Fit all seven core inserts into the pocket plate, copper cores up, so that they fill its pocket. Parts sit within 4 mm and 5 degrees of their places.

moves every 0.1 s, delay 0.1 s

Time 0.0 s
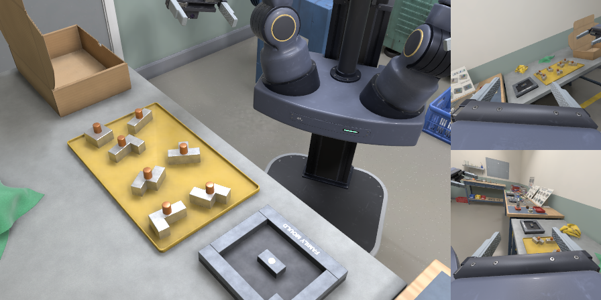C542 R493604474540514410413476457110e529549547 L608592423408511462469540586110e655556518

hold
B502505500
B508516500
B515531500
B521542499
B523547499
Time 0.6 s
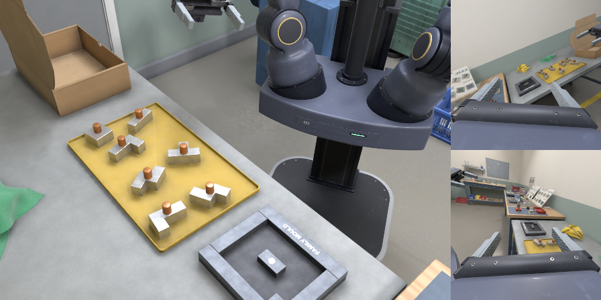C542 R501604466540514410413476457110e537549539 L616592415408511462469540586110e663556509

B522544500
B517536500
B510521500
hold
hold
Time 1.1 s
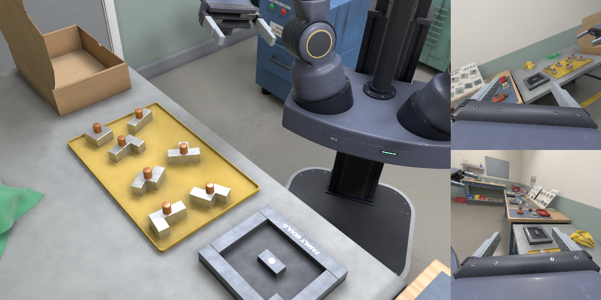C542 R513604452540515410413476457110e548549527 L628592402408511463469540587110e674556497

hold
hold
hold
hold
hold
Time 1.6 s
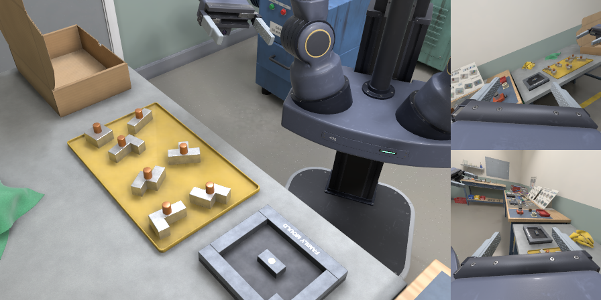C542 R512604453540514410413476458110e547549527 L627592403408511462469540586110e674556497

R497501500501502500496
R493502499502505500491
R487503498503509500500
R481504497504513500489
R476506497505516500500
R473508497506518500496
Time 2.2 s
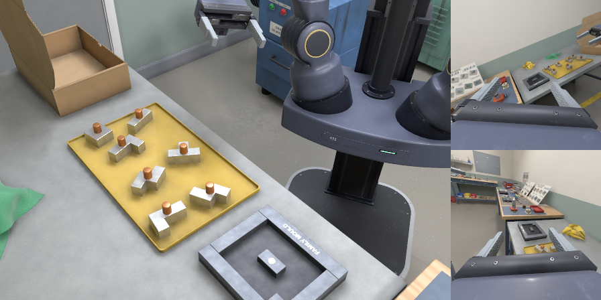C542 R506606452527519405407478470097e551549527 L627592403408511462469540586110e674556497

R472509497506519500500
R471509498507520500496
R471509498507520499500
R471508498506520498495
R472509498506520498500
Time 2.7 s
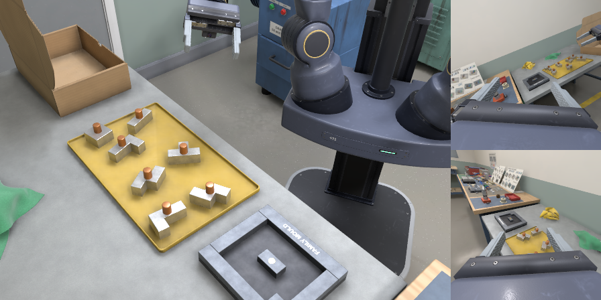C542 R492611451495530405402481500084e556549527 L627592403408511462469540586110e674556497

R472509499506520498496
R472509500506520497500
R473509500506519496495
R473509500505519496500
R473510500505519496496
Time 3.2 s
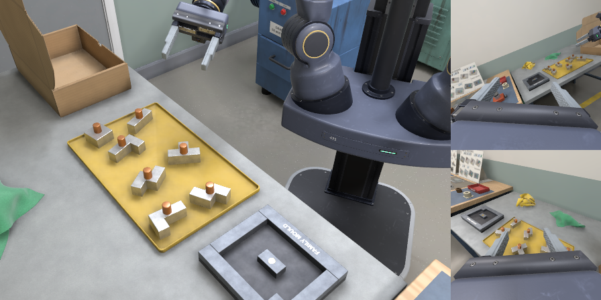C542 R479615450468539414405484528075e557549527 L627592403408511462469540586110e674556497

R473510500505520496500
R474510500505519496496e490498494
R474510501505519495500
R473510501504519495496
R474510501504519495500
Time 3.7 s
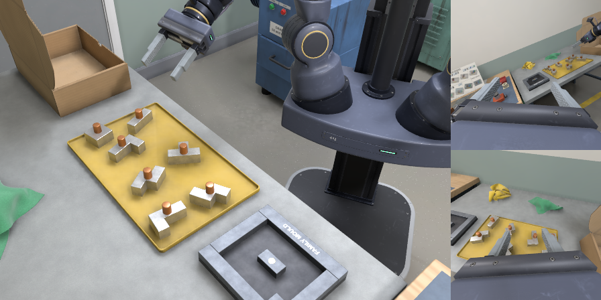C542 R465620450445549432419487557067e552548524 L627592403408511462469540586110e674556497

R475510501503519495495
R476510502503519494500
R476511501503519494496
R477512501503519494500
R477511502502519494495
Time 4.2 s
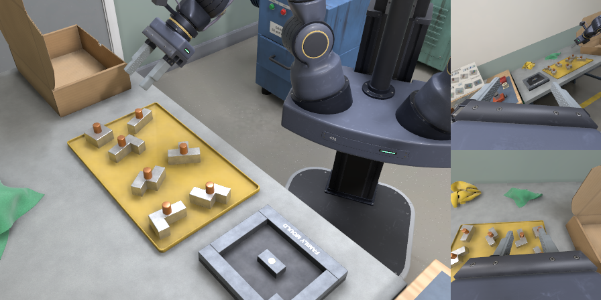C542 R452626450432559457441491580054e538549522 L627592403408511462469540586110e674556497

R477512502501519494500
R478513502501519494496
R478513501500519494500
R479513501500519493496
R480513501500518493500
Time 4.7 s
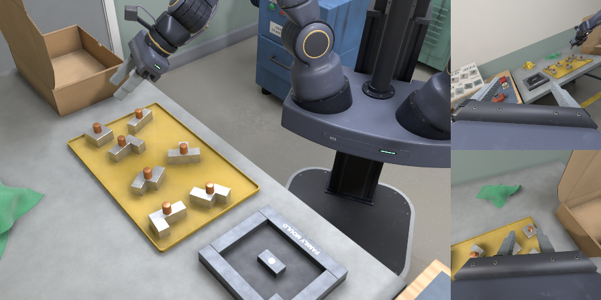C542 R441632450429568482469494595045e520554517 L627592403408511462469540586110e674556497

R481515501499518494495
R481516501499519494500
R482517501499519494500
R484518501498518494500
R487519502497518495500
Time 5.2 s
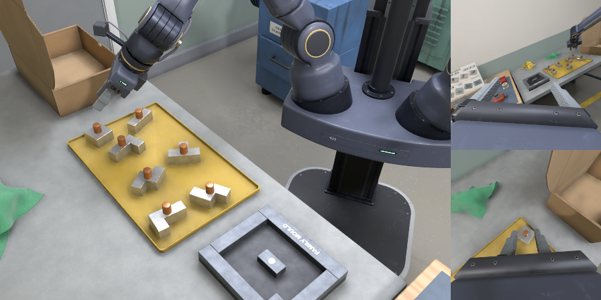C542 R430641450436577505505497600036e502564507 L626592402408511462469540586110e674556497

R491518502497516495500
R494516501498514496500
R497513501498510497500
R500509501499507498500
R501503501
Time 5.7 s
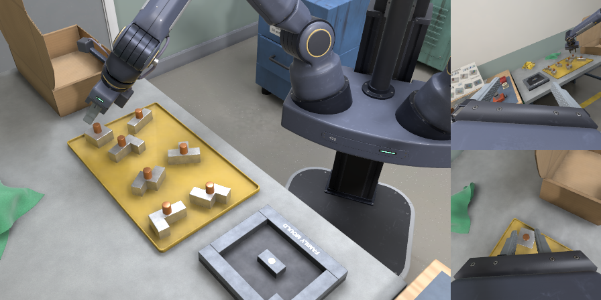C542 R426650450445582517528500596036e495570502 L626592402408511462470540586110e674556497

hold
hold
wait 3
R501498501
hold
hold
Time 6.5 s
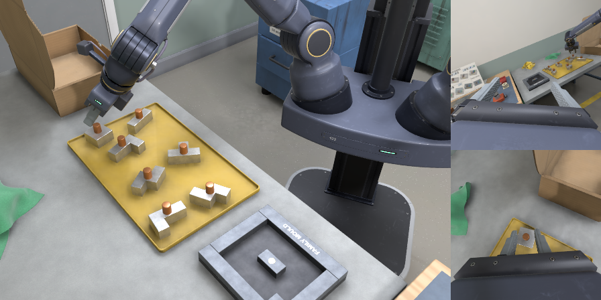C542 R426650451445582518530499595036e495571502 L626592402408511462470540586110e674556497

hold
R501510501499500500500
R502520500499500500493
R502521500
R501515499
R501507501
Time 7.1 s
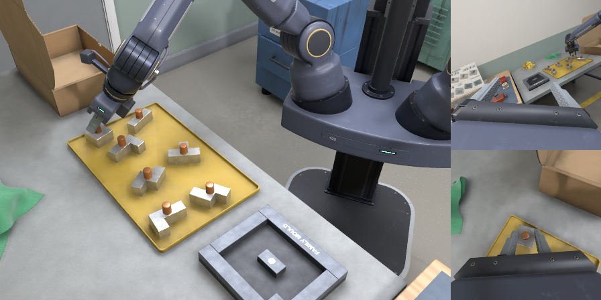C542 R426657450445582517530500595036e493572501 L626592402408511462470540586110e674556497

hold
hold
R501499500500500500471
hold
hold
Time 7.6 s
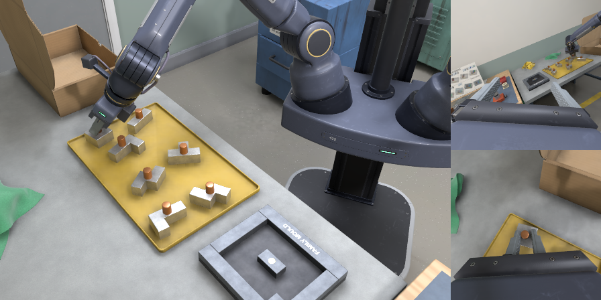C542 R426659450445582517530500595017e492573500 L626592402408511462470540586110e674556497

hold
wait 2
R500491501
R500482501
R500468501
R504461498500499501500
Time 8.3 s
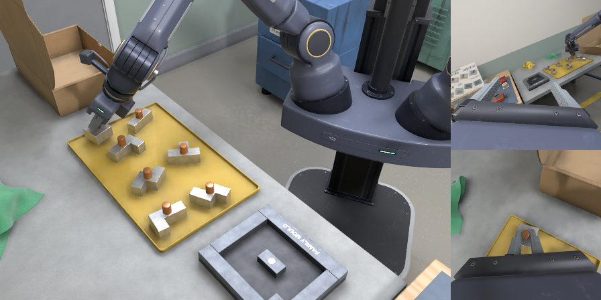C542 R426653451446582517530500595017e494571501 L626592402408511462470540586110e674556497

R514463485499494501500
R527472472500489501500
R537482463500485500500
R540487460500484500500
R542491458500483500500
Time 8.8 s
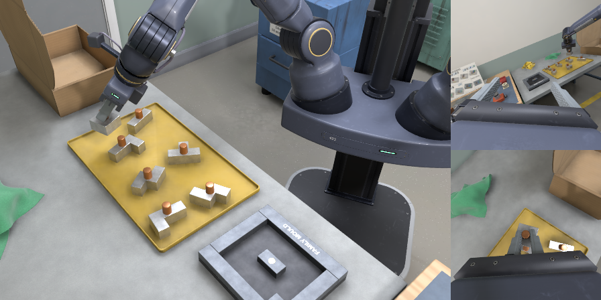C542 R437642439444582508514500599017e499566502 L626592402408511462469540586110e674556497

R542492458500484501500
R542494458500484500500
R543494457499484500500
R542495458499484500500
R542495458500484500500
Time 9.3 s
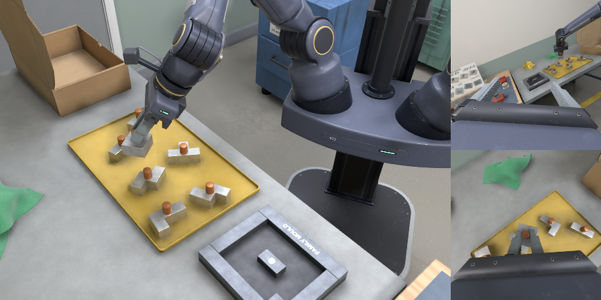C542 R459639417443582491486500599017e502565497 L626592402408511462469540586110e674556497

R542496459500484500500
R542496459500484500500
R543496458499483500500
R544496457499483500500e498511474
R543498459500484501500
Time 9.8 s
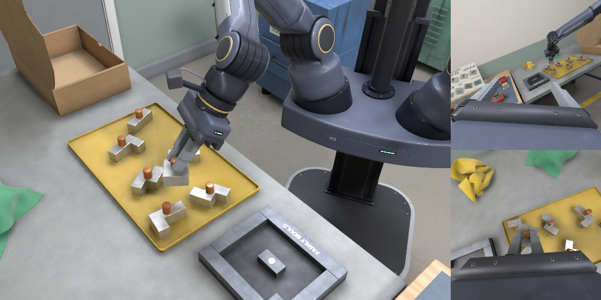C542 R482638394449582474455500589017e502569484 L627592402408511462469540586110e674556497

R543498459500484500500
R542498459499484500500
R542499459499484500500
R543500459500484500500
R544500459500484500500
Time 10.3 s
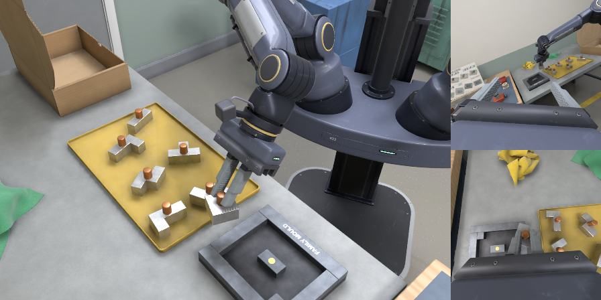C542 R504638372458582461432500573017e505575468 L627592402408511462469540586110e674556497

R544501459499484500500
R543503460499484500500
R538505465499485500500
R531506472499488500500
R521507481499491500500
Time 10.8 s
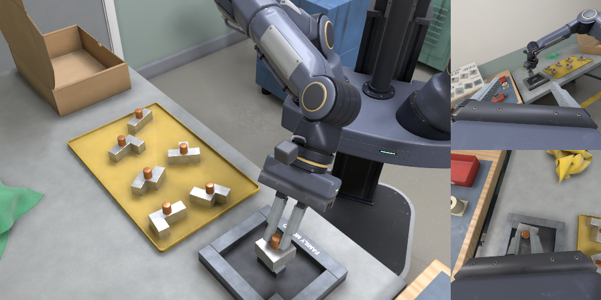C542 R523641355469582452416500555017e510582455 L627592402408511462469540586110e674556497

R512506490500495500500
R505503497500497500500
hold
hold
R500498501
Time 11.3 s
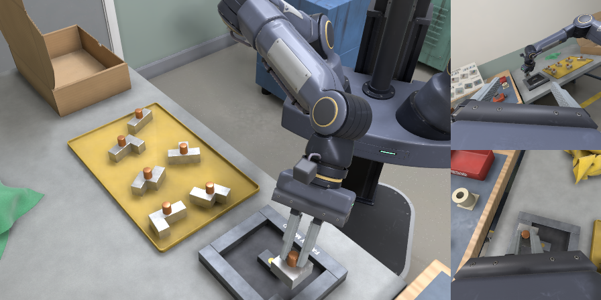C542 R528643350473582450413500549017e512585451 L627592402408511462469540586110e674556497

R500499501
R499506502
R498513503500501500500
R499517503
R500516502
R501512501
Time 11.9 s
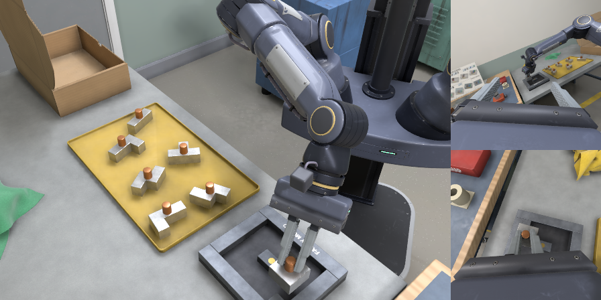C542 R527649351472583451413500549017e512587450 L627592402408511462469540586110e674556497

R500508501
R500506501
R500505502
R500503501
hold
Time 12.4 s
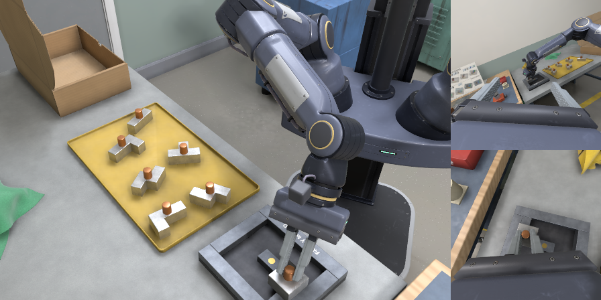C542 R527654351472583451413500549017e511588449 L627592402408511462469540586110e674556497

R500498501
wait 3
R500502501
R499507501499500500510
R499506501500500500506
hold
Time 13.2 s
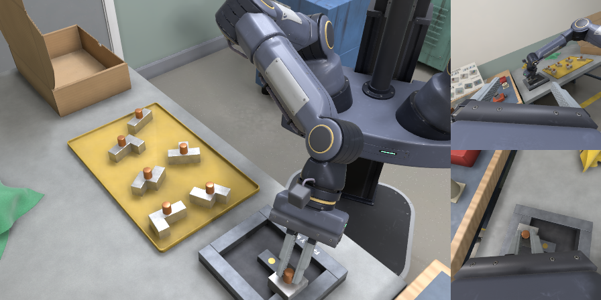C542 R527657350472582450413501549017e511589448 L627592402408511462469540586110e674556497

R500499501500500500500
hold
hold
R499499501
R499494501
R500487501
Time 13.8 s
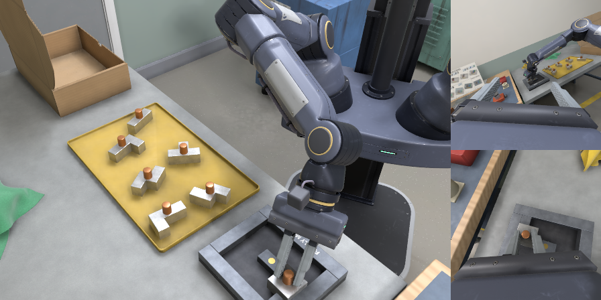C542 R527657350472582450413501549023e511589448 L627592402408511462469540586110e674556497

R501480501
R499478503500499500503
R493478512500495500500e488492516
R485481524500490500506
R477486536500485500500
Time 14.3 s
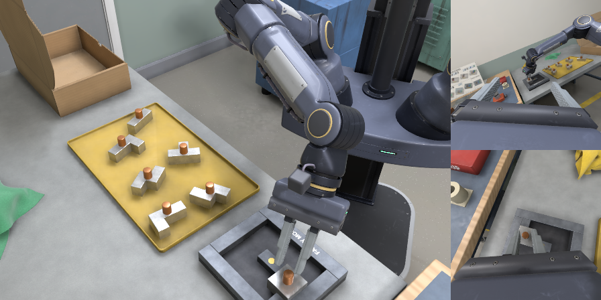C542 R525647353475582449411500545026e507585456 L627592402408511462469540586110e674556497

R473492543501482500504
R471496547501481500500
R470499548501481500503
R471502548501481499500
R471504548501481499500
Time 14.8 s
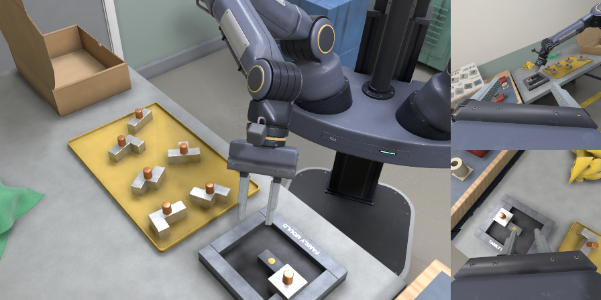C542 R511644375491583445401500516036e492579483 L627592402408511463470540586110e674556497

R471506549501481500500
R473507546501482500500e479515550
R475510541501484500500
R479512534500486500500
R488512521500490500500
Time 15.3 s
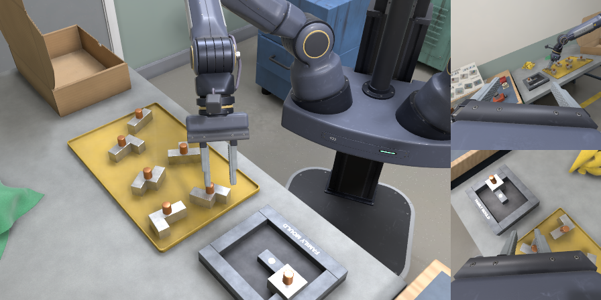C542 R498648396507584445401500487036e483584504 L627592402408511463470540586110e674556496

R493511512500493500500
R498507505
hold
hold
R501499500
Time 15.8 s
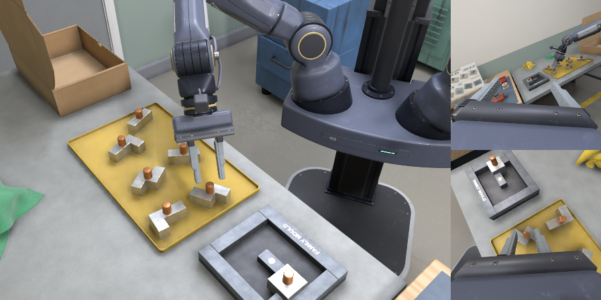C542 R494652402513583446403500477036e480589510 L626592402408511462470540586110e674556497

hold
hold
R500506501501500500500
R500513501501500500493
R501516500
R501513500
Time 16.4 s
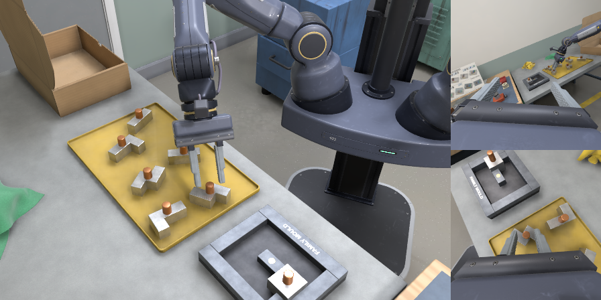C542 R494656402513584447403500477036e479590509 L626592402408511462470540586110e674556497

R501508501
hold
hold
R500499500500500500471
hold
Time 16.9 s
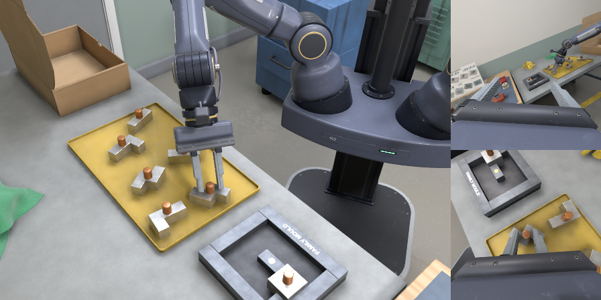C542 R494659402513584447403500477017e479591509 L626592402408511462469540586110e674556497

hold
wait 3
R501491500
R501482500
R501468500
R501460499499501500500
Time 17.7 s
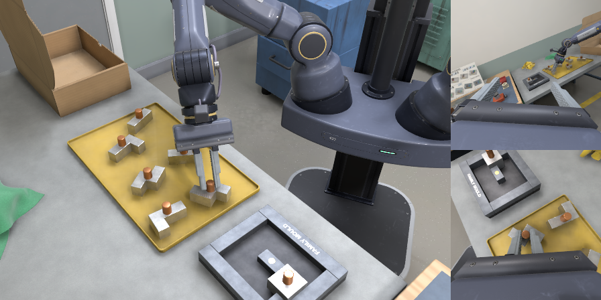C542 R494656402513584448403501477017e479590509 L626592402408511462470540586110e674556497

R506459485499506500500
R512466469500512500500
R518476455500515500500
R520483448499517500500
R521491446499517500500
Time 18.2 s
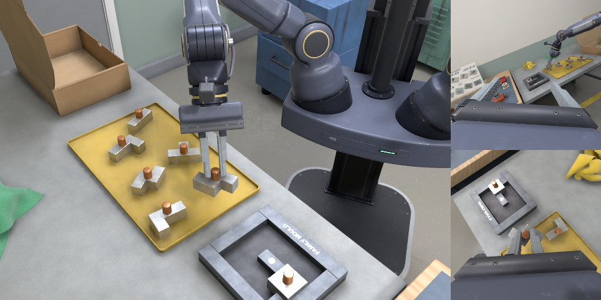C542 R498640391506584447400501490017e485582500 L626592402408511462469540586110e674556497

R520497447499516501500
R518504454500515500500
R515509462500513500500
R509511476499509500500
R505511489499505501500
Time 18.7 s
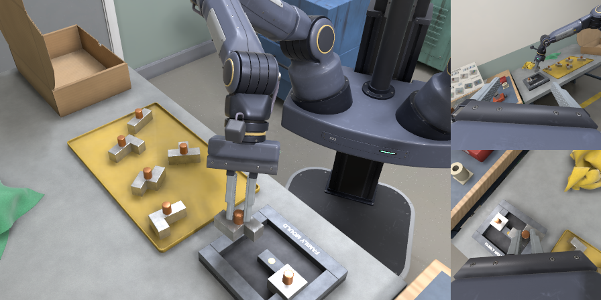C542 R508640366491584447402501517017e494582473 L627592402408511462469540586110e674556497

R501507497
R500502500500501500500
hold
hold
R501506501
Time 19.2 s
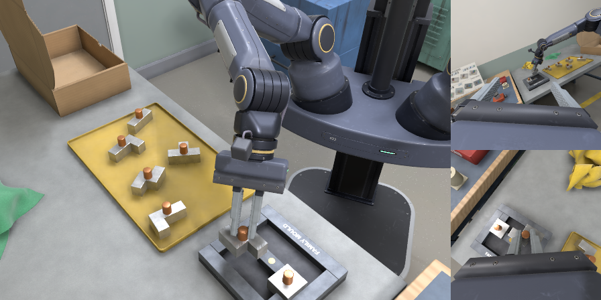C542 R509643362488584447403500522017e496584468 L627592402408511462469540586110e674556497

R501514501
R501518501
R501516502
R501513502
R500509502
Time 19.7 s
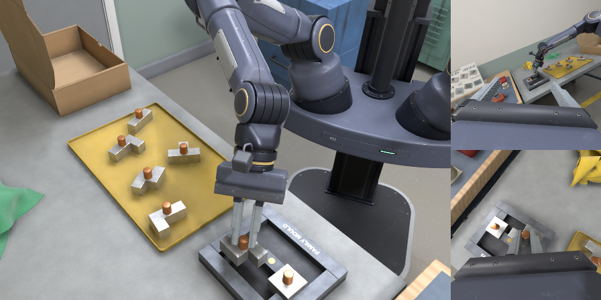C542 R509651362488584447403500522017e495586467 L627592402408511462469540586110e674556497

R500506501
R500505501
hold
hold
hold
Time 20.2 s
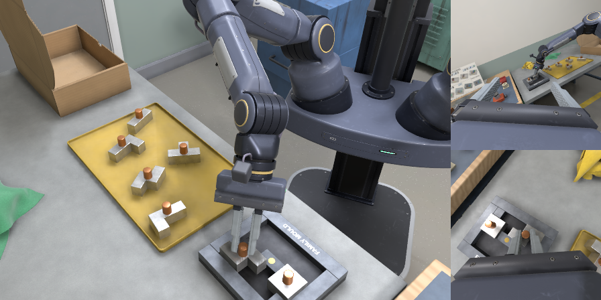C542 R509655362488584447403500522017e495587466 L627592402408511462469540586110e674556497

R500502502
R500507502500500500510
R500507502500500500506
hold
R500500501
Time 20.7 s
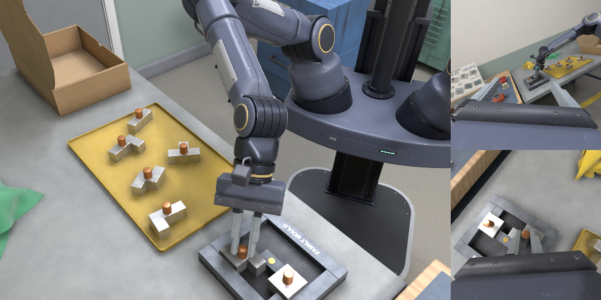C542 R509657363488584447403500522017e494588466 L627592402408511462469540586110e674556497

hold
hold
R500498501
R500493501
R500487501
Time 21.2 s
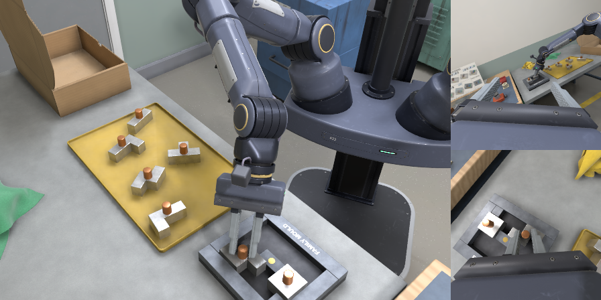C542 R509657363488584447402500522023e494588466 L627592402408511462469540586110e674556497

R501481501
R499478502500500500503
R492478510500497500500
R482482519500493500505e486498526
R473487530500490500500
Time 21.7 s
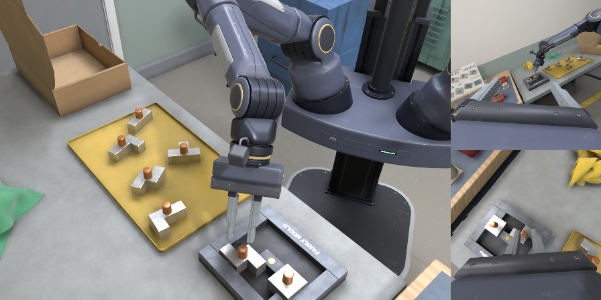C542 R506646366491584447402500518023e493584473 L627592402408511462470540586110e674556497

R467492536500488500508
R464495539499487500500
R464498539499487500500
R464500539500487500500
R464501540500487500505
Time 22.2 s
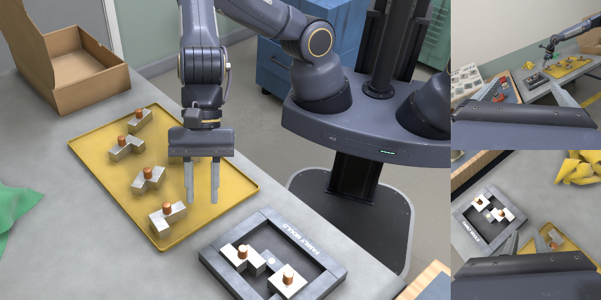C542 R488644385502584445400500496031e483586495 L627592402408511462470540586110e674556497

R464503540500487500500
R465504539500487500500
R464506539500487500500
R466508538500487500500
R471510533500489500500
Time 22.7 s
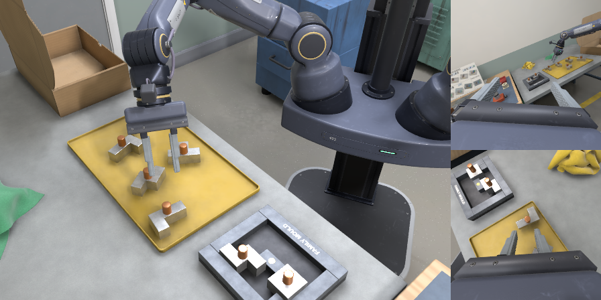C542 R469647404515584447403500474036e476596512 L626592402408511462470540586110e674556497

R477511526500491500500
R486511517500494500500
R493509509500496500500
R498506504
hold
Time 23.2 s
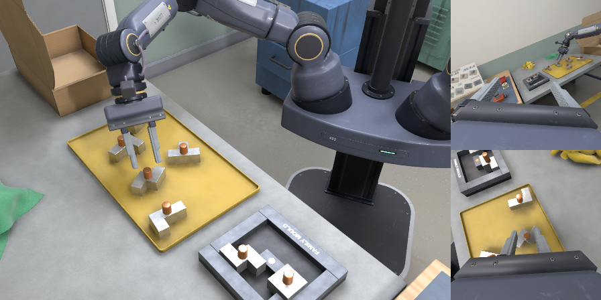C542 R462652412520583448407501464036e474602517 L626592402408511462470540586110e674556497

hold
hold
R501506500500499501500
R501513500500499501493
R501516500
R501512501
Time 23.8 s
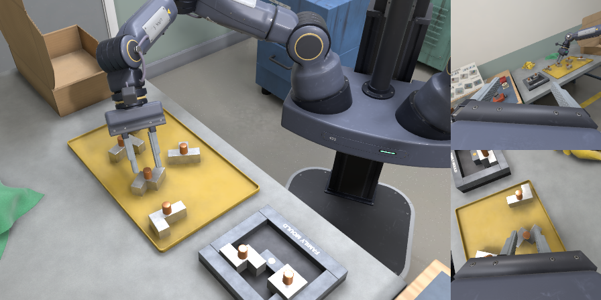C542 R462656412520584449407500463036e474604517 L626592402408511462470540586110e674556497

R501507501
hold
hold
R501499500500500500471
hold
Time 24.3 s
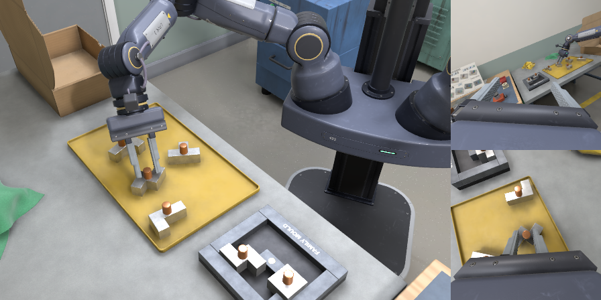C542 R462659412520584449407500463022e473605517 L626592402408511462470540586110e674556497

hold
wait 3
R501491501
R501482501
R500469500
R503460498500501500500
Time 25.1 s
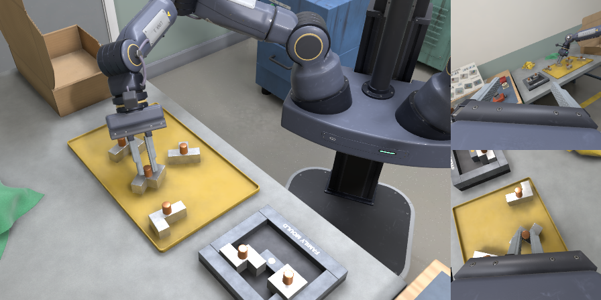C542 R462655412520584449407500463017e474603517 L626592402408511462470540586110e674556497

R515461489500505500500
R528468478499510500500
R540477469499513501500
R544484466500514500500
R547489464500514500500
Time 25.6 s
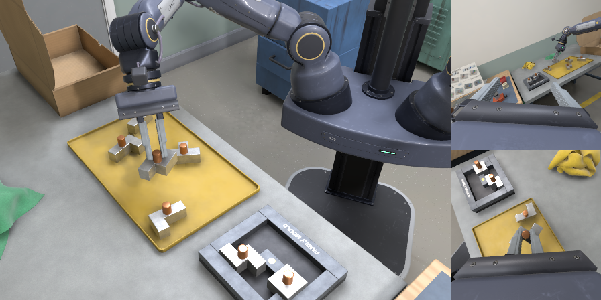C542 R471641405514584447403500475017e478592512 L626592402408511462469540586110e674556497

R546492463499514500500
R546494464499514500500
R547495464499514500500
R546498465500514500500
R545501465500513500500
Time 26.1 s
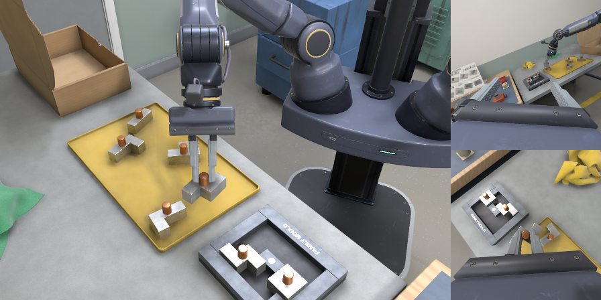C542 R497638384499584445400500501017e489579491 L626592402408511462469540586110e674556497

R540505468500512500500
R533508475499511500500
R522509484499508500500
R511509492500505500500
R504505498
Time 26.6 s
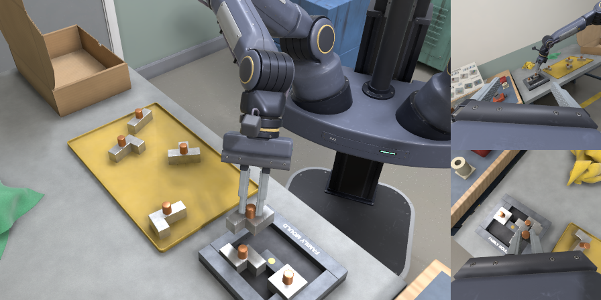C542 R513641371489584446402500519017e496578477 L627592402408511462469540586110e674556497

hold
R501497501499500500500
R500498501
hold
R500499501
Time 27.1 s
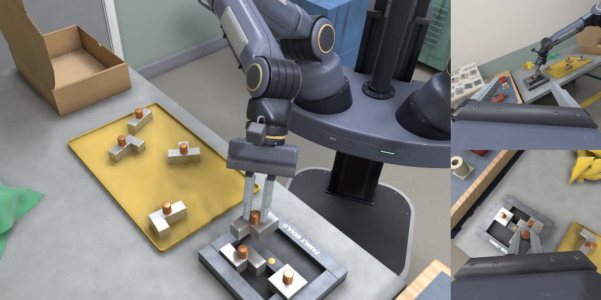C542 R514643370488584447402500521017e497578475 L627592402408511462469540586110e674556497

R501505501e496505498
R501511502e496507497
R500513502e497506497
R500512502e498504497
R501509501e499503497
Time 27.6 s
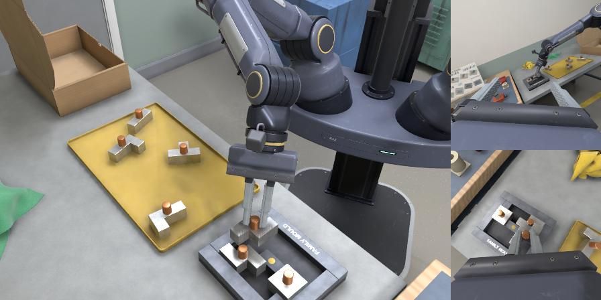C542 R514648371488584447402500521017e495580474 L627592402408511462469540586110e674556497

R500508501e499503497
R501507501e499503497
R500507502e499502498
R501506502e500502498
R500504501e500502498
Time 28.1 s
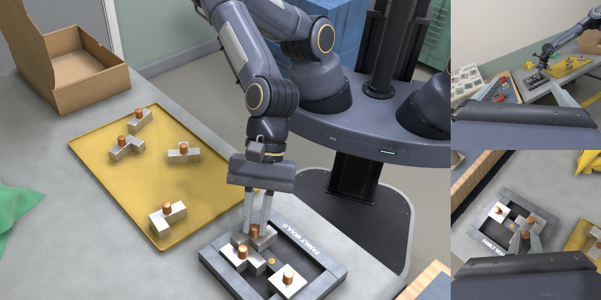C542 R514653371488584447402500521017e495582472 L627592402408511462469540586110e674556497

Re500501498
R500499501
hold
hold
R500502501
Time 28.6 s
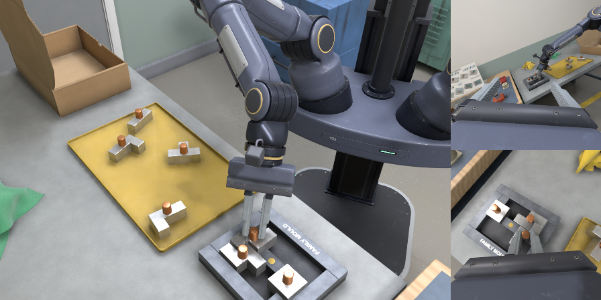C542 R514655371489584447402500521017e494582472 L627592402408511462469540586110e674556497

R500507500500500500510
R500506500500500500506
hold
R500500501
R500500501
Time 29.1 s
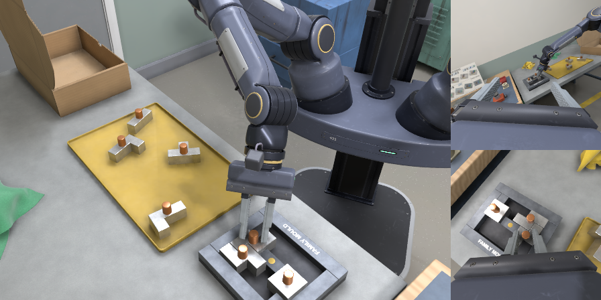C542 R514656370488584446402500521027e494583471 L627592402408511462469540586110e674556497

R500495501
R500488501
R500480501
R499477502500499500504
R490477506500494500500
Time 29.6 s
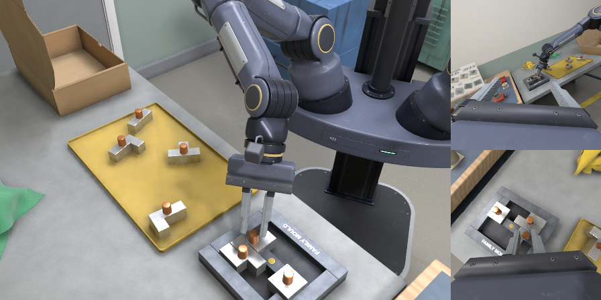C542 R514651370488584446402500521023e495582472 L627592402408511462469540586110e674556497

R479480511500490500509
R466486516500486500500
R459492520500483500504
R454498522500481500500
R454502522499481500500
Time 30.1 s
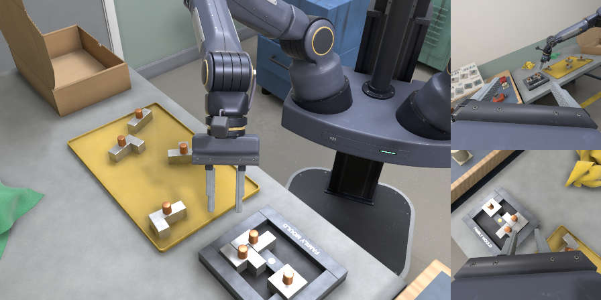C542 R497644378502584445400500496036e485585487 L627592402408511462470540586110e674556497

R454506522499481500500
R458508521500482500500
R463511519500484500500
R472513515500486500500
R483513510500490500500
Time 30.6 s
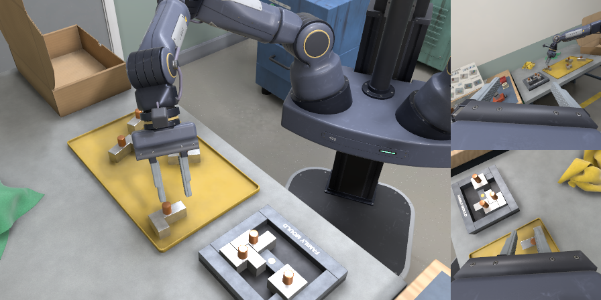C542 R478648387517583448405500469036e477597495 L626592402408511462470540586110e674555496

R492510505500494501500
R498505502
hold
R501500501500500500500
hold
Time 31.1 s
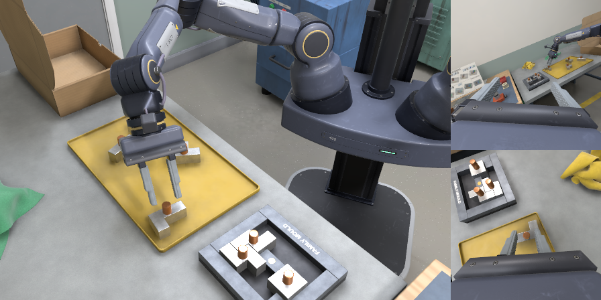C542 R474652389521584449408500462036e474603496 L626592402408511462470540586110e674556497

R501500500
R501505500
R501512501500500500493
R501515501
R501513501
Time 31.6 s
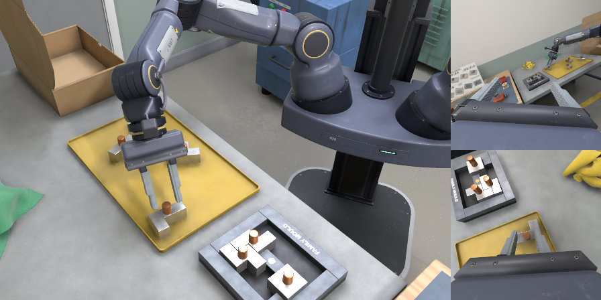C542 R474656389521583449408500462032e474605496 L626592402408511462470540586110e674556497

R501508501
hold
hold
R501499500500500500471
hold
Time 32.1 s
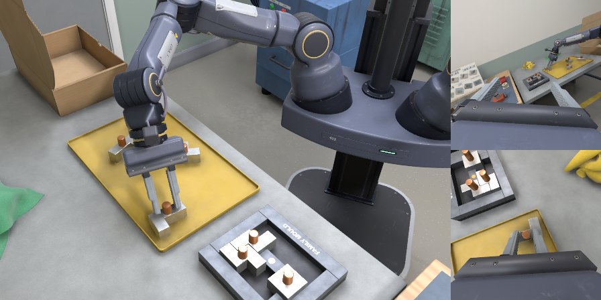C542 R474659389521584449408500462017e473606496 L626592402408511462469540586110e674556497

hold
R501499501
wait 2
R501491501
R501482501
R501468499
R502460500499501500500
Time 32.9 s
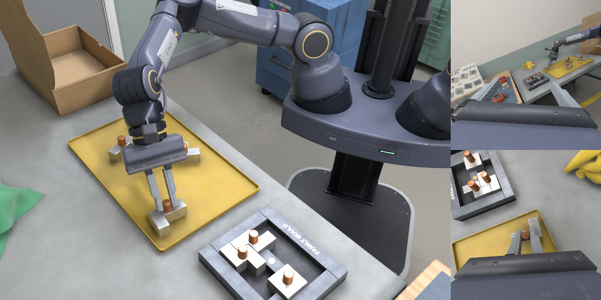C542 R474656389521584450408501462017e474605496 L626592402408511462470540586110e674556497

R507464498499508500500
R513472496499515500500
R520482494499519501500
R523486494499519500500
R526490494500520500500
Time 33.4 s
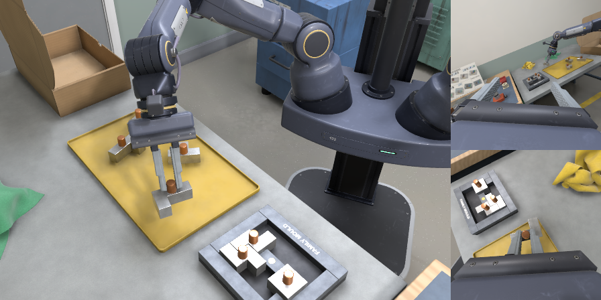C542 R480641387510583446402500482017e480590497 L626592402408511462469540586110e674556497

R527491493500520500500
R527492493500520500500
R527493494499520500500
R526494494499520500500
R527495494500520500500
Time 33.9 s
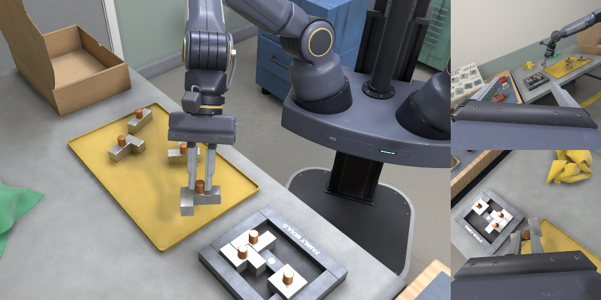C542 R493639383490583446401500517017e492576491 L626592402408511462469540586110e674556497

R527496494500520500500
R528496494499521500500e518492477
R527497495499521500500e516495475
R527499495500521500500e517497473
R527499495500520500500
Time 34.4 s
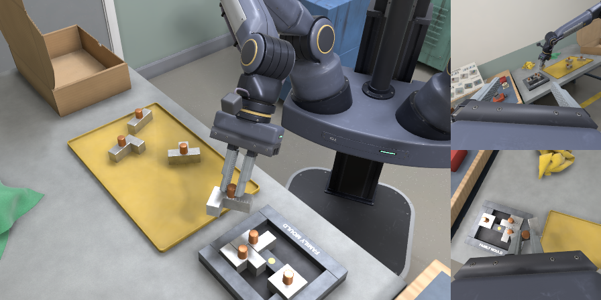C542 R507638380472583453414500551017e501571479 L626592402408511462469540586110e674556497

R528501495499520500500
R527502495499520500500
R526504496500520500500
R523506497500518500500
R518508498499515500500
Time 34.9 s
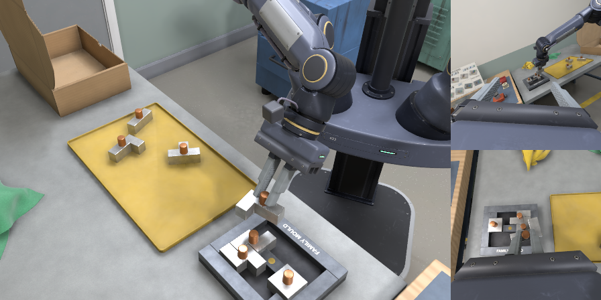C542 R521640377457584466437500578017e511573464 L627592402408511462469540586110e674556497

R511508500499511500500
R505505500500507500500
R501502501
hold
hold
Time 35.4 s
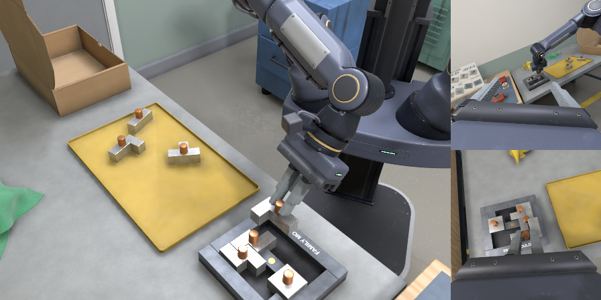C542 R525643376453584472449500586017e515575459 L627592402408511462469540586110e674556497

hold
R501505501
R501512500
R501514500
R500511501
R501509502
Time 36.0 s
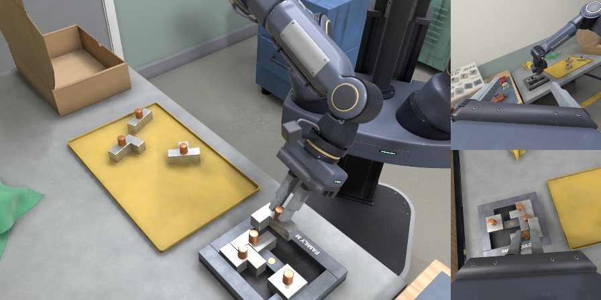C542 R525648376453584472449500586017e514576457 L627592402408511462469540586110e674556497

R500509502
R500507501
R500507501
R500506501
R500505501
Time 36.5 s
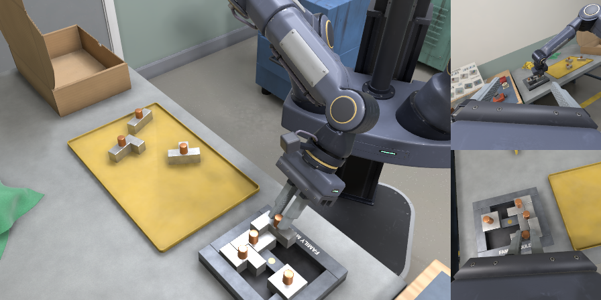C542 R525653376453584472449500586017e514578456 L627592402408511462469540586110e674556497

hold
hold
hold
R500502501
R500507501500500500510
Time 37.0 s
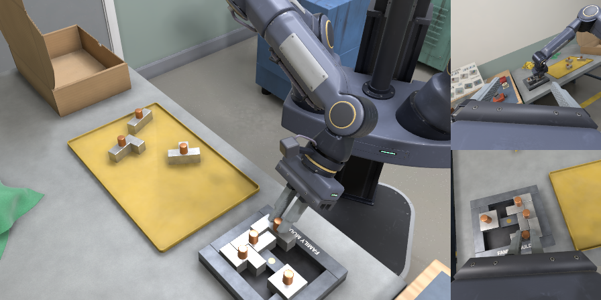C542 R525655376453584472449500586017e514578455 L627592402408511462469540586110e674556497

R500507501500500500506
hold
hold
R500499501
R500494501
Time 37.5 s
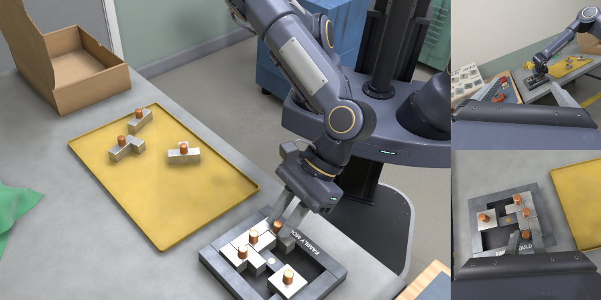C542 R525657376453584472449500586023e514579455 L627592402408511462469540586110e674556497

R500487501
R500481501
R498477503500501500500
R490479513500502500500
R480483525500503500503
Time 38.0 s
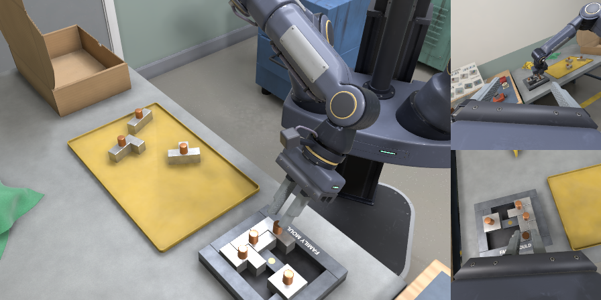C542 R524649377453584472449500586023e514577457 L627592402408511462469540586110e674556497

R469488536500505500500e484485534
R464492542500506500505e483485540
R461496546500506500500
R462496546500506500500
R462497546501506500500
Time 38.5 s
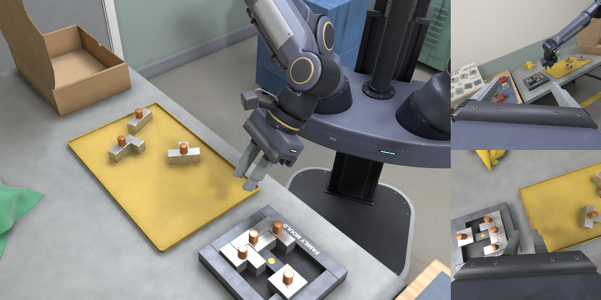C542 R507645396451584476457500590028e508569475 L627592402408511462470540586110e674556497

R461498547501506499503
R460500548500506499500
R461500547500506500500
R461500547500506500500
R462501546501506500503
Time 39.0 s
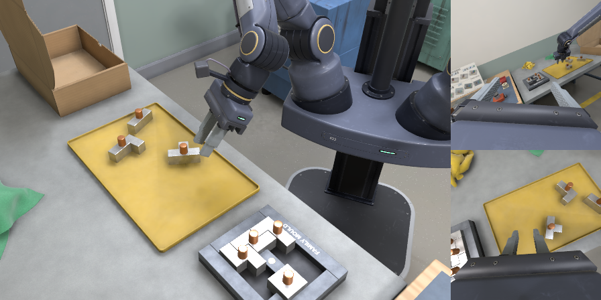C542 R485645421449584482467500595031e510559501 L627592402408511462470540586110e674556497

R461501547500506500500
R463502545500506500500
R462503546500506500500
R462504547501506500500
R461505546500506500500
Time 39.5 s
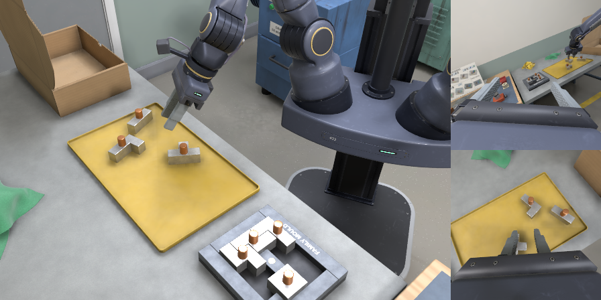C542 R465646445448584488478500597034e518555514 L627592403408511462470540586110e674556497

R463506544500506500503
R467508540500505500500
R473509533500504500500
R481509523500503500500
R489509514500503500500
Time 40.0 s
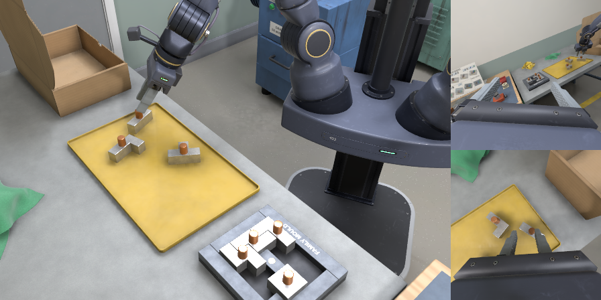C542 R450650462447584492485501599037e520554517 L627592403408511462470540586110e674556497

R496506506
hold
hold
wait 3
R500499499
hold
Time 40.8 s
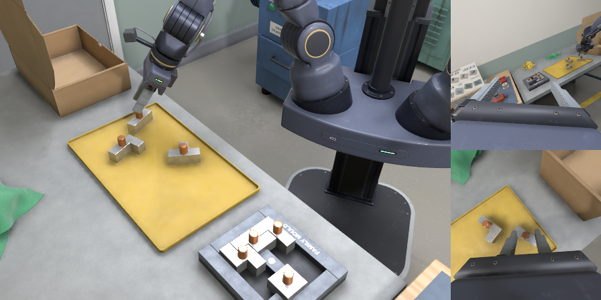C542 R448652464447585493487500599037e519555516 L627592403408511462469540586110e674556497

hold
hold
R501507501500499500500
R501514501500498500492
R500517501
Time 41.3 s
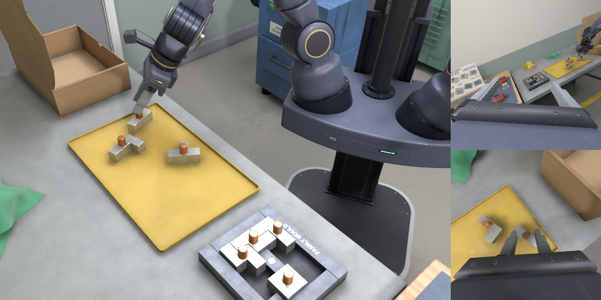C542 R448655464447585492486500599037e517555516 L627592403408511462469540586110e674556497

R500513500
R501508500
hold
hold
R500499500500500500471
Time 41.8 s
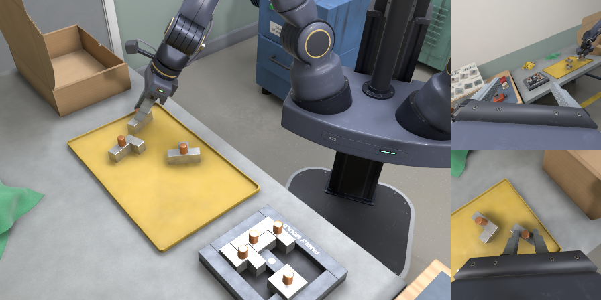C542 R448659464447585492485500599029e515556514 L627592403408511462469540586110e674556497

hold
hold
hold
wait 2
R500491500
R500482501
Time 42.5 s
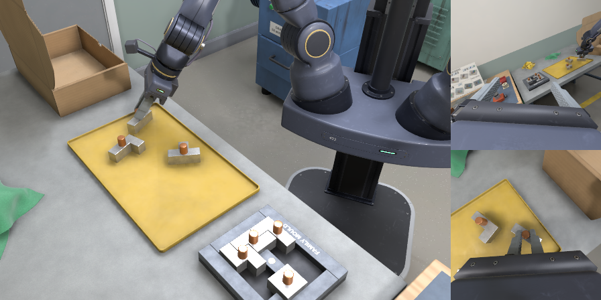C542 R448659464447585492485500599017e515556514 L627592403408511462469540586110e674556497

R500469500
R503462498
R512465484500495501500
R523473470500489501500
R532483458500485500500
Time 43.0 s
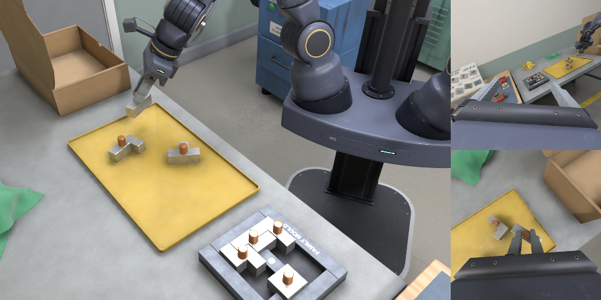C542 R453643458448584489479500598017e523553518 L626592403408511462469540586110e674556497

R535488454500484500500
R536491453500484500500
R536493454500485500500
R537494453499485500500
R537495453499484500500e482506488
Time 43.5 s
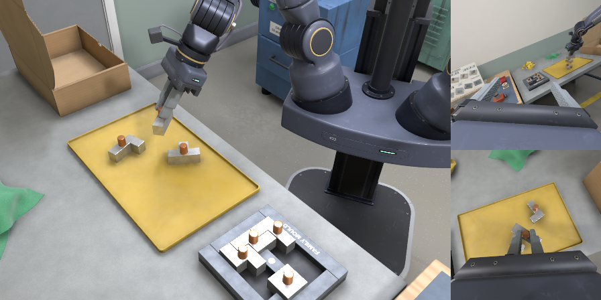C542 R469639437452585477455499589017e522553516 L627592402408511462469540586110e674556497

R537495453499484500500e479508485
R535496455500485500500e480509481
R537496453500484500500
R538497453500484500500
R537497453499484500500
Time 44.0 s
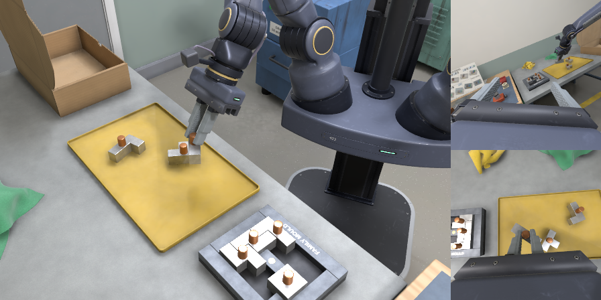C542 R490638411462585463430499572017e510559504 L627592402408511462469540586110e674556497

R536498455499485500500
R537499454499485500500
R538500455500485500500
R538500454500484500500
R536500456499484500500
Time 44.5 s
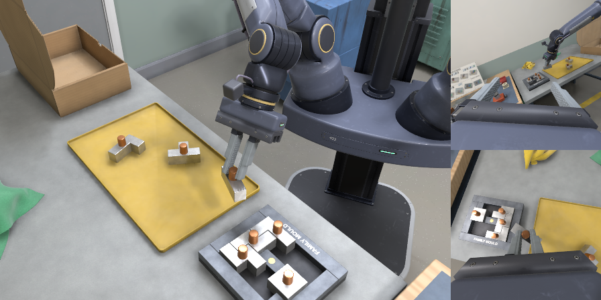C542 R507638389472585455415500553017e505564490 L627592402408511462469540586110e674556497

R537502456499484500500
R537503456499485500500
R533505461499487500500e500522462
R526506469499489500500e501520470
R517507480499492500500
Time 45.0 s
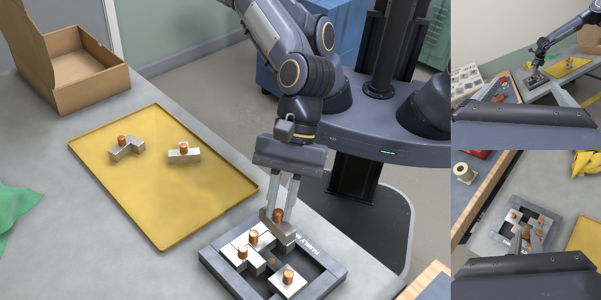C542 R525641368484585449405500530017e504574470 L627592402408511462469540586110e674556497

R511507488499494500500
R504503496
R501500500
hold
hold
hold
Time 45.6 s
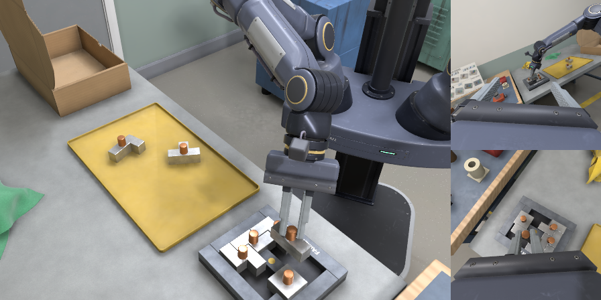C542 R529644363488584448403500523017e505579464 L627592402408511462469540586110e674556497

hold
hold
R500498502
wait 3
R500504501
R499511502
R499514502
R499512502
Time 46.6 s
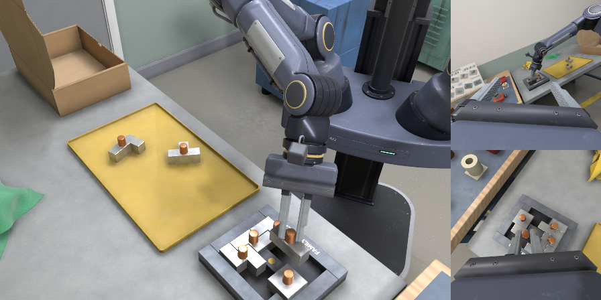C542 R528647363488584448403500523017e504579463 L627592402408511462469540586110e674556497

R501509501
R501508501
R501507501
R500507501
R500506501
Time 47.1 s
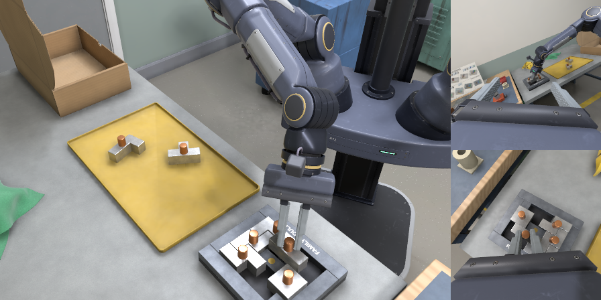C542 R528653363488584448403500523017e504581462 L627592402408511462469540586110e674556497

R500505501
R500503501
hold
hold
hold
R500502502
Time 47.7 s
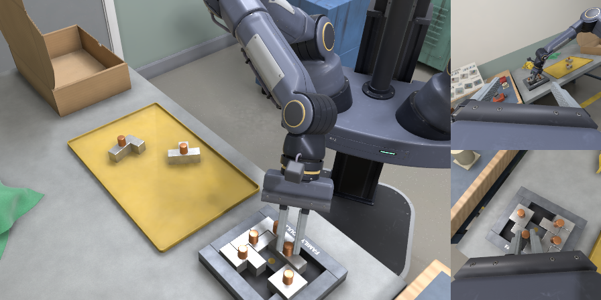C542 R528655363488585448403500523017e504582461 L627592402408511462469540586110e674556497

R499507502500500500510
R499506502500500500506
hold
R500500502
hold
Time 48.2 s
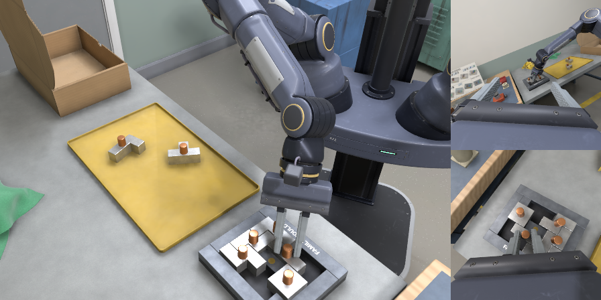C542 R528657363488584448403500523027e503582461 L627592402408511462469540586110e674556497

hold
R500498501
R500493501
R500487501
R501481500
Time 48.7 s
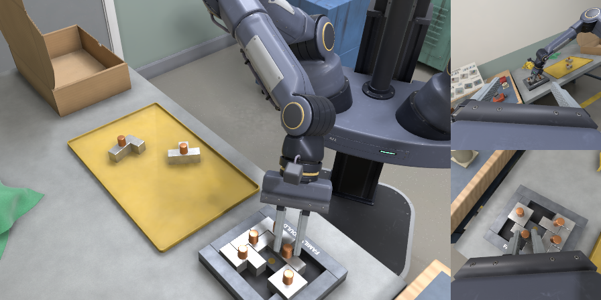C542 R528655363488585448403500523023e503582461 L627592402408511462469540586110e674556497

R500478502500500500503
R492479512500498500500
R483482523500495500504
R475487535500492500500
R470492542500491500500
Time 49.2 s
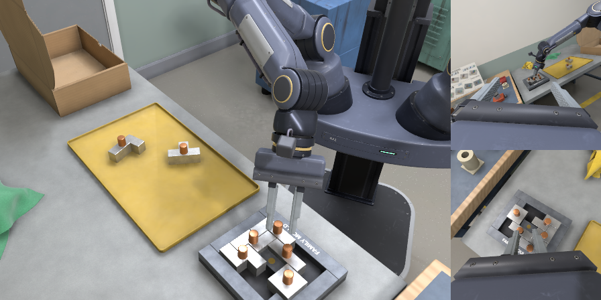C542 R523645371491584447401500517027e500576473 L627592402408511462470540586110e674556497

R467495547500491500500
R468497546500491500505
R469499546500491500500
R468500546500491500500
R468501546500491500500e492502550
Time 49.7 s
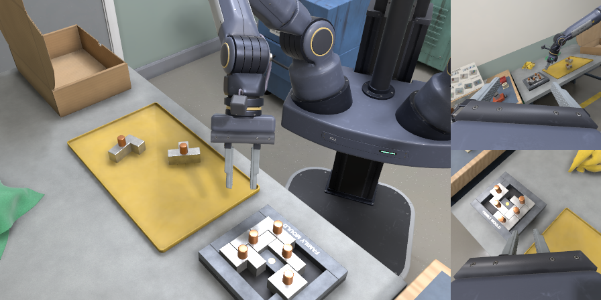C542 R507644392498584446400500503032e494572495 L627592402408511463470540586110e674556497

R467502546500491500504
R467504547500491500500
R468505546500491500500
R467506547500491500500
R468508545500491500500
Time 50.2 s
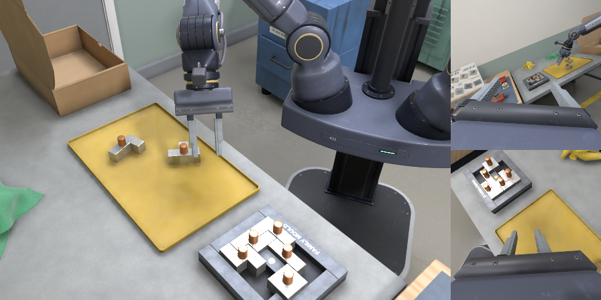C542 R489646417508584446401500485036e491576524 L627592402408511463470540586110e674556497

R472510540500492500500
R478511532501493500500
R486511521501495500500
R492510512
R497506505500499500500
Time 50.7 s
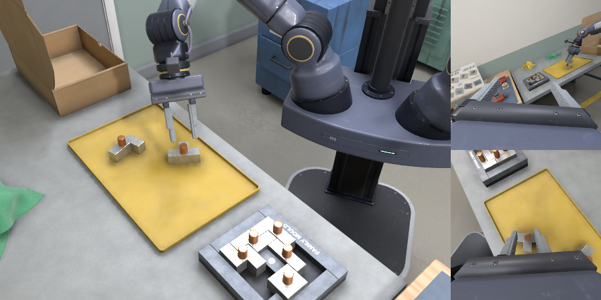C542 R479651431514584447403500475036e488585536 L626592403408511462470540586110e674556497

hold
hold
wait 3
R501499499
hold
hold
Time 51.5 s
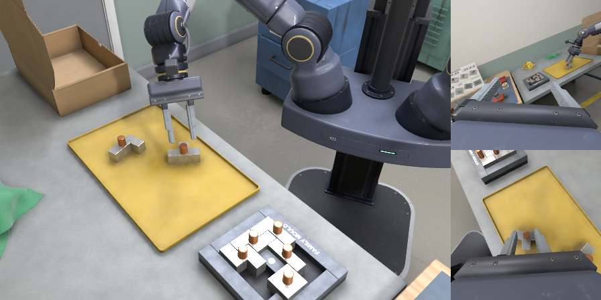C542 R479652432514584447403500474036e488586537 L626592403408511462470540586110e674556497

hold
R501507500
R501514500500500500493
R501517500
R501513501
R501508501
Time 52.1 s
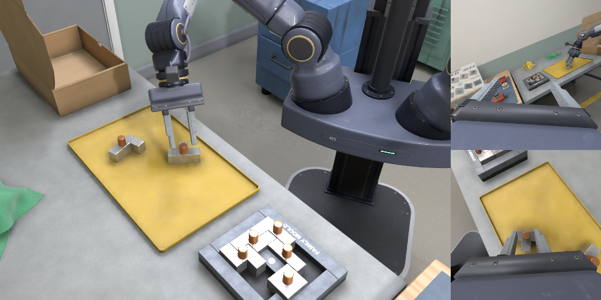C542 R479657431514584448403500474036e486588536 L626592403408511462470540586110e674556497

hold
hold
R500499500500500500471
hold
R501499500
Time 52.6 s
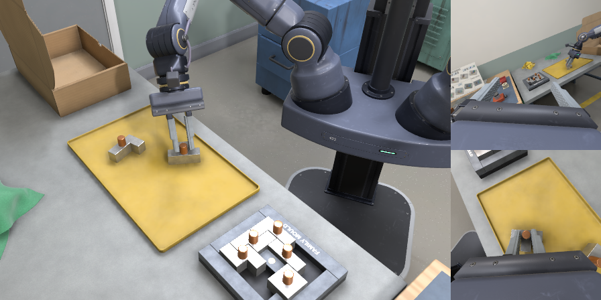C542 R479659431514584448403500474017e486589536 L626592403408511462470540586110e674556497

hold
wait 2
R501491500
R501482500
R500469500
R501461498500501500500
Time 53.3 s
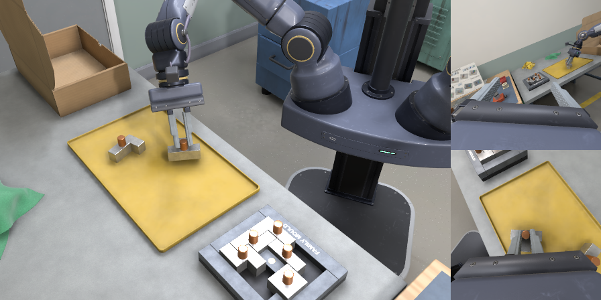C542 R479655431514584448403500474017e486587536 L626592402408511462470540586110e674556497

R507462484500506500500
R515471467500512500500
R520481454499516501500
R522485449499518501500
R523489449499518500500
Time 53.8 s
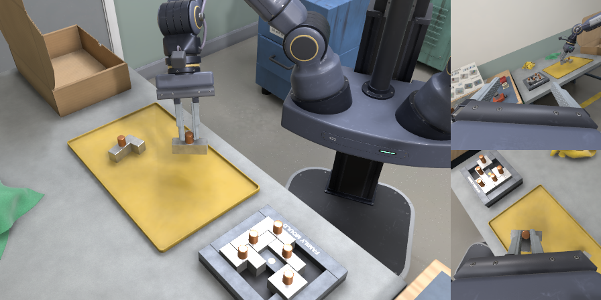C542 R485641417505584446400500491017e492576527 L626592402408511462469540586110e674556497

R523491449499518500500
R523494449500518500500
R523494448500519500500
R523496447500519500500
R523497448499518500500
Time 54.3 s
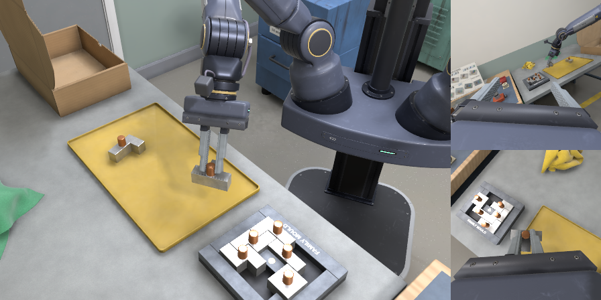C542 R496638391488584448403500523017e496570501 L626592402408511462469540586110e674556497

R523499448499518501500
R523500450499518501500
R523502450500518500500
R523504451500517500500
R520506457500515501500
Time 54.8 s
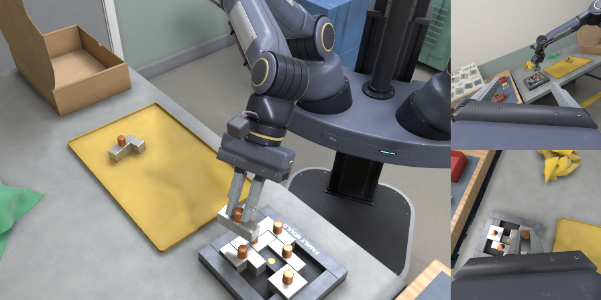C542 R508639365472584454415501553017e503576470 L627592402408511462469540586110e674556497

R516508466499513501500
R510509478499510500500
R505509489500506500500
R502505496
hold
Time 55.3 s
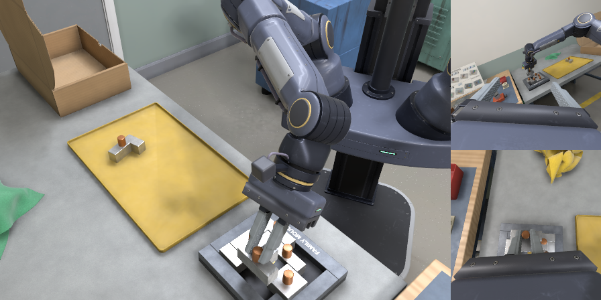C542 R514643352464584460426500567017e514584451 L627592402408511462469540586110e674556497

hold
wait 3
R499498502
hold
hold
hold
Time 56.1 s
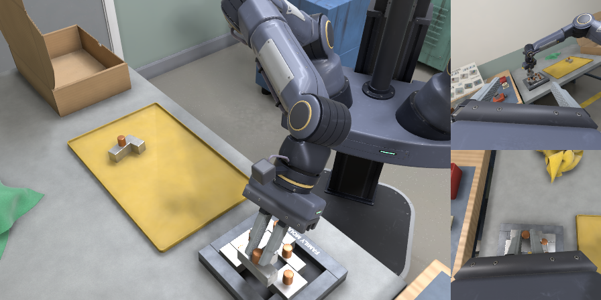C542 R514644352464584460426500567017e514584450 L627592402408511462469540586110e674556497

R501504501499501500500
R501511501
R500514501500501500500
R500511501
R500509501
R501508501
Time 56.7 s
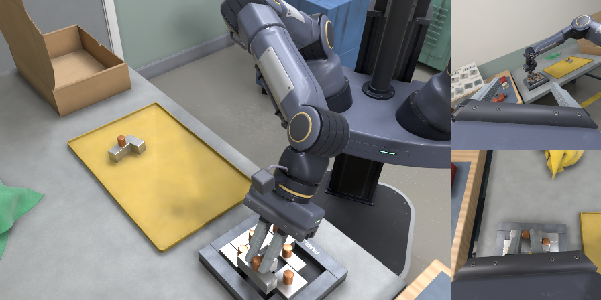C542 R514649351464584460427500568017e514586449 L627592402408511462469540586110e674556497

R500507501
R500506501
R500506502
R501505502
hold
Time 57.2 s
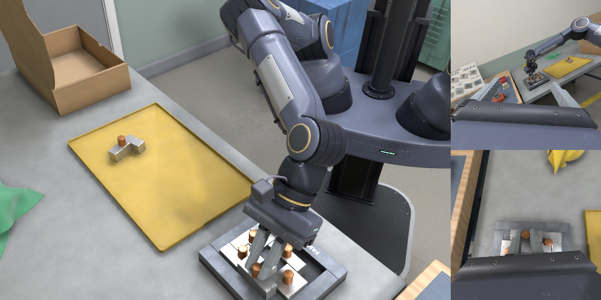C542 R514654352464584460427500568017e513588448 L627592402408511462469540586110e674556497

R500500501
R500498501
hold
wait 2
R500501501
R500506501500500500510
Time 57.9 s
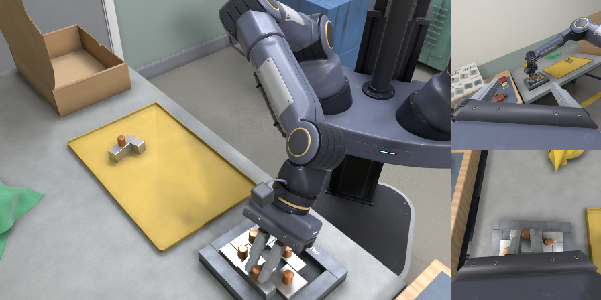C542 R514655351464584460426500568017e513588448 L627592402408511462469540586110e674556497

R500506501500500500506
hold
hold
R500499502
R500494502
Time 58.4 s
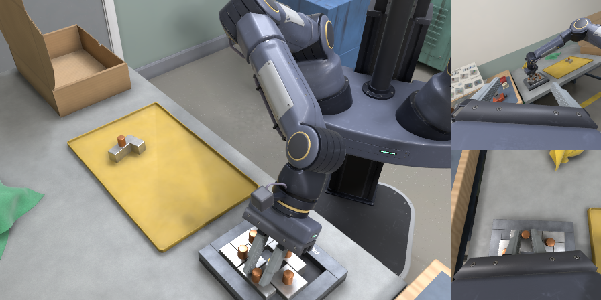C542 R514657351464584460426500568023e513589448 L627592402408511462469540586110e674556497

R500488501
R500481501
R499478503500499500500
R491479512500495500500
R481483523500491500503
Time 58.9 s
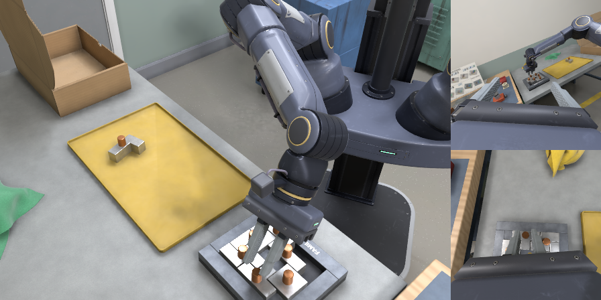C542 R514649352464584460426500567023e513586449 L627592402408511462469540586110e674556497

R471488535500487500500
R467492542500485500505
R464495545500484500500
R463496545500484500500
R464497545500484500500
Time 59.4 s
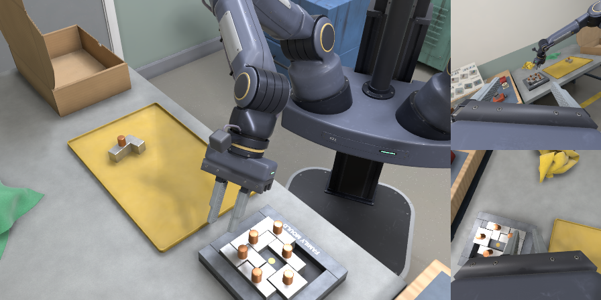C542 R498645370474584452412500547028e500578470 L627592402408511463470540586110e674556497

R464498546500484500503e479497555
R465499545500484500500
R464500545500484500500
R465501545500484500500
R465501545500484500503
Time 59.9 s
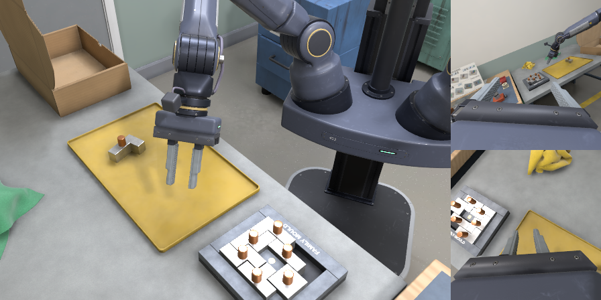C542 R478644396490584446402500518031e489577503 L627592402408511463470540586110e674556496

R464502545500484500500
R463503546500483500500
R464504546500483500500
R464504547500483500500
R466506545500484500500
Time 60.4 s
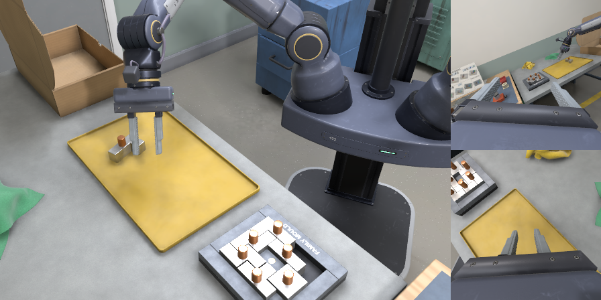C542 R461646416505584445400500492034e483585520 L626592403408511463470540586110e674556496

R466507545500484500503
R471508539500486500500
R475509534500488500500
R483510523500491500500
R490510513500494500500
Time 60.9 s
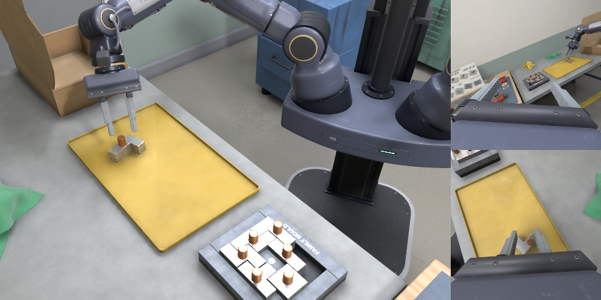C542 R445650437519583448406501467037e478600532 L626592403408511462470540586110e674556497

R497506505
hold
R501499501
hold
hold
hold
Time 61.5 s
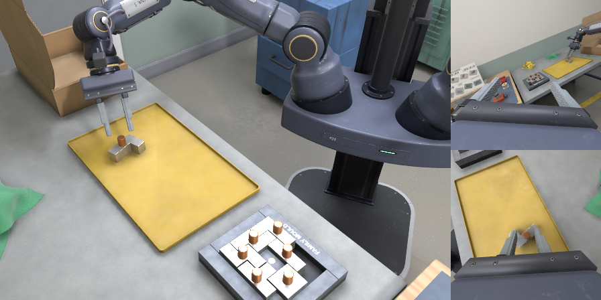C542 R444652438520583448406501465037e478601532 L626592403408511462470540586110e674556497

R501499499
R502498499
hold
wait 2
R501507500500500501500
R500514500500499501492
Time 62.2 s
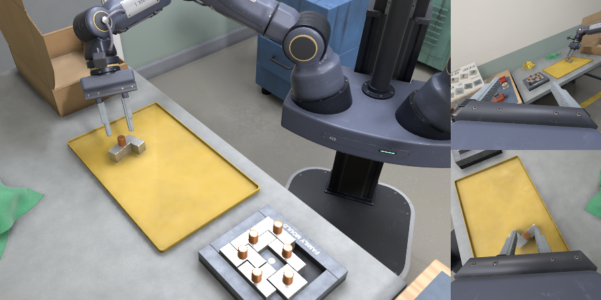C542 R444653438520583448406500465037e478602532 L626592403408511462470540586110e674556497

R500516500
R501512500500500500500
R502507500
hold
hold
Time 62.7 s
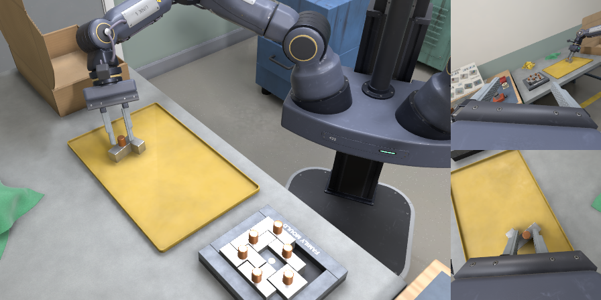C542 R444658438520583449407500464029e477604532 L626592403408511462470540586110e674556497

R501499500500500500471
hold
hold
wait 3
R501492500
R501482500
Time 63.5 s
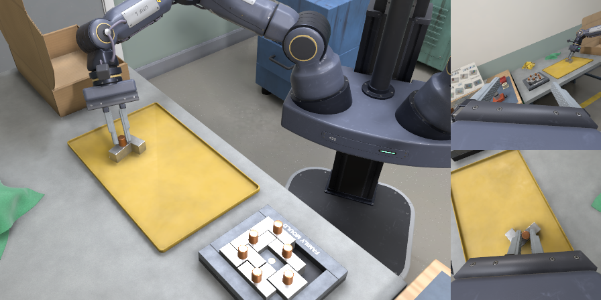C542 R444658438520583449407500464017e477604532 L626592403408511462470540586110e674556497

R500468500
R503460499500501500500
R512463490499508500500
R523474481500515500500
R531483474500518500500
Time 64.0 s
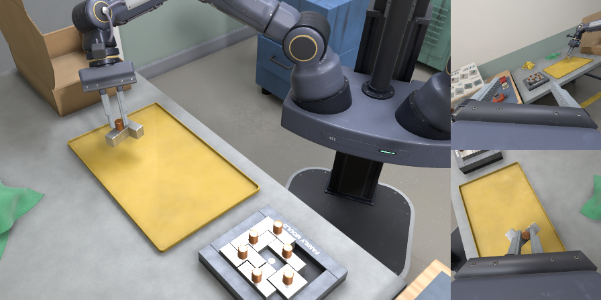C542 R447644435516583447404500471017e481594532 L626592403408511462470540586110e674556497

R534487471500519500500
R535490470500520500500
R536492470500521500500
R535493471499520500500
R535493471499520500500
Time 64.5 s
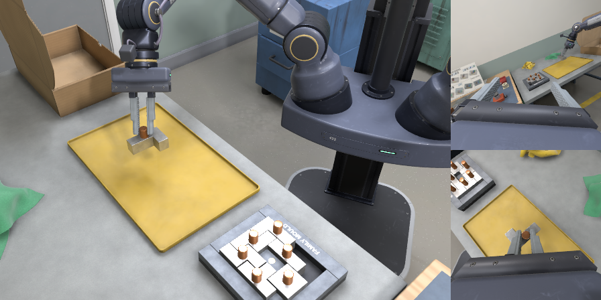C542 R462640421498584445400500502017e489579526 L626592402408511462469540586110e674556497

R536494471500521500500
R536494471500521500500
R536494471500521500500
R535495471499521499500
R536496471499521499500
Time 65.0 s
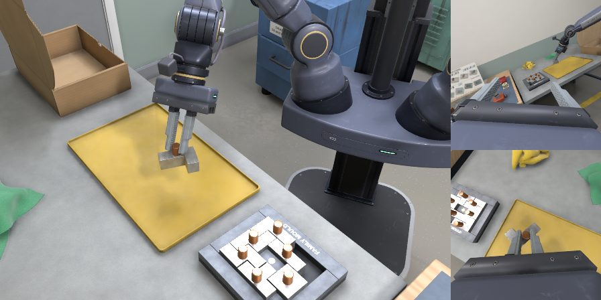C542 R481638405477584450409499541017e501565507 L626592402408511462469540586110e674556497

R537497471499521499500
R537496472500520500500
R537496472500520500500
R537497472499520500500
R538498472499521500500
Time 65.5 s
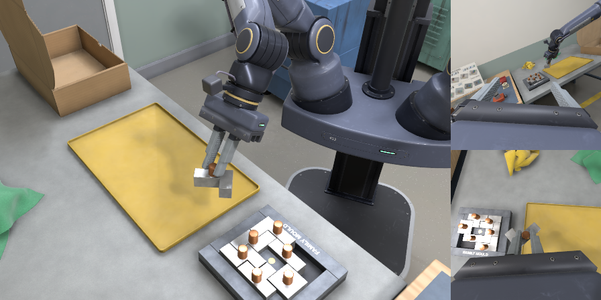C542 R497638392462584460426499568017e502567489 L626592402408511462469540586110e674556497

R537499473499521500500
R537499472499521500500
R536500473499520500500
R537500473499520500500e530521450
R537502474499520500500
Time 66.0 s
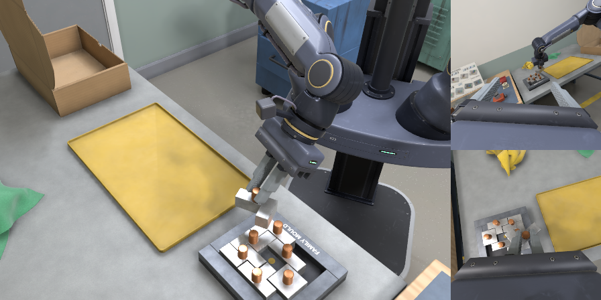C542 R518638376449583478459499591017e516576456 L627592402408511462469540586110e674556497

R536504474499519500500
R532505477499517500500
R528505481499515500500
R518506488500511500500
R510506493500507500500
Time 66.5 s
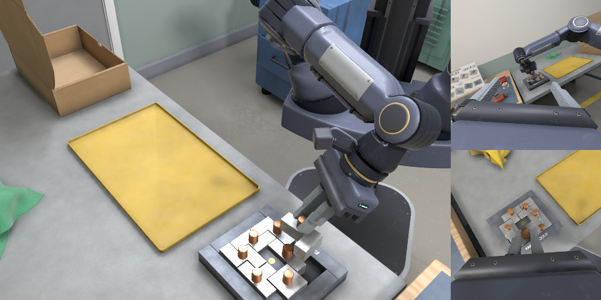C542 R534641365445584493487500599017e533586440 L627592402408511462469540586110e674556497

R503503498
R501500500499501500500
hold
hold
hold
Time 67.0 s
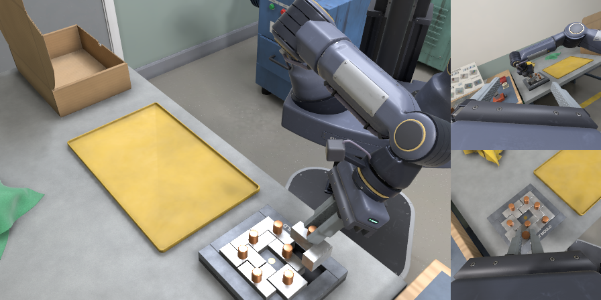C542 R536643363445584497494500600017e537590437 L627592402408511462469540586110e674556497

hold
R499498502
R498498502
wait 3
R500505501
R500511500
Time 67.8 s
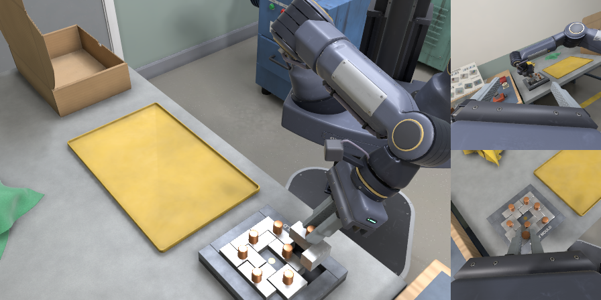C542 R536643363445584497494500600017e536590437 L627592402408511462469540586110e674556497

R500514500
R500511501
R500509502
R500507501
R500507501
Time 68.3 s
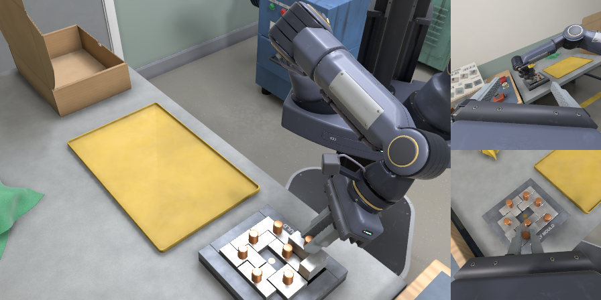C542 R536650363445584497494500600017e535592436 L627592402408511462469540586110e674556497

R500508501
R500506501
R500505501
hold
hold
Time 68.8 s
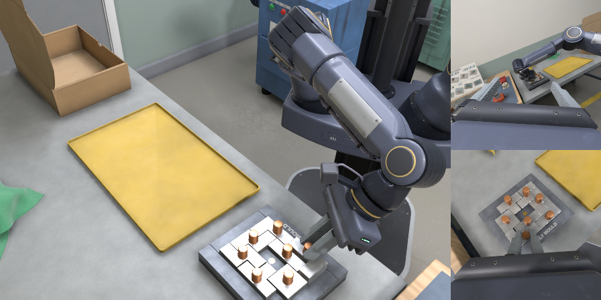C542 R536654363445584497494500600017e535593435 L627592402408511462469540586110e674556497

hold
R500502502
R500507502500501500510
R500506501500501500506
R500501501
hold
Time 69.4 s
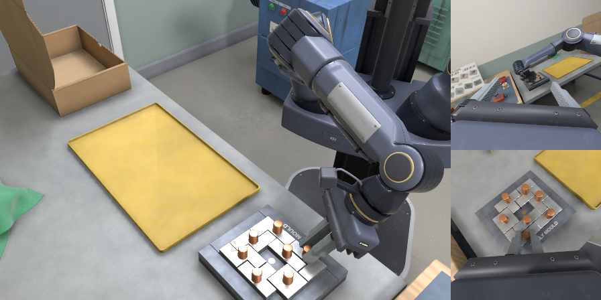C542 R536656363445584497495500600017e535594435 L627592402408511462469540586110e674556497

R500499501
R499494501
R499488501
R500481501
R500476502500499500521
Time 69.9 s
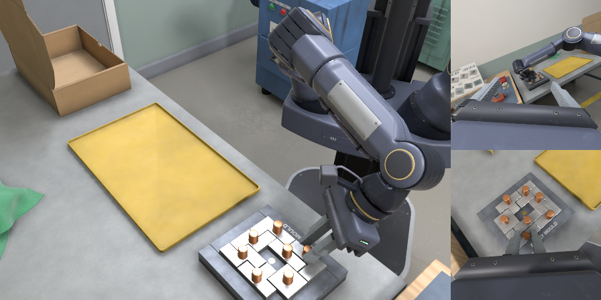C542 R536653363445584497494500600023e535593435 L627592402408511462469540586110e674556497

R501473504500495501500
R501471507500490501540
R501469515500486501540
R501468521500485501540
R502468526499484501540
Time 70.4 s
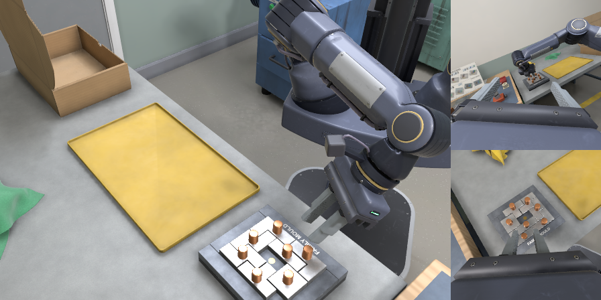C542 R536641366445583491482499598039e533585441 L627592402408511462469540586110e674556497

R503470527499484501540
R503474524500486501540
R502480518500489500528
R502485512500492500500
R500489507500495500500
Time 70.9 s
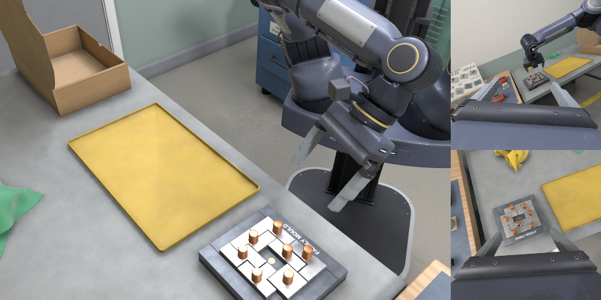C542 R538627378448582475457500590110e524570457 L627592402408511462469540586110e674556496

R501494503
hold
hold
hold
hold
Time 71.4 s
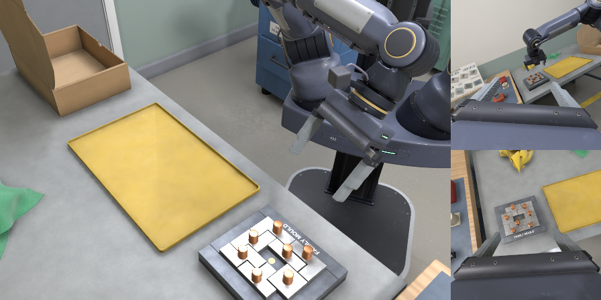C542 R538625379449582474454500589110e524570458 L627592402408511462469540586110e674556497

hold
hold
hold
hold
hold
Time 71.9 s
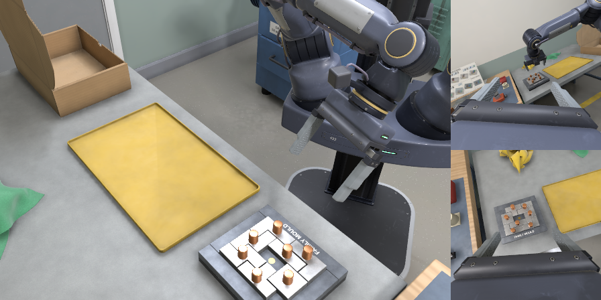C542 R538625379449582474454500589110e524570458 L627592402408511462469540586110e674556497

done
